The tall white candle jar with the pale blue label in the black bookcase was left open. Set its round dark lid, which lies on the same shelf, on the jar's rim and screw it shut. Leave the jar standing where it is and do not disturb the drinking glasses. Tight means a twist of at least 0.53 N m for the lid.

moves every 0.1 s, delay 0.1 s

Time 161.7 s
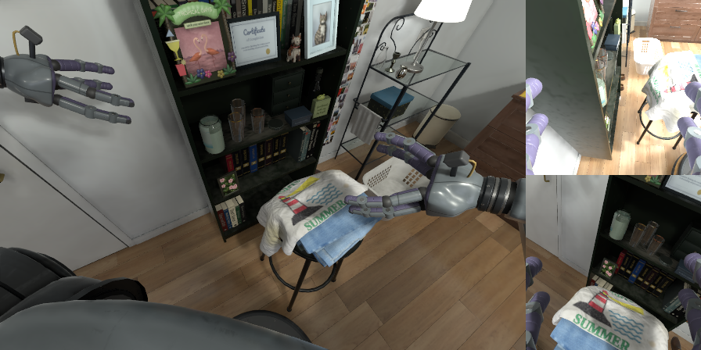C550 R560592327429539558551472581151t522413676i522587676m478587676r478413676e606624200 L407571374567553552559505419151t522588676i522412676m478412676r478588676e374605256

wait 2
R500499500 L500502500
Re503504503 L500505500e500505500
Re504507505 L500507500e500508501
Re505508506 L500508500e500509501
Re506508506 L500510500e500510500
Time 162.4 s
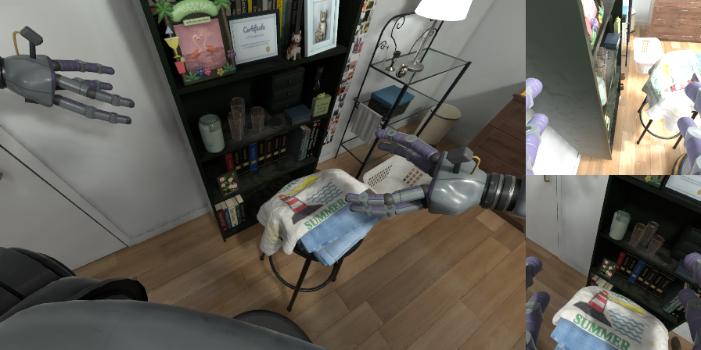C550 R560590327429539558551472581151t522413676i522587676m478587676r478413676e607623201 L407571374567553552559505419151t522588676i522412676m478412676r478588676e374604256

Re507510507 L500513500e500513500
Re507512509 L500514500e500515500
Re508512510 L500515500e500516500
R500499500e509513511 L500517500e500517500
Re510513512 L501518500e500519500
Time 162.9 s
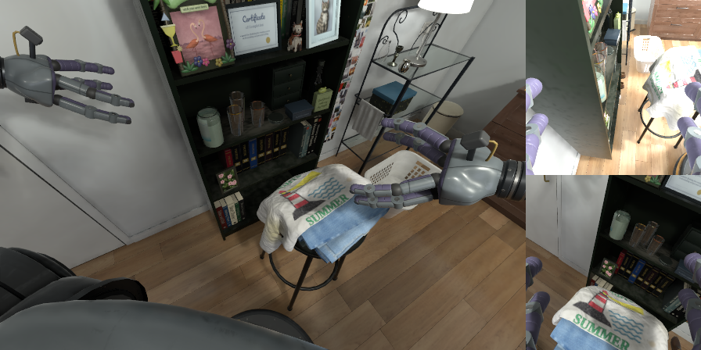C550 R560582327429539558551472581151t522413676i522587676m478587676r478413676e611621205 L407571374567553552559505419151t522588676i522412676m478412676r478588676e374604256

Re510513512 L501519500e500520500
Re510513512 L500520500e500520500
Re510513512 L500521500e500520499
Re510512513 L500522500e500521499
Re510512513 L500522499e501521499
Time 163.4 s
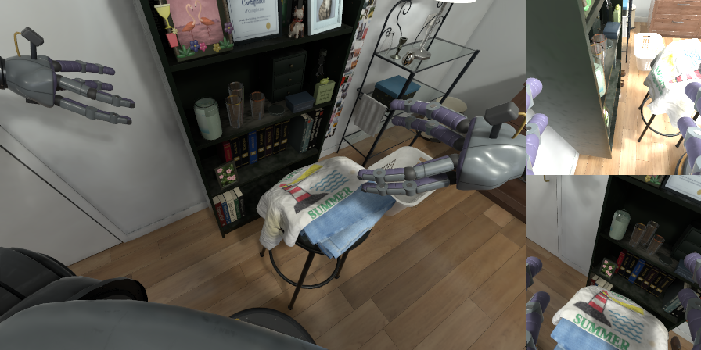C550 R560569327429539558551472581151t522413676i522587676m478587676r478413676e618617213 L407572374567553552559505419151t522588676i522412676m478412676r478588676e374605256

Re510511513 L500521499e501521499
Re510511512 L500521500e500520500
Re510510512 L500521500e500520500
R500500500e509510512 L500520500e500520500
Re509510512 L500519500e500519500
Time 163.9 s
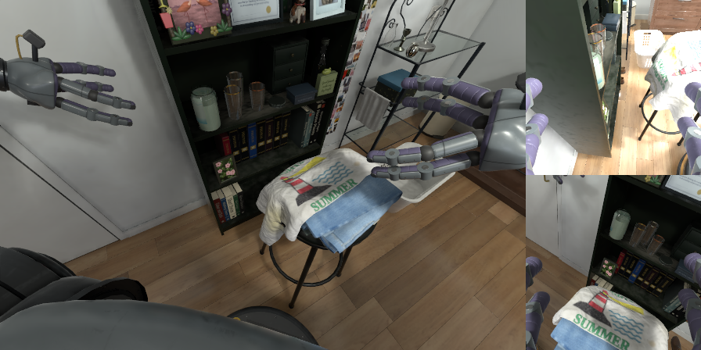C550 R560559327429539558551472581151t522413676i522587676m478587676r478413676e622612219 L407573374567553552559505419151t522588676i522412676m478412676r478588676e375604255

Re509509512 L500518500e499519501
Re509509512 L500516500e499519502
Re508508512 L500515500e499518502
Re507506509 L500513500e499515501
Re505505507 L500511500e499512500
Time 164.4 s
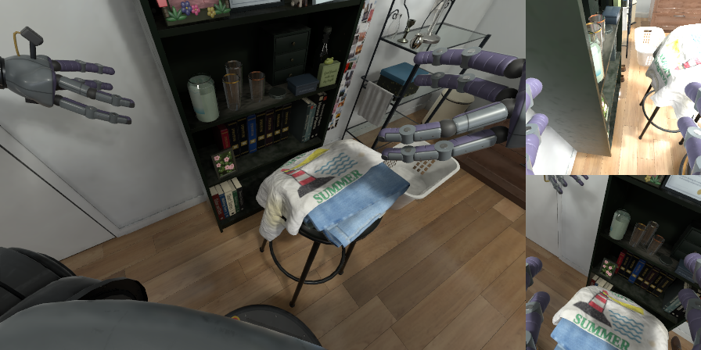C550 R560548327429539558551472581151t522413676i522587676m478587676r478413676e628605227 L407571374567553552559505419151t522588676i522412676m478412676r478588676e374605256

R500501499e503505505 L500509499e500509500
Re502504503 L500508499e500508500
L500506500e500505500
Le500503500
L500501500
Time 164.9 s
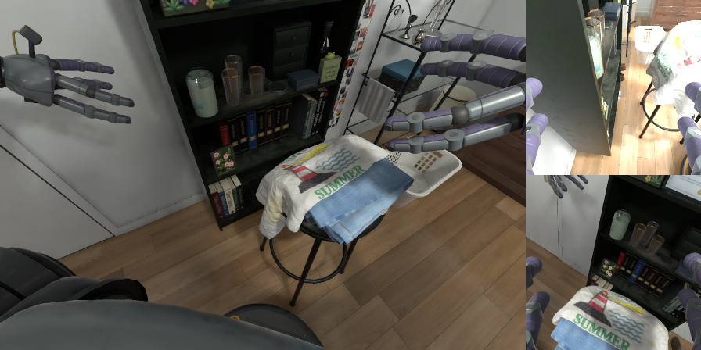C550 R560544327429539558551472581151t522413676i522587676m478587676r478413676e630603229 L407571374567553552559505419151t522588676i522412676m478412676r478588676e374605256

hold
hold
L506499499502502501500t500494500i500506500m500506500r500494500
L513495497504504501500t500488500i500512500m500512500r500488500
L524490494507507501500t500489500i500512500m500512500r500488500
L535486491510511502500t500491500i500511500m500511500r500489500
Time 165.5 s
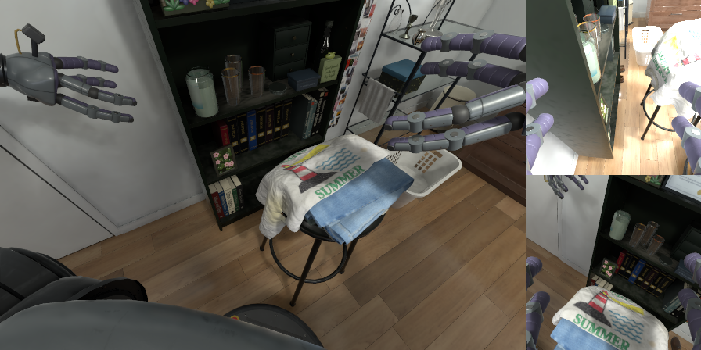C550 R560544327429539558551472581151t522413676i522587676m478587676r478413676e630603229 L411569373569551552555509417138t522578676i522422676m478422676r478578676e375605256

L544483489513513501500t500494500i500511500m500511500r500489500
L549481489514514500500t500495500i500511500m500511500r500489500e505506506
L552482494513514497500t500495500i500511500m500511500r500489500e504505508
L552484500512513492500t500493500i500511500m500511500r500489500e507506511
L550489510511511487500t500492500i500504500m500504500r500496500
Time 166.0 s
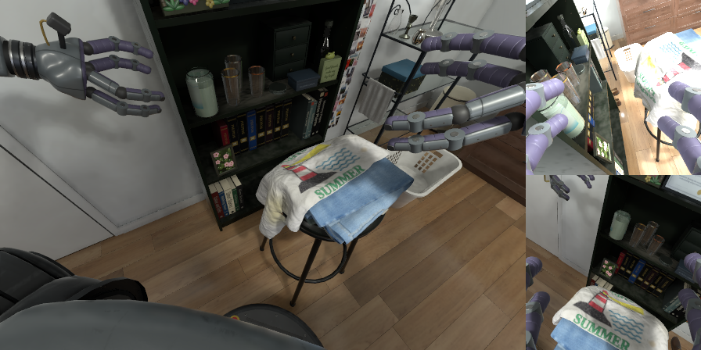C550 R560544327429539558551472581151t522413676i522587676m478587676r478413676e629603229 L438559369581539544534530411111t522568676i522438676m478438676r478562676e377608260

L548493518509508483500t500491500i500505500m500505500r500496500
L546498523506505479500t500491500i500504500m500504500r500496500
L543503524504502475500t500501500i500505500m500505500r500495500
L539507522502499472500t500491499i500520498m500520498r500479498
R500500500 L536510519500497471500t500497500i500501500m500501500r500499500
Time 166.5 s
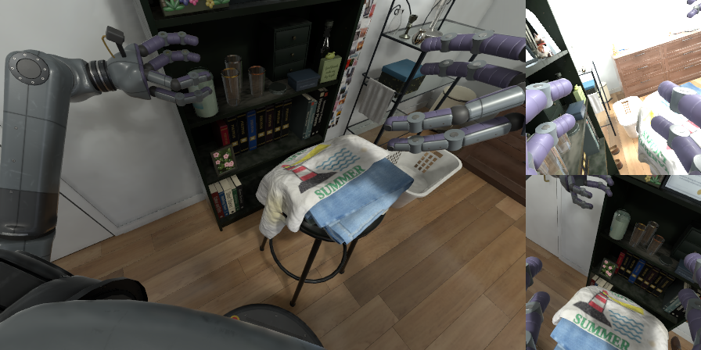C550 R560544327429539558551472581151t522413676i522587676m478587676r478413676e629603229 L464556379593500538536529411093t522559676i522446676m478446676r478554676e386616266

L532512515498495471500t500499500i500498500m500498500r500502500e547535486
L529513513496494470500t500501500i500491500m500491500r500509500e550532481
L526513512493493470500e554529479
L524513512491493471500
L523512511489493473500i500499500m500499500r500501500
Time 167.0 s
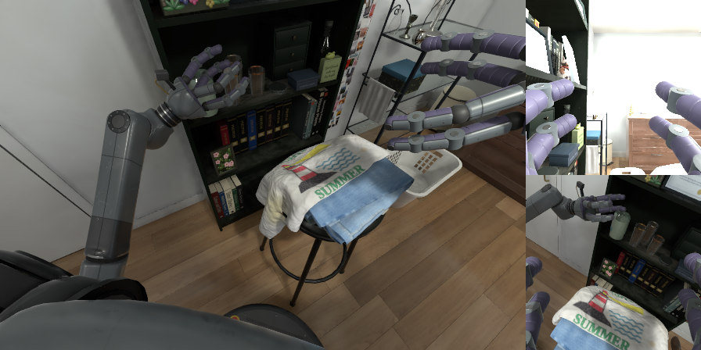C550 R560544327429539558551472581151t522413676i522587676m478587676r478413676e630603229 L480560387575455548552497415089t522554676i522447676m478447676r478553676e413634259

L521510511488492475500
L519508511488492478500
L518506511488493481500
L516504512488493486500
L514502511490493490500
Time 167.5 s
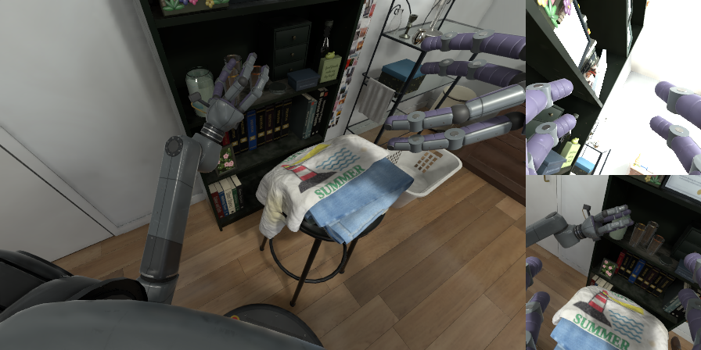C550 R560544327429539558551472581151t522413676i522587676m478587676r478413676e629603229 L490564394544442568553456428089t522554676i522446676m478446676r478554676e437641250

L511502508492493493500e452490522
L510504507493493496500e447486528
L511506508493491498500
L516507513492488501500
L522508518490486504500
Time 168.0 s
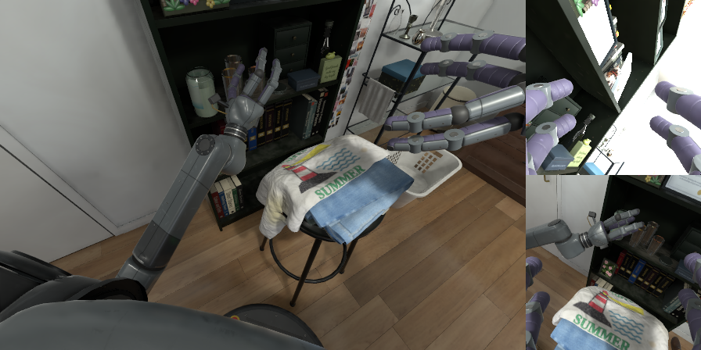C550 R560544327429539558551472581151t522413676i522587676m478587676r478413676e630603229 L497567400527449582558441444089t522554676i522446676m478446676r478554676e420636261

L526510522488483508500
L529511525486482512500
L532510527483482515500
L533510528481483517500
L533510528479485518500
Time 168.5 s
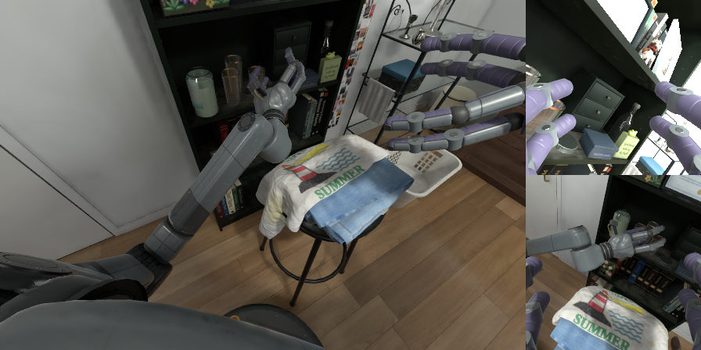C550 R560544327429539558551472581151t522413676i522587676m478587676r478413676e629603229 L513574416502480598585449488089t522554676i522446676m478446676r478554676e435631289

L531509527478487519500
L527508527478490518500
L522510528480493516500
L515513530485495513500
L507516532489497509500
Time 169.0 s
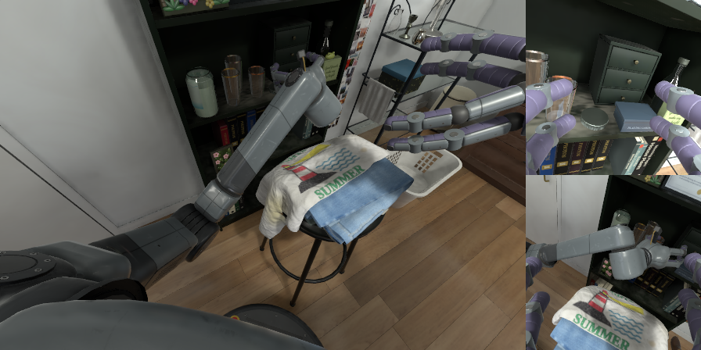C550 R560544327429539558551472581151t522413676i522587676m478587676r478413676e629603229 L526580430485512598596478517089t522554676i522446676m478446676r478554676e457622305

L500518534493499504500
L495519534497500501500
L493518532
L493517529
L494515524e498492508
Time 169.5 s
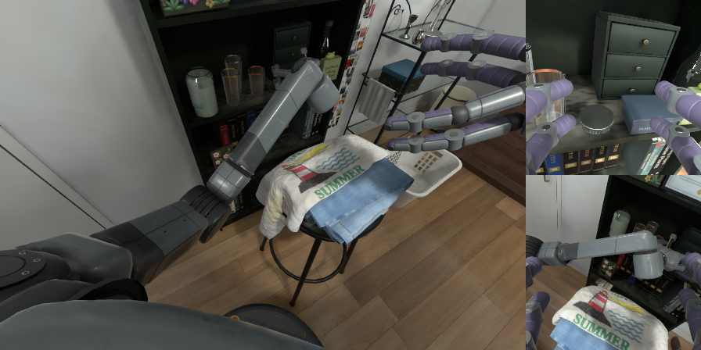C550 R560544327429539558551472581151t522413676i522587676m478587676r478413676e629603229 L526590448481520596597487521089t522554676i522446676m478446676r478554676e464613312

L494511519
L495507512
L498504506500500500500
L499501503
hold
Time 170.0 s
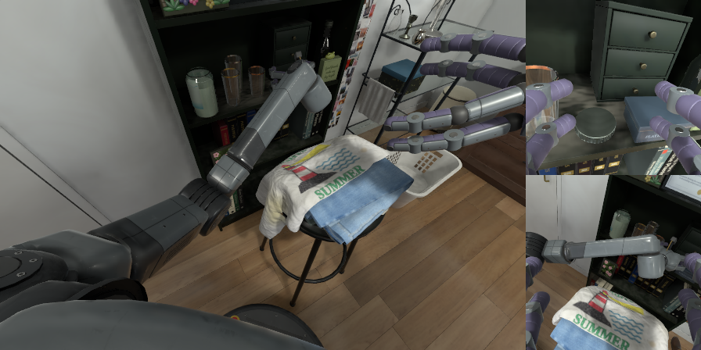C550 R560544327429539558551472581151t522413676i522587676m478587676r478413676e629603229 L524595455481519596597487521089t522554676i522446676m478446676r478554676e464610315

hold
L500502510502499492500
L500503520503497485500
L501504523503497483500
L502505523504497482500
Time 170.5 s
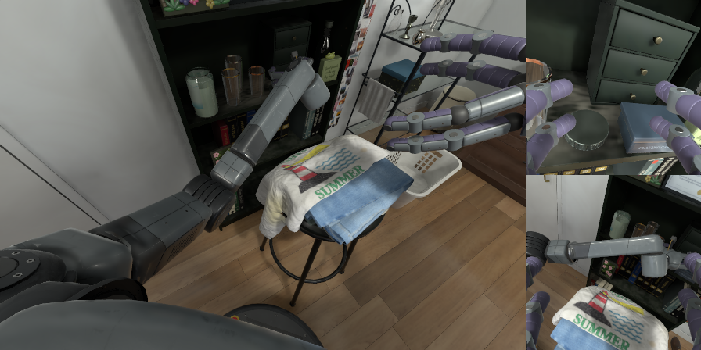C550 R560544327429539558551472581151t522413676i522587676m478587676r478413676e629603229 L524596462482519596592469524089t522554676i522446676m478446676r478554676e469606317

L500508522503497484500
L500511520503498487500
L499514515502499493500
L499516509
L499513505500500499500
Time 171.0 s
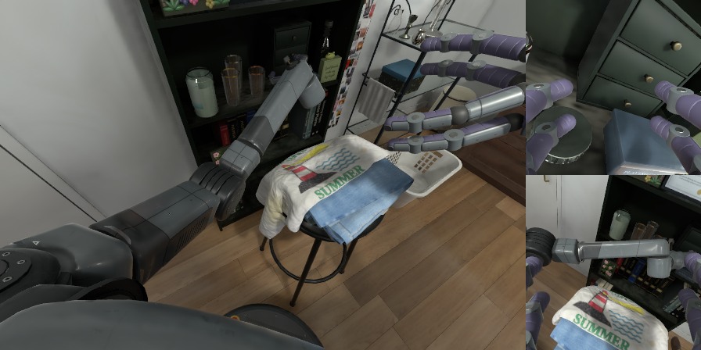C550 R560544327429539558551472581151t522413676i522587676m478587676r478413676e629603229 L524603472482518597584451525089t522554676i522446676m478446676r478554676e474600320

L499511501
L500508500
L500507499
L499507495m500496500
L498507489e491514494
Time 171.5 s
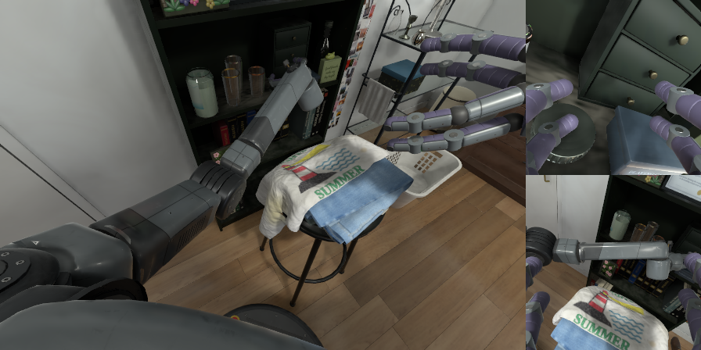C550 R560544327429539558551472581151t522413676i522587676m478587676r478413676e629603229 L524604472482518597584451525089t522554676i522446676m478450676r478554676e474600320

L498506486m500493500e490516493
L497506486m500492500
L496506487m500491500
L497505486m500492500
L497505485m500491500
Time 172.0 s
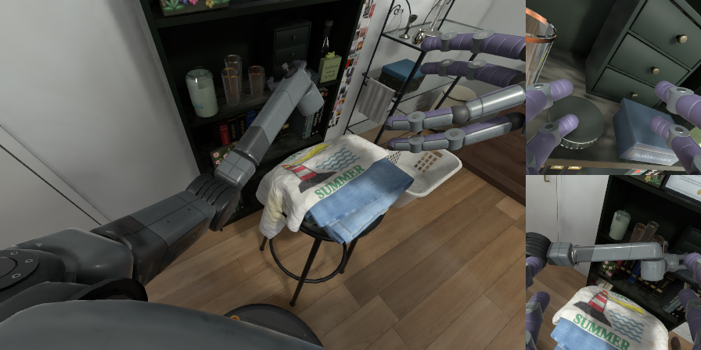C550 R560544327429539558551472581151t522413676i522587676m478587676r478413676e629603229 L523604465482518597584451525089t522554676i522446676m478449676r478554676e470606317

L497503486
L497499491499498502500m500491499
L497494497499496505500
L496495499499494510500m500499500
L495500498498491514500m500504500
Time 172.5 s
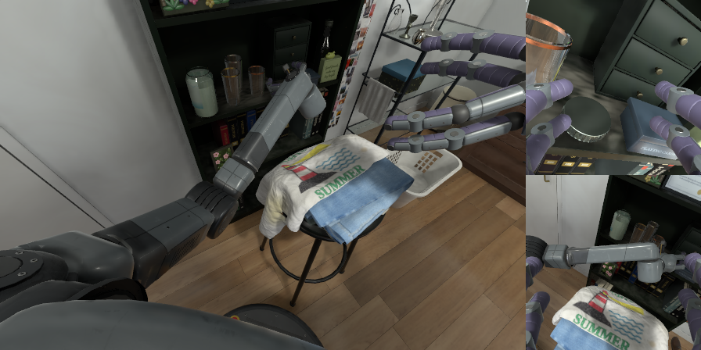C550 R560544327429539558551472581151t522413676i522587676m478587676r478413676e629603229 L521603460475518595586459530089t522554676i522446676m478440676r478554676e470609314

L494503497498490515500m500505500
L494506497498490516500m500504500
L494509498498490516500
L493509498498490516500
L493511498497490516500
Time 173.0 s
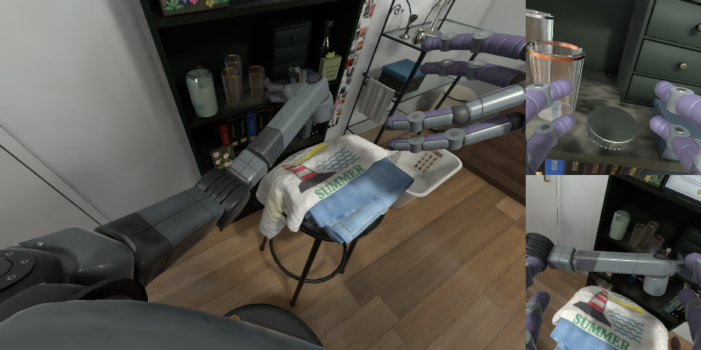C550 R560544327429539558551472581151t522413676i522587676m478587676r478413676e629603229 L517606459455511589587484546089t522554676i522446676m478445676r478554676e476603317

L494512498498491514500
L497507498499494508500
L499502499
hold
hold
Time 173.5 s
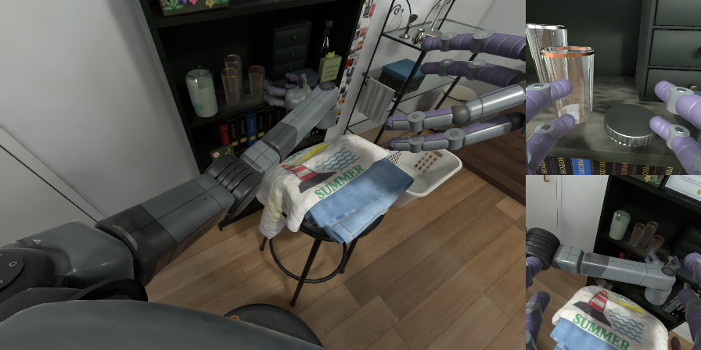C550 R560544327429539558551472581151t522413676i522587676m478587676r478413676e629603229 L515609458444505583583500556089t522554676i522446676m478445676r478554676e483594319

L488498499497494498500
L478497499494489496500
L480496499494490495500
L486499498495493496500
L493504498497496498500
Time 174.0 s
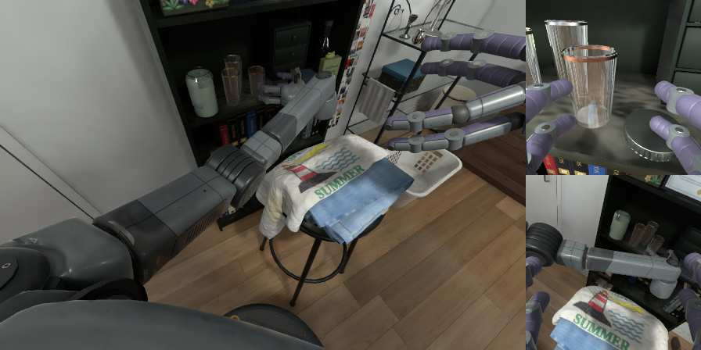C550 R560544327429539558551472581151t522413676i522587676m478587676r478413676e629603229 L507609457435514575575500566089t522554676i522446676m478445676r478554676e485589321

L498508499
hold
L499502499
L498503495e493511499
L498503489
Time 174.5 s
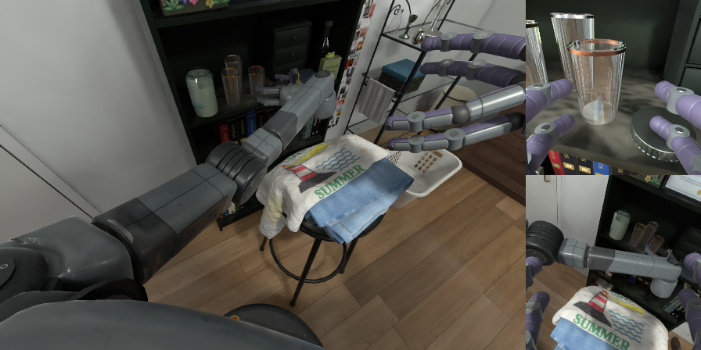C550 R560544327429539558551472581151t522413676i522587676m478587676r478413676e629603229 L505610456433516573574500568089t522554676i522446676m478445676r478554676e485587322

L497502486
L496502485
L497502486
L497501487
L499497492r500498501
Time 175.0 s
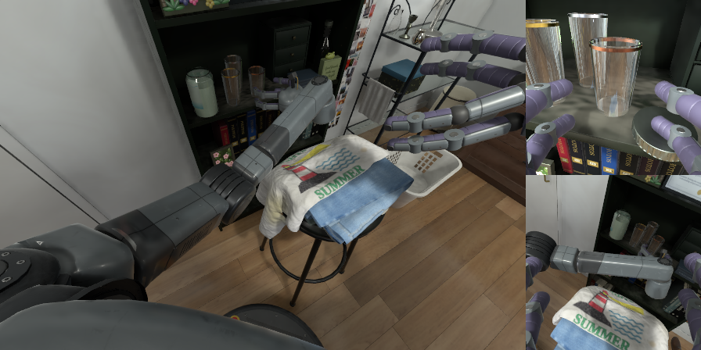C550 R560544327429539558551472581151t522413676i522587676m478587676r478413676e629603229 L504611448434516573574499567089t522554676i522446676m478445676r478556676e478601317

L501493498500500501500
L505494505501502502500
L511498511502505503500
L516501516504507503500r500500499
L519501519505508503500
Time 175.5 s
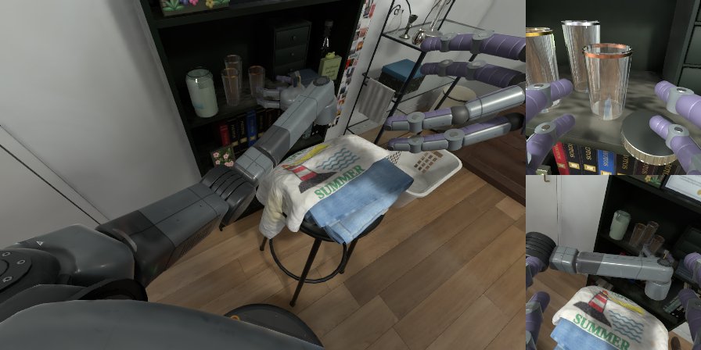C550 R560544327429539558551472581151t522413676i522587676m478587676r478413676e629603229 L508609452438511577578500563089t522554676i522446676m478445676r478554676e480598318

L517502517504508503500
L513501513503507502500
L507501507
hold
hold
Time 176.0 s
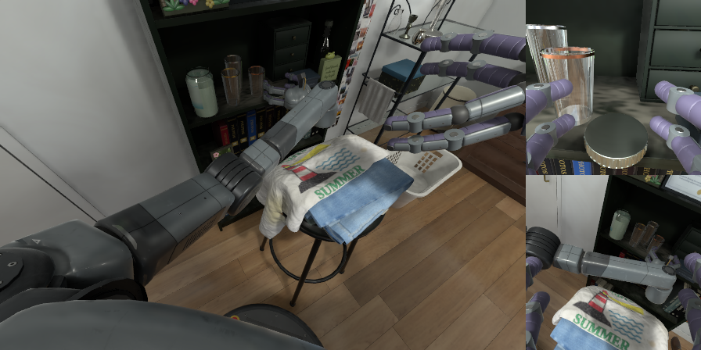C550 R560544327429539558551472581151t522413676i522587676m478587676r478413676e629603229 L514609458444506583583500556089t522554676i522446676m478445676r478554676e483593320

hold
L501506501
L502510502
L502509501
L501507501500500501500
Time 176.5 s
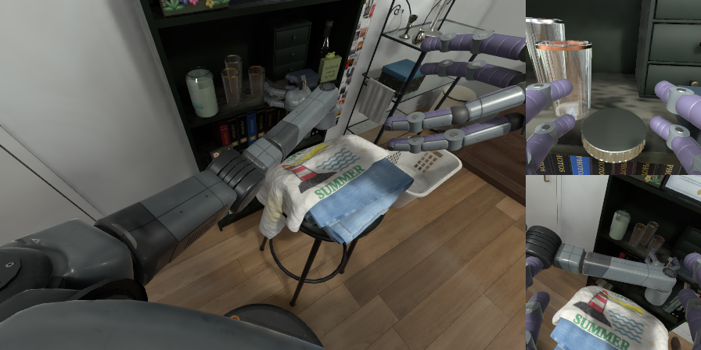C550 R560544327429539558551472581151t522413676i522587676m478587676r478413676e629603229 L515612459445506583583500556089t522554676i522446676m478445676r478554676e485591320

L500504500
hold
hold
hold
L500500500t500492500i500509500m500509500r500491500
Lt500497500i500505500m500505500r500495500
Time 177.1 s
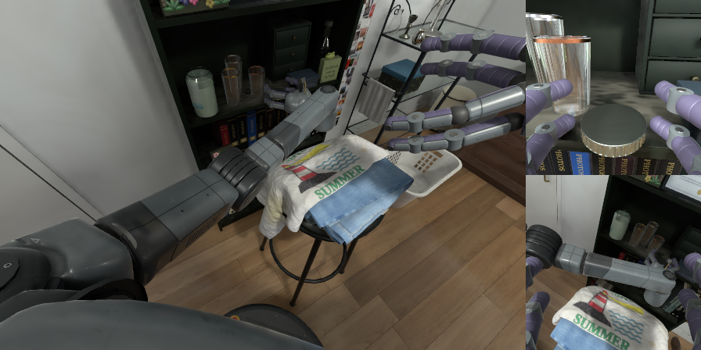C550 R560544327429539558551472581151t522413676i522587676m478587676r478413676e629603229 L515613459444505583583501556089t522554676i522446676m478446676r478554676e486590320

Lt500487499i500520498m500520498r500480498
Lt500495500i500505500m500505500r500495500
Lt500495500i500503500m500499500r500501500
Lt500494499i500509499m500514499r500487499
Lt500484497i500524495m500528495r500472495
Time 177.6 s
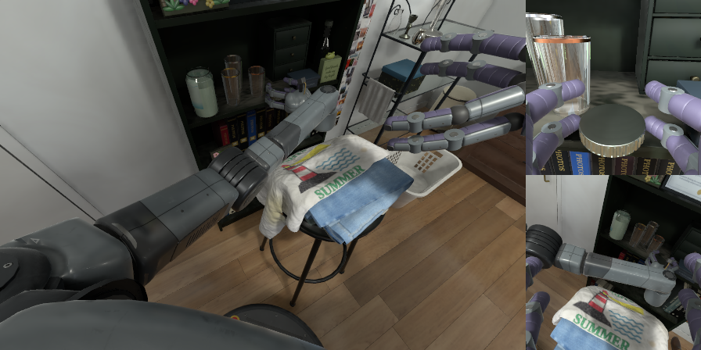C550 R560544327429539558551472581151t522413676i522587676m478587676r478413676e629603229 L515613459444505583583501556066t522543676i522459675m478453676r478546676e486590320

L500498500t500481496i500528493m500533493r500467493
L501489498t500506501i500489502m500504500r500497500
L502480495e490511500
L502475491500498500500m500505500r500496500
L501474488501497500500m500506500
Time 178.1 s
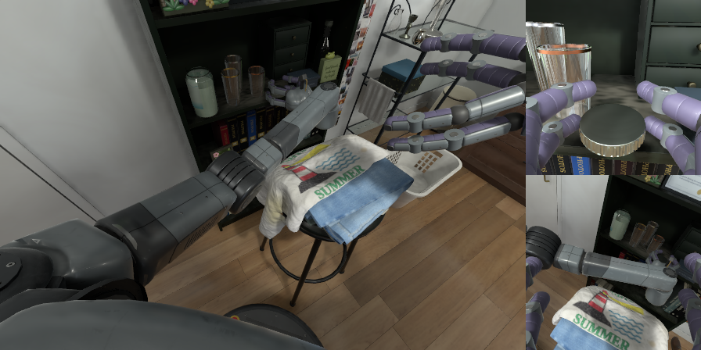C550 R560544327429539558551472581151t522413676i522587676m478587676r478413676e629603229 L516609458445505583583501555053t522538675i522466675m478454676r478546676e484592320

L502470484501495500500m500507499r500494500
L501465480500494500500m500508499r500493500
L498464477500494500500r500492499
L491466475500493500500m500508499r500491499e494508499
L483470474501493500500m500509499r500490499
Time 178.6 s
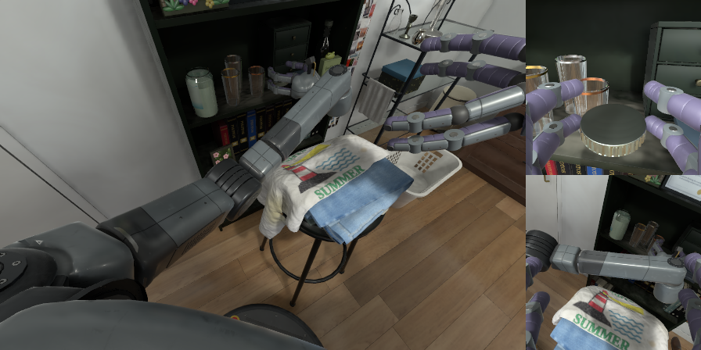C550 R560544327429539558551472581151t522413676i522587676m478587676r478413676e629603229 L515590447437506577577500563065t522542675i522458676m478454676r478546676e481598318

L477475474501493500500m500510499
L470480473500494500500r500489499
L466482472500494500500m500511499e476521494
L463485472501494501500r500488499e475519494
L463485472501494501500m500512499e476517493
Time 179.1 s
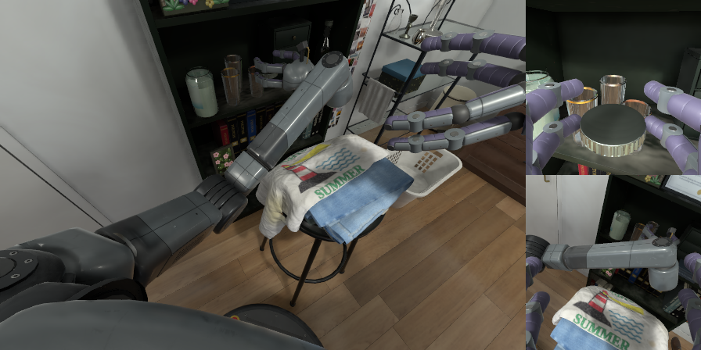C550 R560544327429539558551472581151t522413676i522587676m478587676r478413676e629603229 L500577431429506571571500571065t522542675i522458676m478454676r478546676e470609314

L463485472500494500500m500513499r500487499e477516493
L463485472500494500500r500487499e480515492
L464485473501494501500m500514498r500486498e491517485
L466486475501494501500r500485498e495516484
L472489479500495500500m500515498e499513486
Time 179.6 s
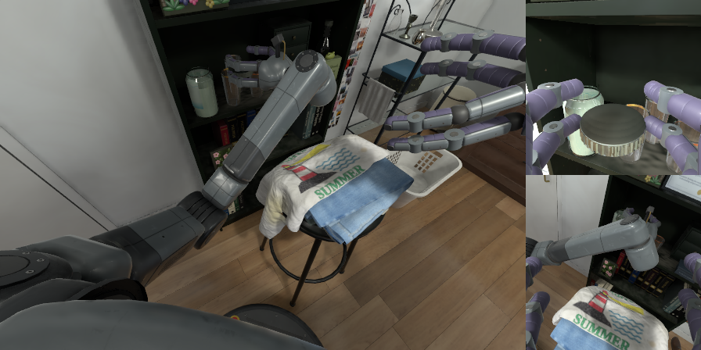C550 R560544327429539558551472581151t522413676i522587676m478587676r478413676e629603229 L480569415424505564564500577065t522542675i522458676m478454676r478546676e461619307

L479491484500496500500r500484498e504510487
L488495491m500516498e505505491
Lm500517498r500483498
Lr500483497
Lm500518497r500482497
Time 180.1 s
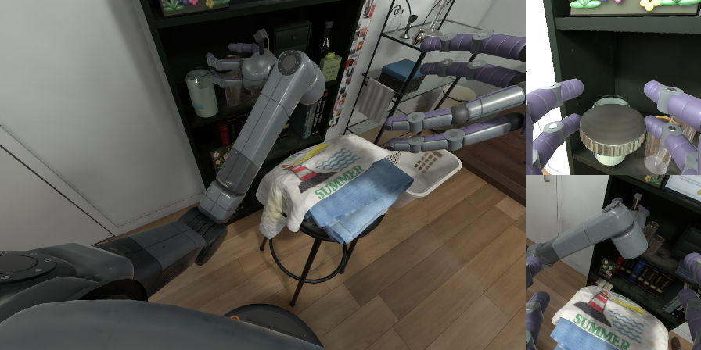C550 R560544327429539558551472581151t522413676i522587676m478587676r478413676e629603229 L472566409421506561561499579065t522542675i522458676m478454676r478545676e462622303

hold
L498500502500499500500m500519497r500482497
L490502512500494500500r500481497
L480503523500490501500m500520497
L476504529500488501500r500480496
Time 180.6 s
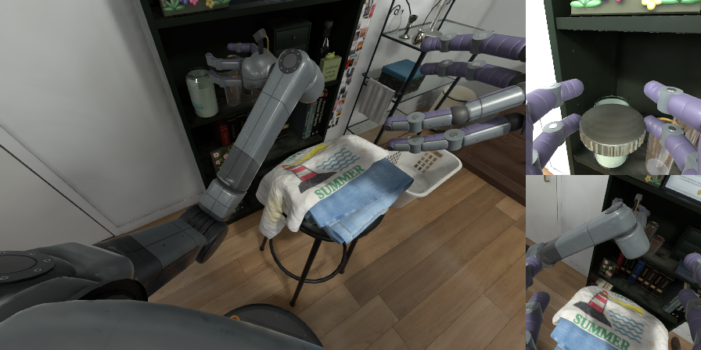C550 R560544327429539558551472581151t522413676i522587676m478587676r478413676e629603229 L470566412418505558558500582065t522542675i522458676m478454676r478545676e463620305

L473504528500489500500m500521496
L471503524500492500500r500479496e495485517
L470503520500495500500m500522496e489490513
L471502516r500479496
L475502513m500523495r500478496
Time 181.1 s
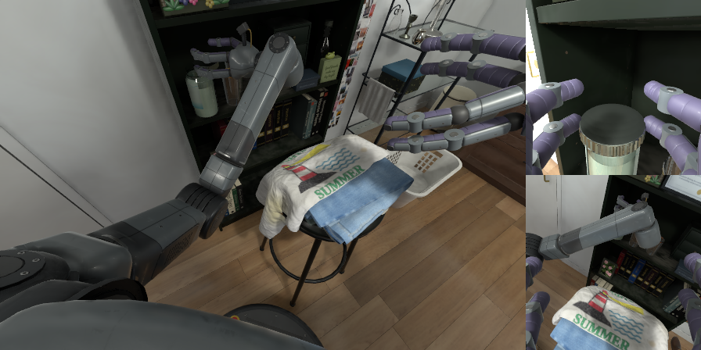C550 R560544327429539558551472581151t522413676i522587676m478587676r478413676e629603229 L455568425409504541542500591065t522542675i522458676m478454676r478545676e462611315

L482503508
L490503504m500524495
L496502502r500477495
Lm500525495
Lr500476495
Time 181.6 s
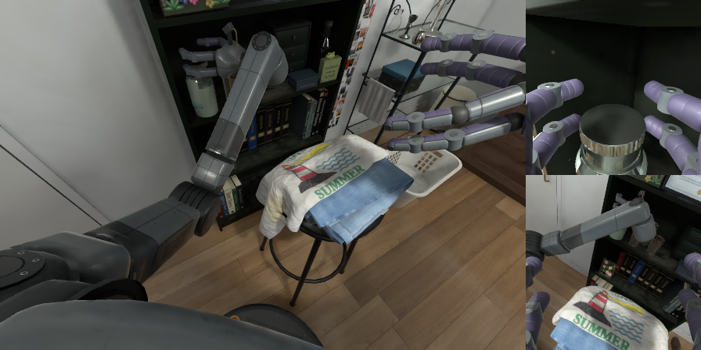C550 R560544327429539558551472581151t522413676i522587676m478587676r478413676e629603229 L446570429409505542542500591065t522542675i522458676m478455676r478545676e459612315

hold
Lm500526494r500475495
L501500498
L502501497m500527494
L502503498500501499500r500474494
L501504499m500528494
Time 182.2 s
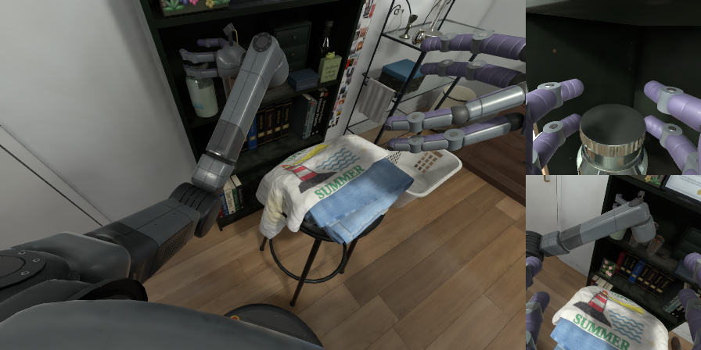C550 R560544327429539558551472581151t522413676i522587676m478587676r478413676e629603229 L447570429409505542542500591065t522542675i522458676m478455676r478545676e459612315

L500505500r500473494
L500505500
L500505500m500529493r500472494
L500504500
L500504500
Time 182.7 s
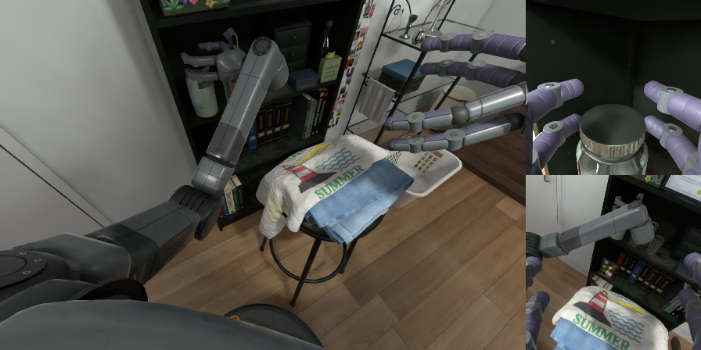C550 R560544327429539558551472581151t522413676i522587676m478587676r478413676e629603229 L447573429410505543543500590065t522542675i522458676m478455676r478545676e459613314

L500504500m500530493r500471494
hold
L500500500r500470493
Lm500531493
Lr500469493
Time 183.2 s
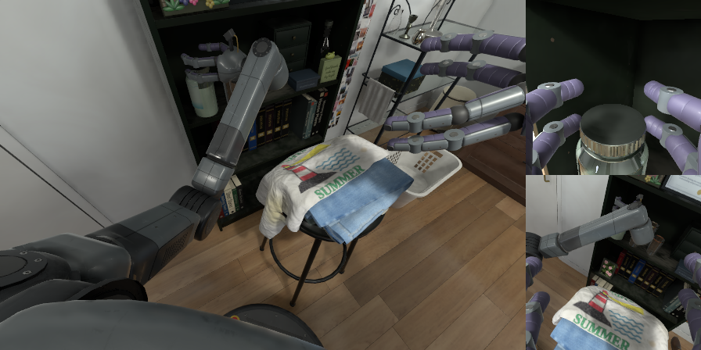C550 R560544327429539558551472581151t522413676i522587676m478587676r478413676e629603229 L447573429410505543543500590065t522542675i522458676m478455676r478545676e459613313

hold
Lm500532492r500468493
hold
Lt500508500i500492500m500525495r500475495
Lt500511500i500488500m500520496r500480496
Li500490500m500519496r500481496
Lm500517497r500483497
Lm500515497r500484497
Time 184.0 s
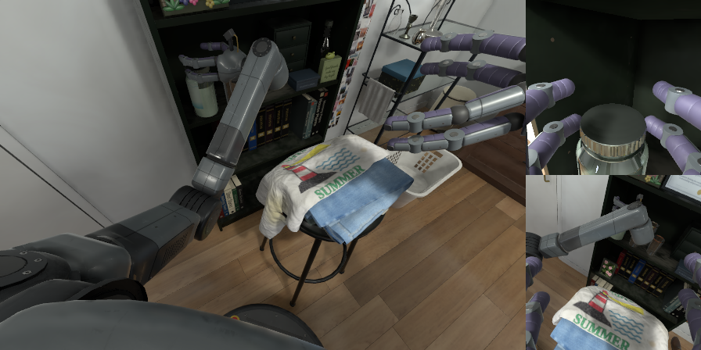C550 R560544327429539558551472581151t522413676i522587676m478587676r478413676e629603229 L447573429410505543543500590087t522553675i522447676m478454675r478546676e459613313

Lm500514498r500485498
Lm500512498r500487498
Lm500510498r500488498
Lm500509498r500489498
Lm500507499r500491499
Lm500506499r500492499
Lm500504499r500494499
Lm500503500r500495500
Lm500502500r500496500
Lm500500501r500498500
Lm500499500r500499500
L500498500500500501500m500498500r500500499
L500495500501500504500m500497500r500501500
L500492499503500506500m500495500r500502500
L499491499503500507500m500495500r500504500
L499492500502500506500r500505500
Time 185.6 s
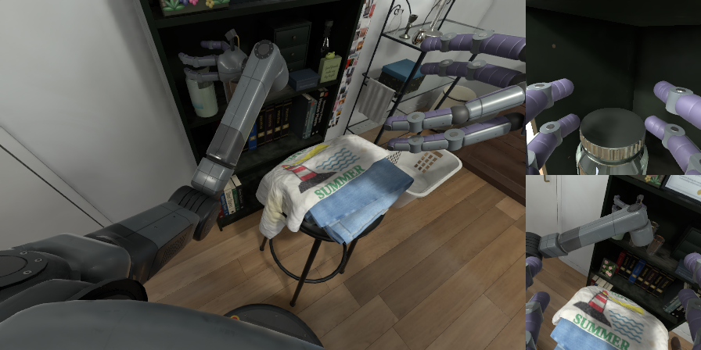C550 R560544327429539558551472581151t522413676i522587676m478587676r478413676e629603229 L447571429410499543543500590087t522553675i522447676m478449676r478548676e457614313

hold
L500499500501500501500
Lr500502500
hold
L500500500500499500500t500493500i500507500m500507500r500493500
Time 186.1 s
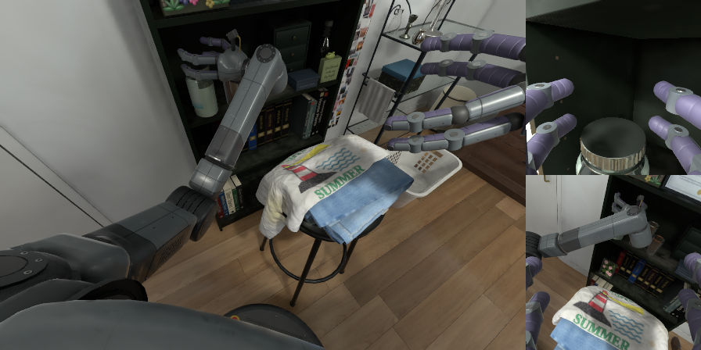C550 R560544327429539558551472581151t522413676i522587676m478587676r478413676e629603229 L447569429410494543543500590087t522553675i522447676m478447676r478553676e456614313

L500500501500497500500t500487500i500512500m500512500r500488500
L500500501500496500500i500512500m500512500r500488500
L500500501500496500500t500488500i500512500m500512500r500488500
L500500501500495500500t500495499i500508499m500508499r500492499
L500499500500495500500t500499500i500501500m500501500r500499500
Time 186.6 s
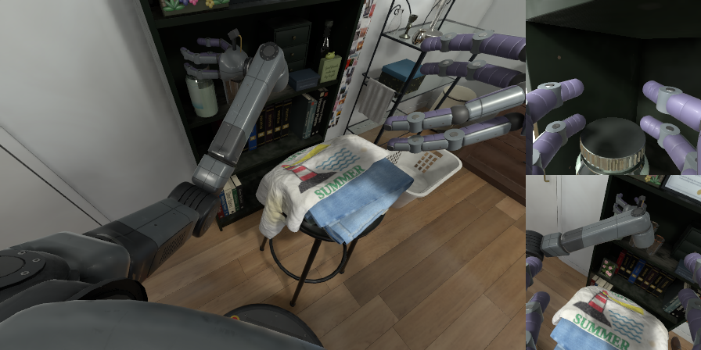C550 R560544327429539558551472581151t522413676i522587676m478587676r478413676e629603229 L447569429408494538538500593061t522539676i522459676m478460676r478541676e458612315

L500500500500496500500t500498500i500504500m500504500r500496500
L501500501500496500500t500486498i500519496m500520496r500481496
L501499501500495500500t500500501i500501500m500501500r500499500
L500500500500495499500t500502501i500497501m500497501r500503501
L500503501500496499500i500492502
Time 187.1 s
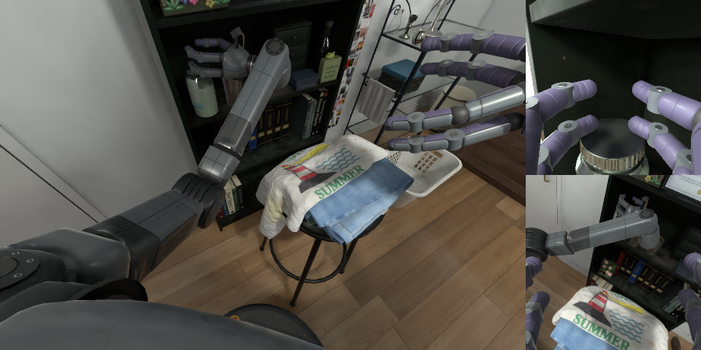C550 R560544327429539558551472581151t522413676i522587676m478587676r478413676e629603229 L447569429404494528528500596042t522532675i522471674m478471675r478529674e463606319

L500512502499498499500
L499515502498503499500
L499512500498511499500e485523485
L498512499498517499500e476532477
L498512499498519499500
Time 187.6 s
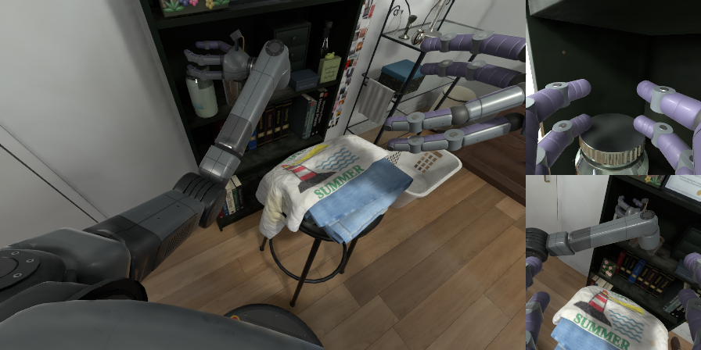C550 R560544327429539558551472581151t522413676i522587676m478587676r478413676e629603230 L447571430406494532532500595050t522534676i522466676m478466676r478534676e460609318

L498512499498520499500
L498512500499520500500
L497512500499520500500
L497512500499520499500e468520474
L497512500499519499500e466516475
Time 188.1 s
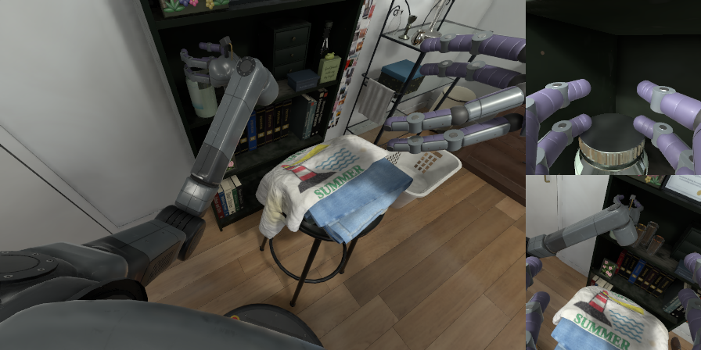C550 R560544327429539558551472581151t522413676i522587676m478587676r478413676e629603229 L447571429424495564564500577050t522534676i522466676m478465676r478534676e447624304

L496512501498519500500
L496512501499520499500
L496512501499520499500
L497508501499517500500
L498500501500509500500m500499500
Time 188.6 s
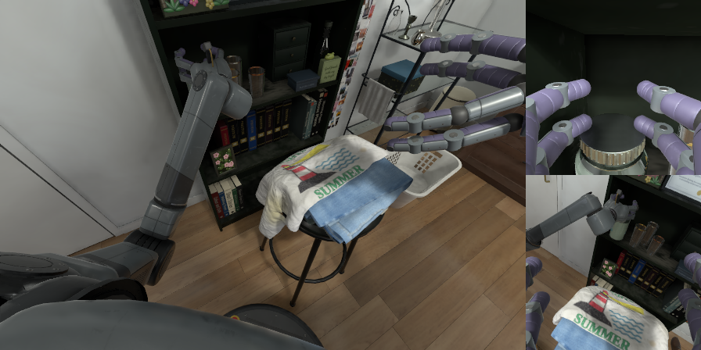C550 R560544327429539558551472581151t522413676i522587676m478587676r478413676e629603230 L446571429451495587587500549050t522534676i522466676m478466676r478535676e429629292

L500495501501500500500
L502495501501490500500
L503497501501484500500
L504498501501481500500
L504500501500481500500
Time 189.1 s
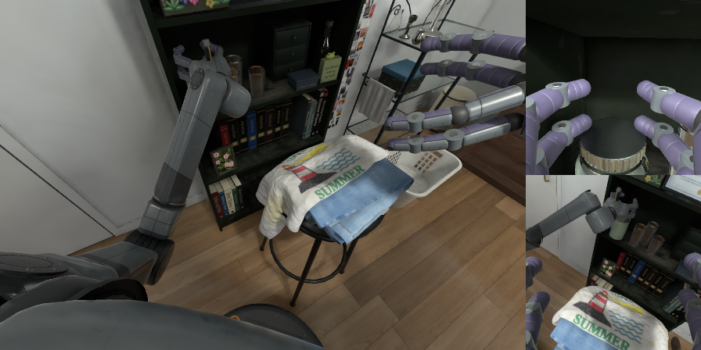C550 R560544327429539558551472581151t522413676i522587676m478587676r478413676e629603229 L446569429443494582582500557050t522534676i522466676m478465676r478535676e436628296

L504500502500481500500e530487524
L503500502500480500500e528484525
L503499502500480500500
L503499502500481500500
L502500502500481500500
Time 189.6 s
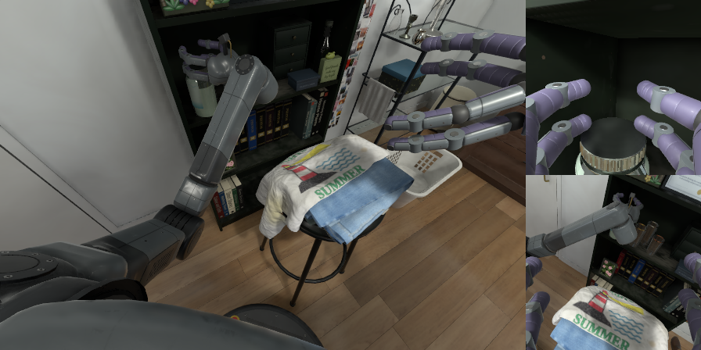C550 R560544327429539558551472581151t522413676i522587676m478587676r478413676e629603229 L447569429417494556556500583050t522534676i522466676m478465676r478535676e453619309

L502500503500481500500
L502500504500482500500
L501503503499485499500
L501511502498492499500
L500515501498501499500e497503498
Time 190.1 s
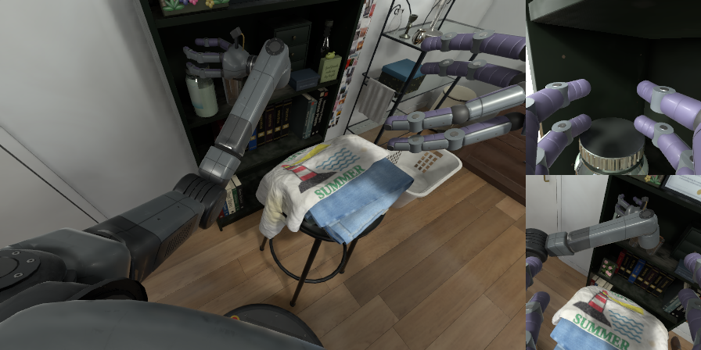C550 R560544327429539558551472581151t522413676i522587676m478587676r478413676e629603229 L447570429404494528528500596050t522534676i522466676m478465676r478535676e463606319

L499512499499511498500m500501500
L498512499499517498500r500499500
L498512499498519499500r500498500
L498512499499520499500
L498512499499520499500r500497499e470528473
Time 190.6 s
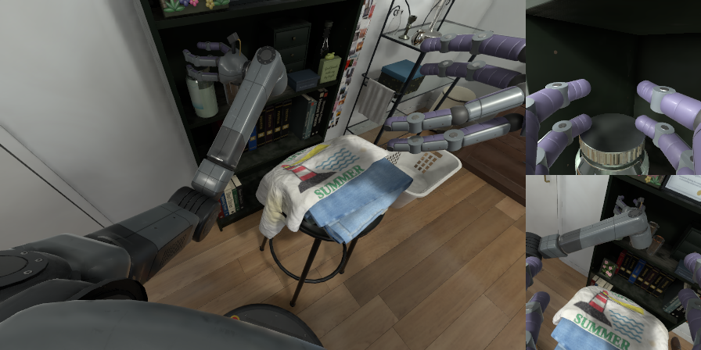C550 R560544327429539558551472581151t522413676i522587676m478587676r478413676e629603229 L447571430413495549549501587050t522534676i522466676m478465676r478536676e454619309

L497512499499520499500
L497512500499520499500r500496499
L497512500499520499500
L496511500499520499500
L496511500499520499500m500502500r500496499
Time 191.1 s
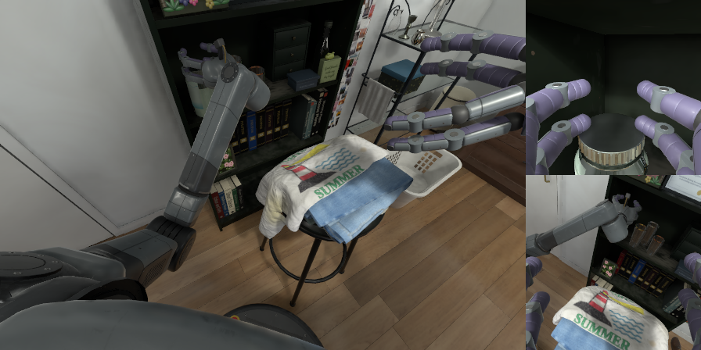C550 R560544327429539558551472581151t522413676i522587676m478587676r478413676e629603230 L447571429433495574575501567050t522534676i522466676m478464676r478536676e441627299

L496512500499520499500
L496508500499517499500m500502500r500496499e465503480
L498500500500510499500e478499491
L499495500501503500500r500495499
L500495500
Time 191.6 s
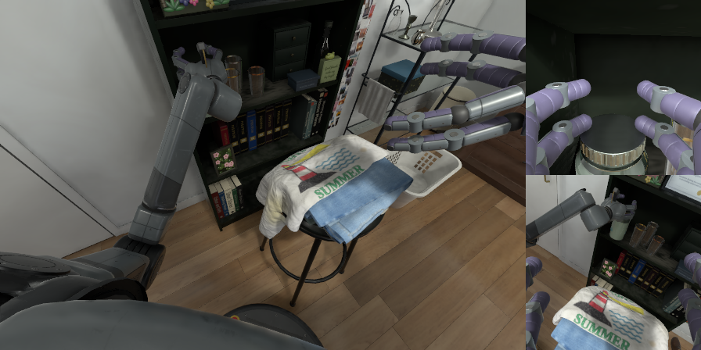C550 R560544327429539558551472581151t522413676i522587676m478587676r478413676e630603229 L446570429458495591591500542050t522534676i522466676m478466676r478534675e426629290

L501496498501501500500r500499500
Lm500499500r500502501
Lr500503501
hold
hold
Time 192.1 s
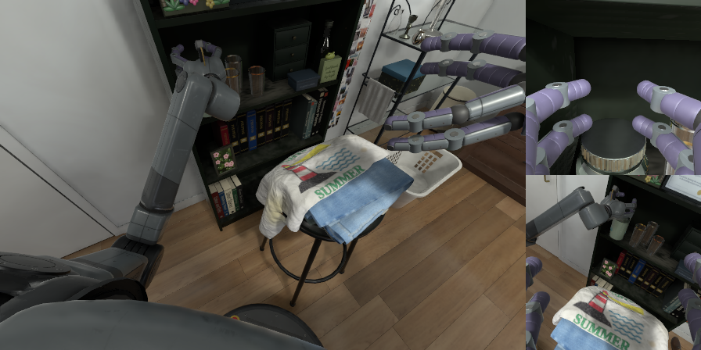C550 R560544327429539558551472581151t522413676i522587676m478587676r478413676e629603229 L446569428459494591591500541050t522534676i522466676m478466676r478533676e425629290

L502500500
hold
hold
L500501501500492500500
L501501501500484500500
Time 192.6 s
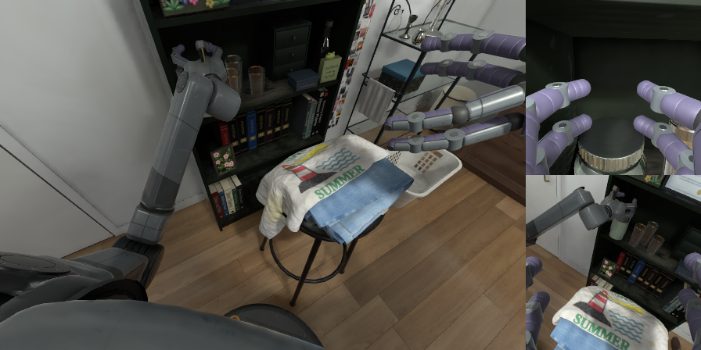C550 R560544327429539558551472581151t522413676i522587676m478587676r478413676e629603229 L447569428459494591591500541050t522534676i522466676m478465676r478534676e425629289

L504500502500481500500
L504499502500480500500
L502499501500480500500
L502500501500480500500
L503500502500481500500e527482524
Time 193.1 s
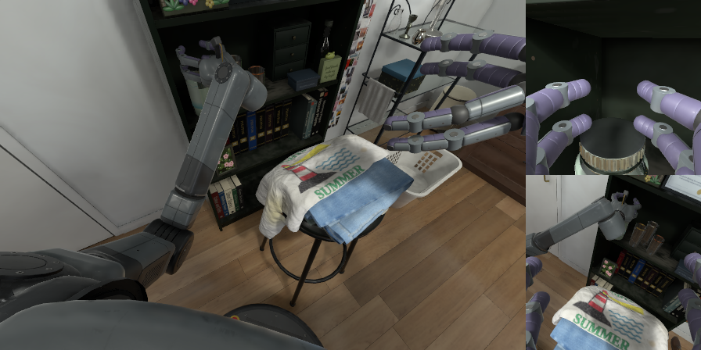C550 R560544327429539558551472581151t522413676i522587676m478587676r478413676e629603229 L447569428431494572572500569050t522534676i522466676m478465676r478534676e443626300

L503500503500481500500
L502500503500481500500
L502500503500481500500
L501500503500481500500
L501501503500483499500
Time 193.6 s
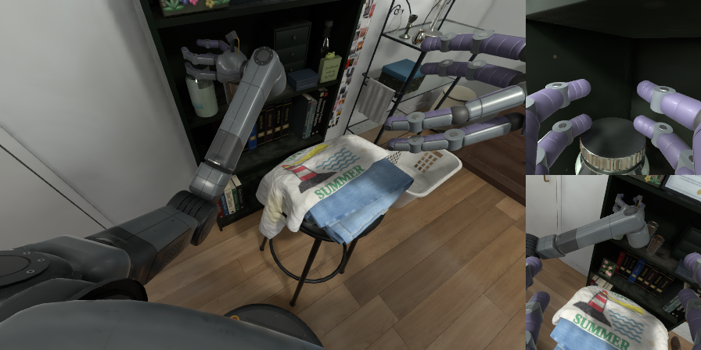C550 R560544327429539558551472581151t522413676i522587676m478587676r478413676e629603229 L447569429409493542542500591050t522534676i522466676m478465676r478534676e458614313

L501508502499490499500
L501515502498498499500
L499513500498508499500e489516489
L498512499498516499500e479531479
L498512499498519499500e476535473
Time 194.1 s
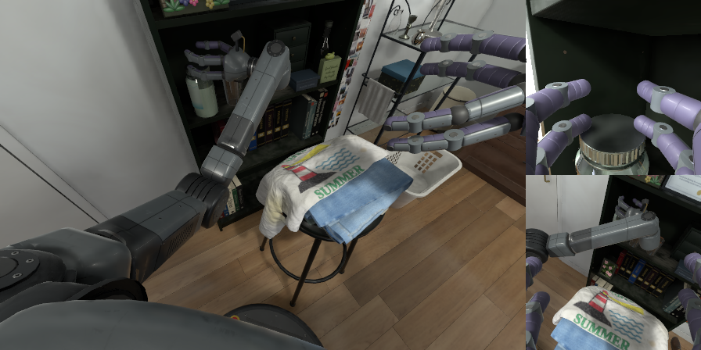C550 R560544327429539558551472581151t522413676i522587676m478587676r478413676e629603229 L447571430405494531531500595050t522534676i522466676m478465676r478535676e462609318

L498512500498520499500e475532472
L498512500498520499500e473528472
L498512500498520500500e472525472
L498512500498520500500m500502500e470522472
L498512500497520500500m500503500e469518473
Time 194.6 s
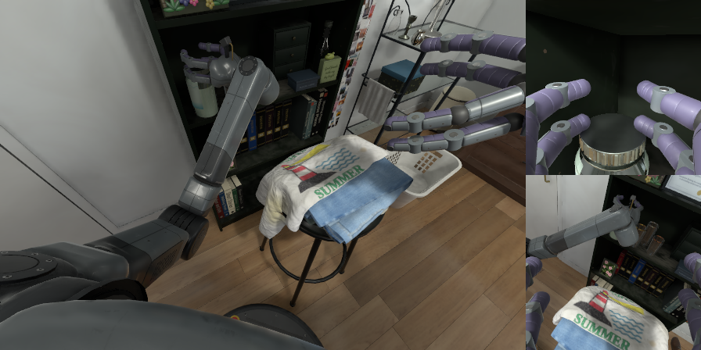C550 R560544327429539558551472581151t522413676i522587676m478587676r478413676e629603230 L447571429424494565565499576050t522534676i522466676m478463676r478535676e446625302

L498512500497520500500r500500499e467515474
L498512500498520500500
L498512500498520501500m500503499
L498510500498519501500
L500502499499513501500
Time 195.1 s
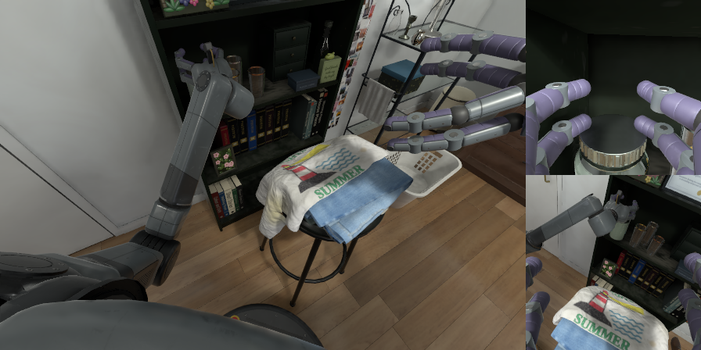C550 R560544327429539558551472581151t522413676i522587676m478587676r478413676e629603229 L446571429452494588588499548050t522534676i522466676m478466676r478535676e428630290

L501496499499504501500r500499500
L503495500500493501500m500500501
L505496500500485501500m500499500
L505497500500482500500
L504499501500481500500m500499500
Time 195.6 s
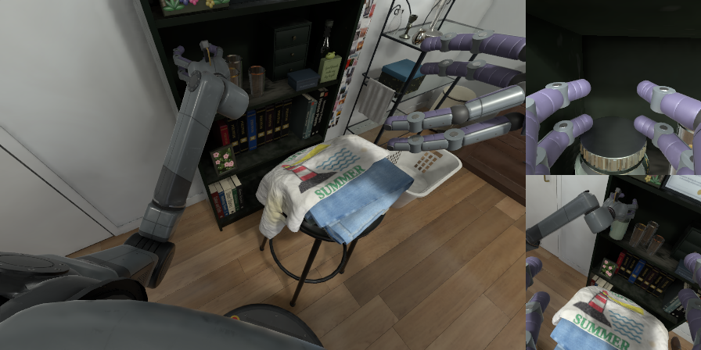C550 R560544327429539558551472581151t522413676i522587676m478587676r478413676e630603229 L446570428448494585585500552050t522534676i522466676m478467676r478535676e433630292

L503500501500481500500
L503499502500481500500
L504499502500481500500e526482524
L504500502500481500500
L502500503500481500500
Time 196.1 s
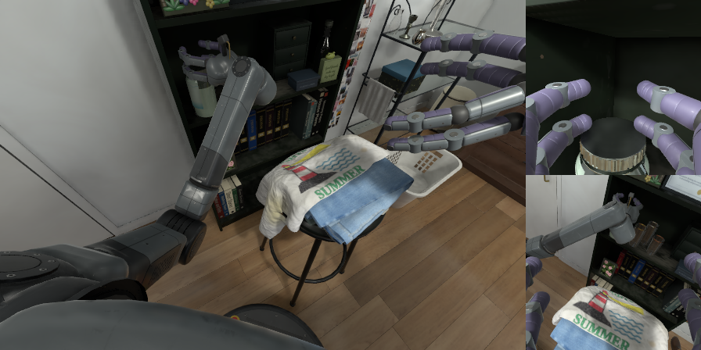C550 R560544327429539558551472581151t522413676i522587676m478587676r478413676e629603229 L447570429421494561561500579050t522534676i522466676m478466676r478534676e450623305

L502500503500481500500
L501500503500481500500
L501501503500483500500
L501508502499490499500
L500515502498498498500
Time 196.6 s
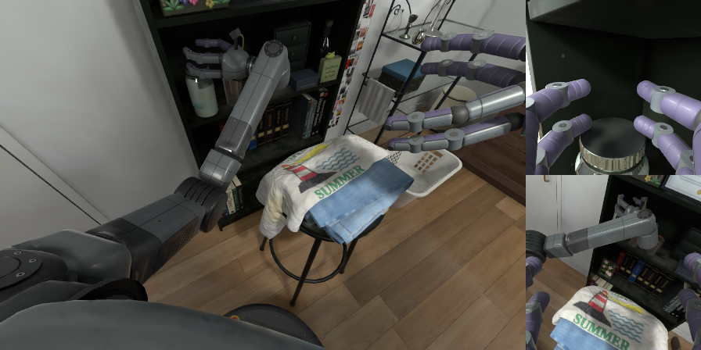C550 R560544327429539558551472581151t522413676i522587676m478587676r478413676e629603229 L447570429404493529529500596050t522534676i522466676m478466676r478534676e464607318

L499512500498508499500e490516489
L498512499498516499500e479531478
L497512499498519499500
L498512499498520499500m500499500
L498512500498520499500
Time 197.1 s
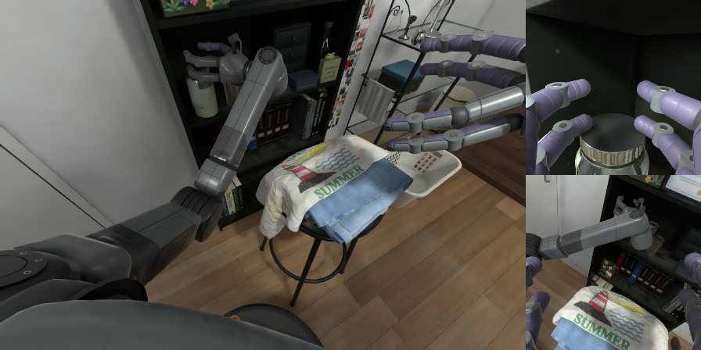C550 R560544327429539558551472581151t522413676i522587676m478587676r478413676e629603229 L447571429412495547547500588050t522534676i522466676m478466676r478535676e456619309

L497512500499520500500
L497512500499520500500e468522473
L497512500499520499500e466519474
L497512500498520499500
L497512501498520499500
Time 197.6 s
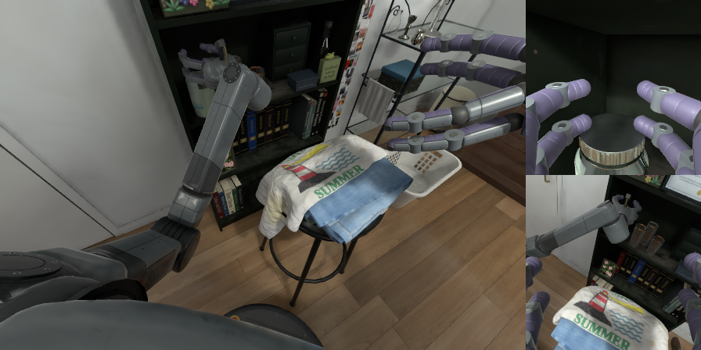C550 R560544327429539558551472581151t522413676i522587676m478587676r478413676e629603230 L447571429435495575576500565050t522534676i522466676m478465676r478534676e441629297

L496512501499520499500r500500501
L496511501499519500500
L498503500500512500500m500500501
L499496500501505500500
L500495500
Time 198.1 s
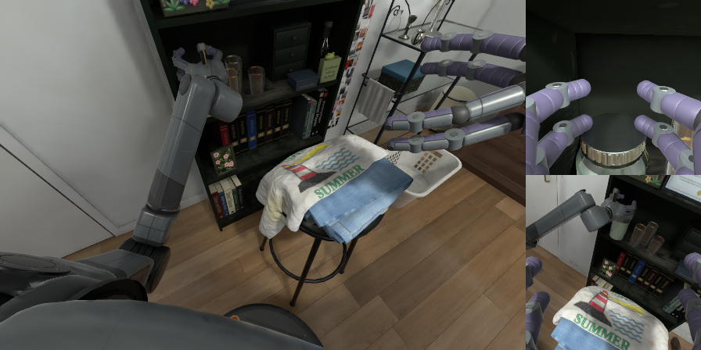C550 R560544327429539558551472581151t522413676i522587676m478587676r478413676e629603230 L446571429458495590591500543050t522534676i522466676m478466676r478535677e428631289

L501496499m500499500r500500499
L501497498
hold
hold
hold
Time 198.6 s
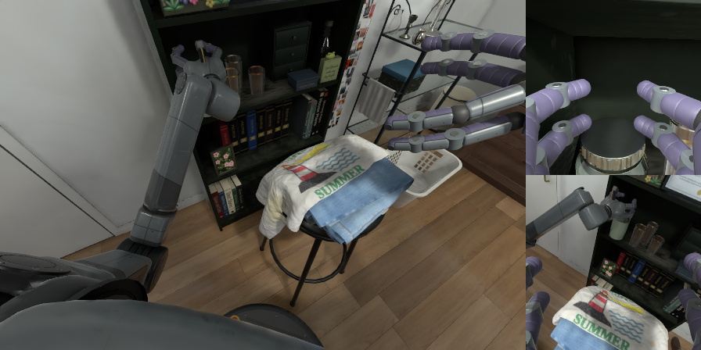C550 R560544327429539558551472581151t522413676i522587676m478587676r478413676e629603229 L446569428459494591591500541050t522534676i522466676m478465676r478535676e428631289

L501500501501492500500m500501500
L502500501501484500500
L505500502500481500500
L505500502500480500500e533490523
L504499502500480500500
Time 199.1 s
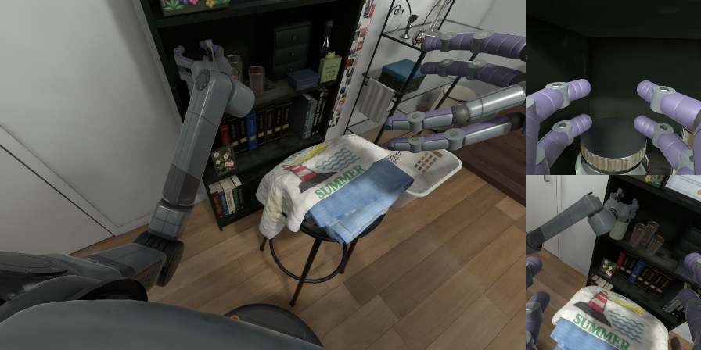C550 R560544327429539558551472581151t522413676i522587676m478587676r478413676e629603229 L446570428443494582582500558050t522534676i522466676m478465676r478535676e438630294

L502499502500481500500
L503500502500481500500
L503500502500481500500
L503500503500481500500
L502500503500481500500
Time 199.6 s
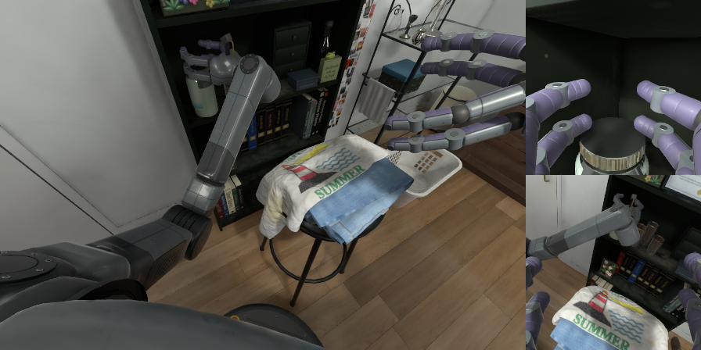C550 R560544327429539558551472581151t522413676i522587676m478587676r478413676e629603229 L447570429415493552552500585050t522534676i522466676m478466676r478535676e457618309

L502500503500481500500
L502501503500482500500e518467524
L501508502499490499500
L499515502498498498500
L498513500498508499500
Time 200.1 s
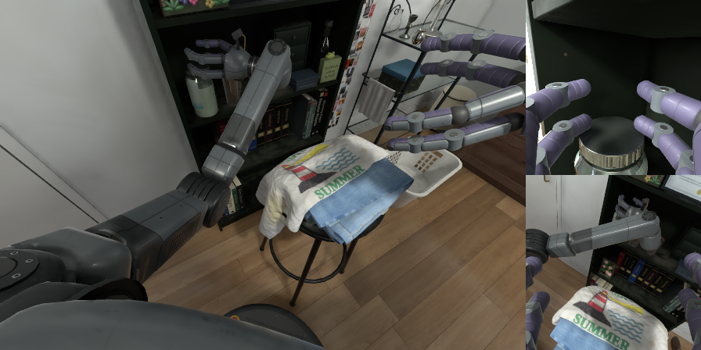C550 R560544327429539558551472581151t522413676i522587676m478587676r478413676e629603229 L447571429404493527527500596050t522534676i522466676m478466676r478535676e465606318

L498512499498516499500m500499500
L497512499498519499500r500499500
L497512499498520499500e474532472
L497512499499520499500m500498500r500498500e471529473
L497512500499520499500e472525472
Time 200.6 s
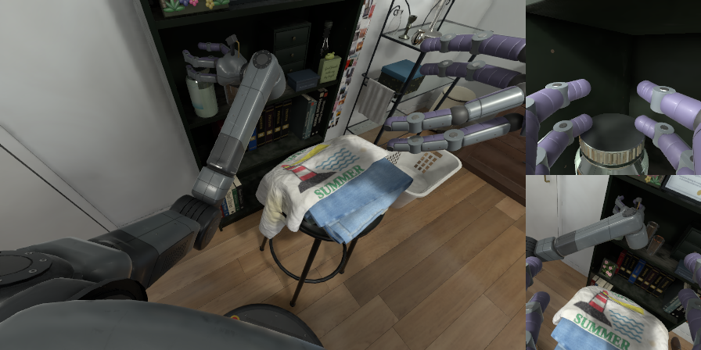C550 R560544327429539558551472581151t522413676i522587676m478587676r478413676e629603229 L447571429416494554554501584050t522534676i522466676m478466676r478536676e454622306

L497512500499520499500e471522472
L497512499499520499500r500498500
L496512500499520499500r500497500
L496512500499520499500r500497499
L496512500499520499500r500497499
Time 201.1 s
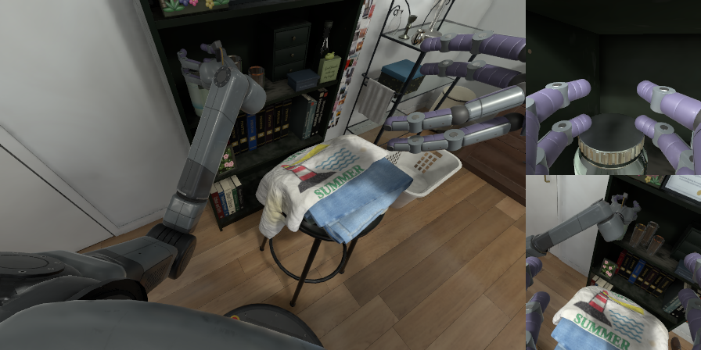C550 R560544327429539558551472581151t522413676i522587676m478587676r478413676e629603230 L447572429441494580581501559050t522534676i522466676m478465676r478536677e438630293

L496510500499519499500
L497502500500512499500r500497499
L498495500501503499500r500496499
L501495501501493500500
L503497501501485500500r500498500
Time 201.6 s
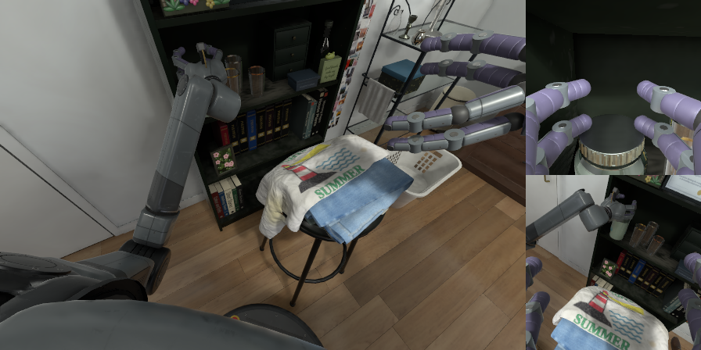C550 R560544327429539558551472581151t522413676i522587676m478587676r478413676e630603229 L446570428457494590590500544050t522534676i522466676m478465676r478533675e432631289

L505498500501482500500m500501500r500501500e532493519
L505498500501481500500r500502501
L503499501500481500500
L503500502500481500500
L503500502500480500500
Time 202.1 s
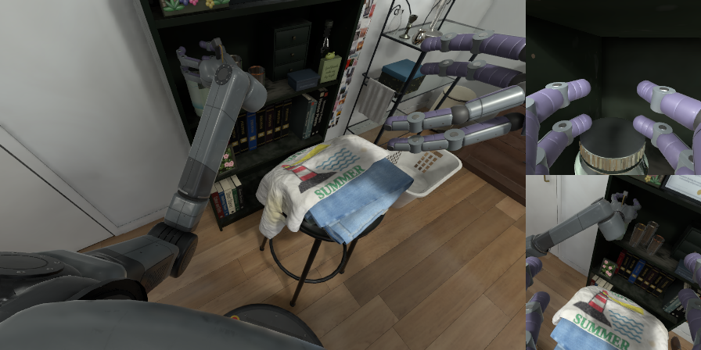C550 R560544327429539558551472581151t522413676i522587676m478587676r478413676e629603229 L447570428431494572572500569050t522534676i522466676m478465676r478534676e446627298

L503499502500480500500
L503499503500481500500
L502500503500481500500
L501500503500481500500e519470526
L501500503500483500500
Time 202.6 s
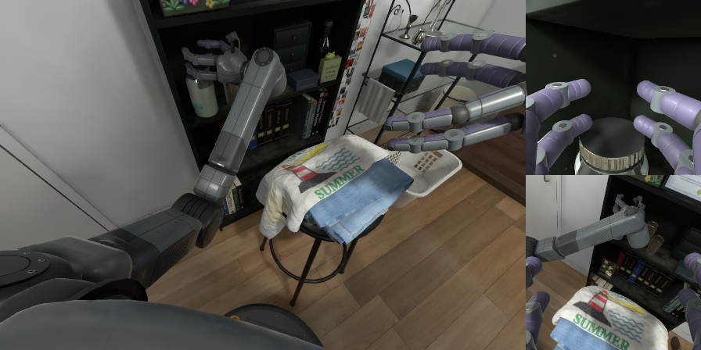C550 R560544327429539558551472581151t522413676i522587676m478587676r478413676e629603229 L447570429409493542542500591050t522534676i522466676m478466676r478534676e461615312

L501500501500490500500
hold
L499500499499500499500
L499500500
hold
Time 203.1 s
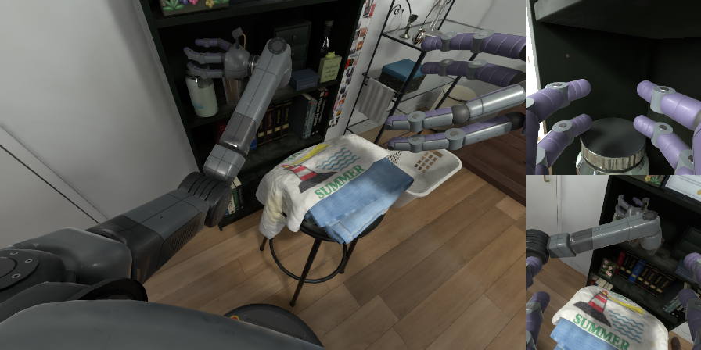C550 R560544327429539558551472581151t522413676i522587676m478587676r478413676e629603229 L447569429404493526526500597050t522534676i522466676m478466676r478534676e466606318

L500502501499500498500
L498505501499500497500
L498510502498500497500
L500517503497500498500
L500523504496500498500
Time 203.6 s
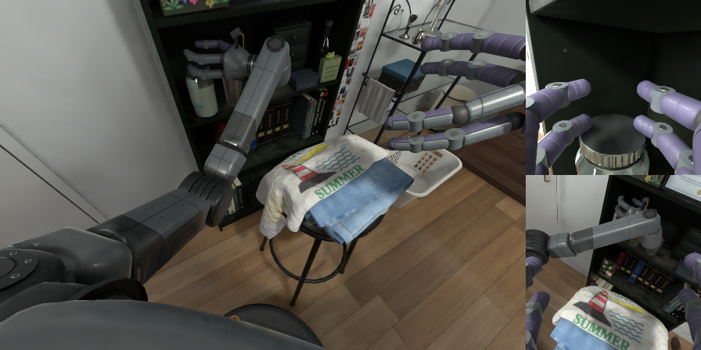C550 R560544327429539558551472581151t522413676i522587676m478587676r478413676e629603229 L447571429404497526526500597050t522534676i522466676m478466676r478534676e467606318

L500529505496501498500
L500530506
L500530506495500497500r500501499
hold
L500530505495500498500
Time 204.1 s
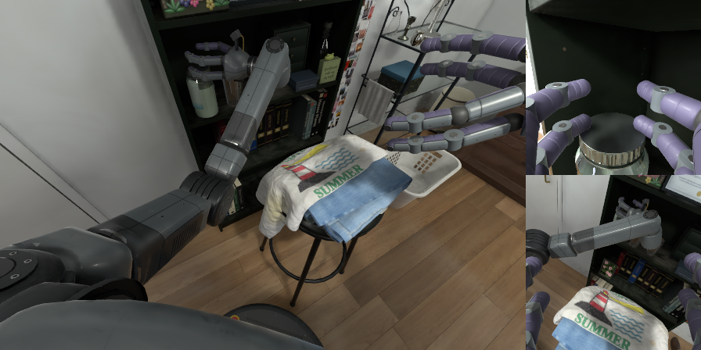C550 R560544327429539558551471581151t522413676i522587676m478587676r478413676e629603231 L447572431404498527527500596050t522534676i522466676m478465676r478534676e467605320

L500530505495501498500
L500530505495504498500
L500529505496508497500
L500529504496510497500
L500530504495510498500
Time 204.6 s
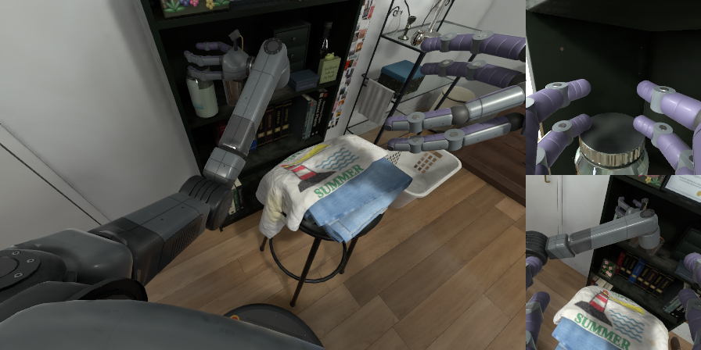C550 R560544327429539558551471581151t522413676i522587676m478587676r478413676e629603231 L447571431405497532532500595050t522534676i522466676m478465676r478534676e466609318

L500530504495510498500
L500529505496510498500r500501500
L500530505496509498500m500499500
L500530505495509498500
L500530505495510498500
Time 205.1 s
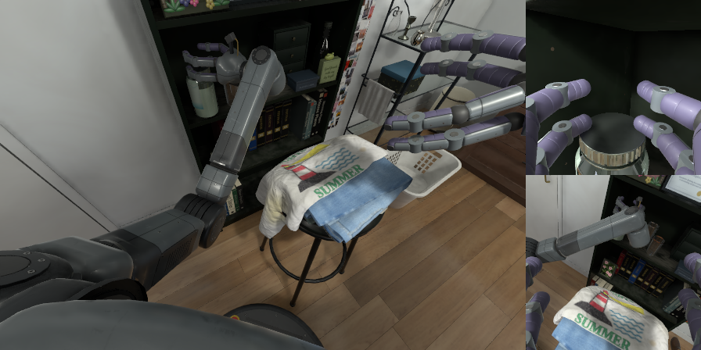C550 R560544327429539558551471581151t522413676i522587676m478587676r478413676e629603231 L447571431412497547547500588050t522534676i522466676m478466676r478534676e461617311

L500530505496510498500
L500530505496510498500
L500530505495510498500m500499501r500501499
L500530505495510498500
L500530505495511498500m500499502r500501498
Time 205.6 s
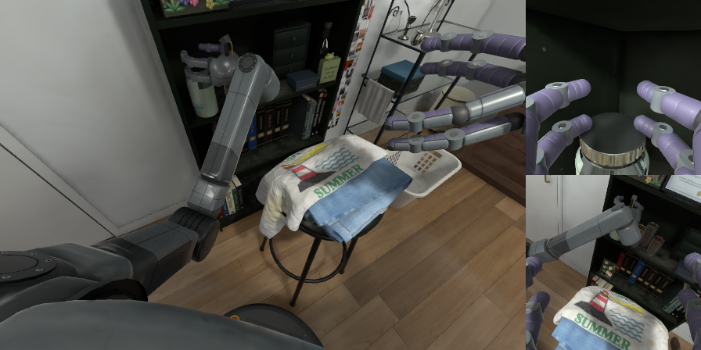C550 R560544327429539558551471581151t522413676i522587676m478587676r478413676e629603231 L446571430420498561561500580050t522534676i522466676m478466675r478535677e456624304

L500530505495511498500
L500531505496510498500
L500531505496510499500m500498501
L500530505495510499500
L500530506495507498500r500500499
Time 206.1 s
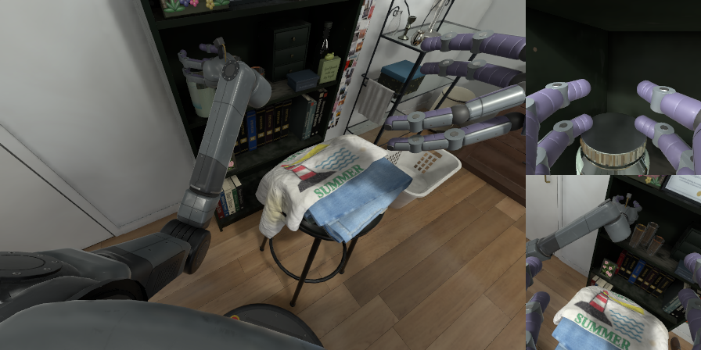C550 R560544327429539558551471581151t522413676i522587676m478587676r478413676e629603231 L446571430430497571571500570050t522534676i522466676m478467676r478536676e451627300

L500530506495504498500m500497501
Lr500499499
Lm500496501
L501531506
L501532506
L501534507r500499500
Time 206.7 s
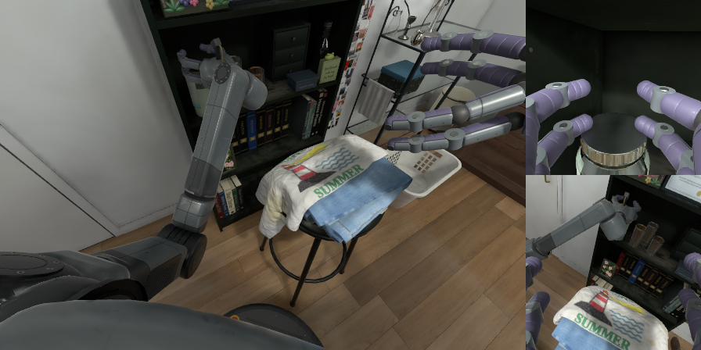C550 R560544327429539558551471581151t522413676i522587676m478587676r478413676e629603231 L446571430433498574574500567050t522534676i522466676m478467676r478536676e450628298

L501535507494502498500m500496501r500498500
L501537507m500496501
Lm500496501
Lm500496501
L500537507r500499499
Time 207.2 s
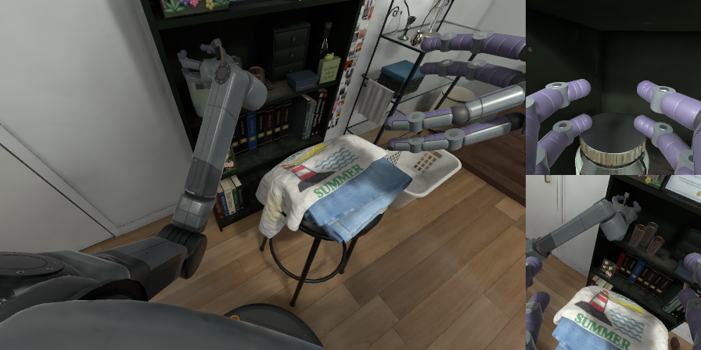C550 R559544327429538558551471581151t522413676i522587676m478587676r478413676e629603231 L446572431433497575575500567050t522534676i522466676m478465676r478535676e449629298

hold
hold
hold
L499537507493504498500
L499537506493507498500m500496500
L499537506494508498500
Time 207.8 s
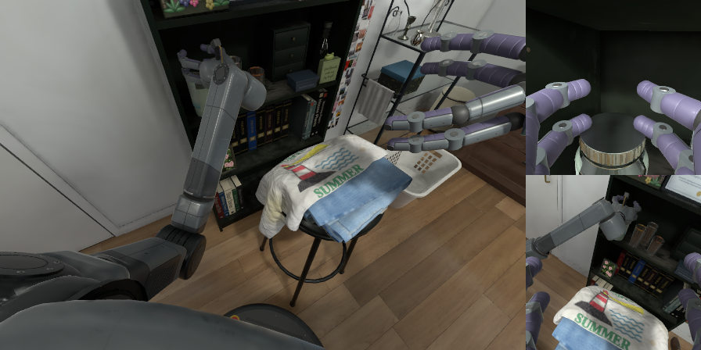C550 R559544327429538558551471581151t522413676i522587676m478587676r478413676e629603231 L446572431435498576576500565050t522534676i522466676m478465676r478534676e448629298

L499537507494508498500
L499537507494507498500r500498498
L499537507494507498500
hold
Lm500495502
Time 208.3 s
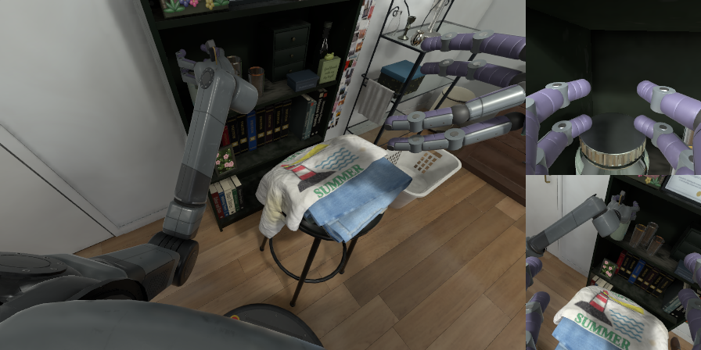C550 R560544327429538558551471581151t522413676i522587676m478587676r478413676e629603231 L446572431443498582582500557050t522534676i522466676m478466675r478535676e444631294

L500537507
hold
L500536507r500498498
L500528505495502499500
L500518503497500500500m500494502
L500506501500500501500m500494502
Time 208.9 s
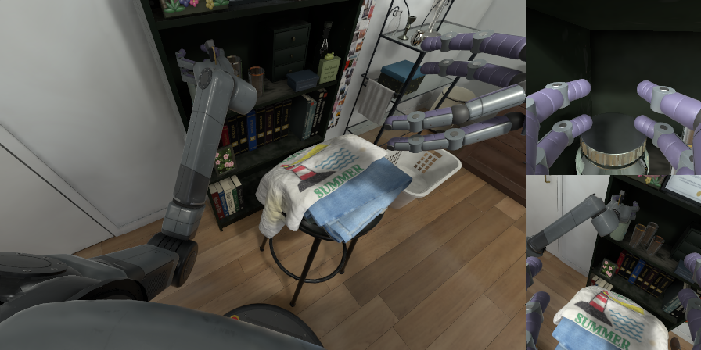C550 R560544327429539558551471581151t522413676i522587676m478587676r478413676e629603230 L446571430443498582582500557050t522534676i522466676m478466676r478535676e445631294

L501495497502501502500
L506493488502502502500e493502493
L513494478m500501500e497504488
L517497474m500504499r500501501e502505486
L518500474500500500500e504505487
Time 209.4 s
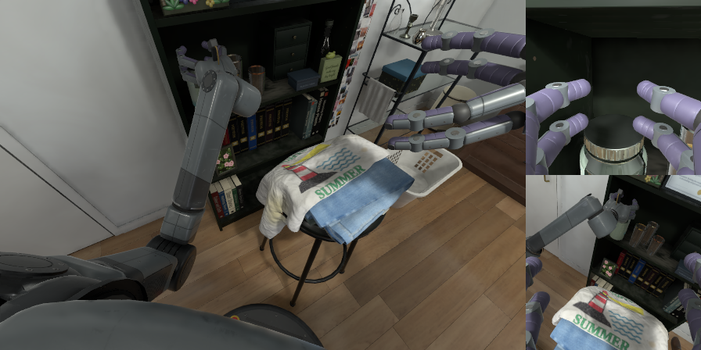C550 R560544327429539558551472581151t522413676i522587676m478587676r478413676e630603229 L450569424443494582582500557050t522534676i522466676m478461678r478533674e444632290

L519500474m500503499
L520500471
L522499467
L523498466
L521499471
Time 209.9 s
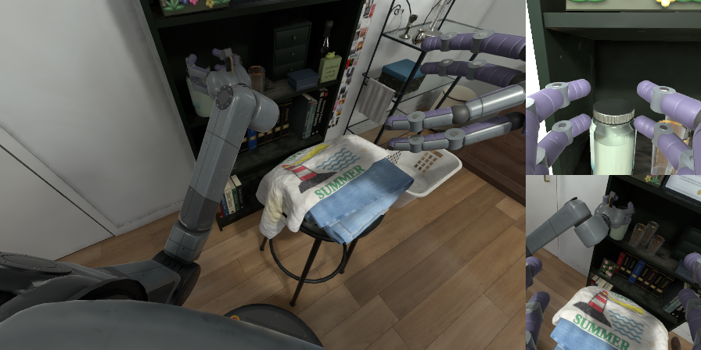C550 R560544327429539558551472581151t522413676i522587676m478587676r478413676e629603229 L462568406444494582583500556050t522534676i522466676m478465676r478534675e448636280

L516500478
L509500488
L503500496
hold
hold
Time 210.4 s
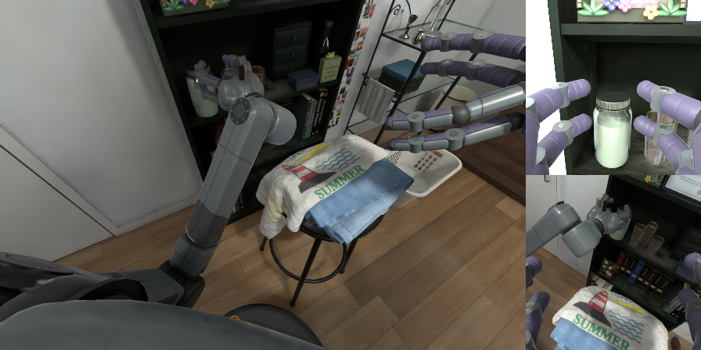C550 R560544327429539558551472581151t522413676i522587676m478587676r478413676e629603229 L468568397443494582582500557050t522534676i522466676m478465676r478534675e450637277

hold
hold
L499500500
hold
L499501500
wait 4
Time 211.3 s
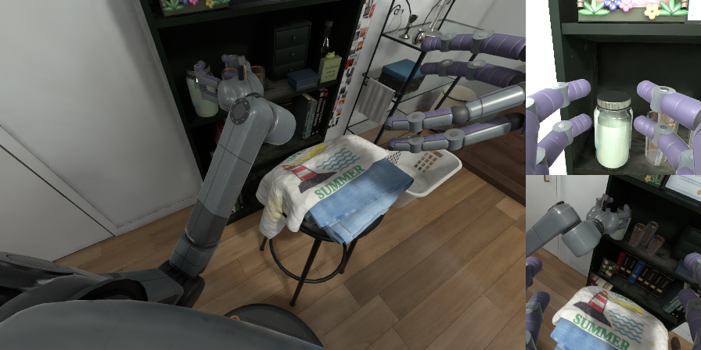C550 R560544327429539558551472581151t522413676i522587676m478587676r478413676e629603229 L468568397443494582582500557050t522534676i522466676m478465676r478534675e449637277

hold
hold
hold
hold
hold
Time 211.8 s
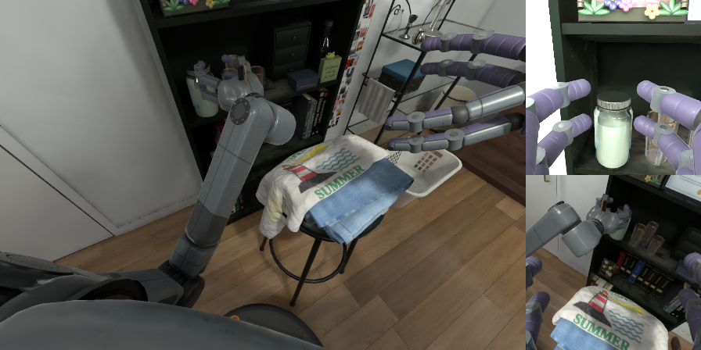C550 R560544327429539558551472581151t522413676i522587676m478587676r478413676e629603229 L468568397443494582582500557050t522534676i522466676m478465676r478534675e449637277

done
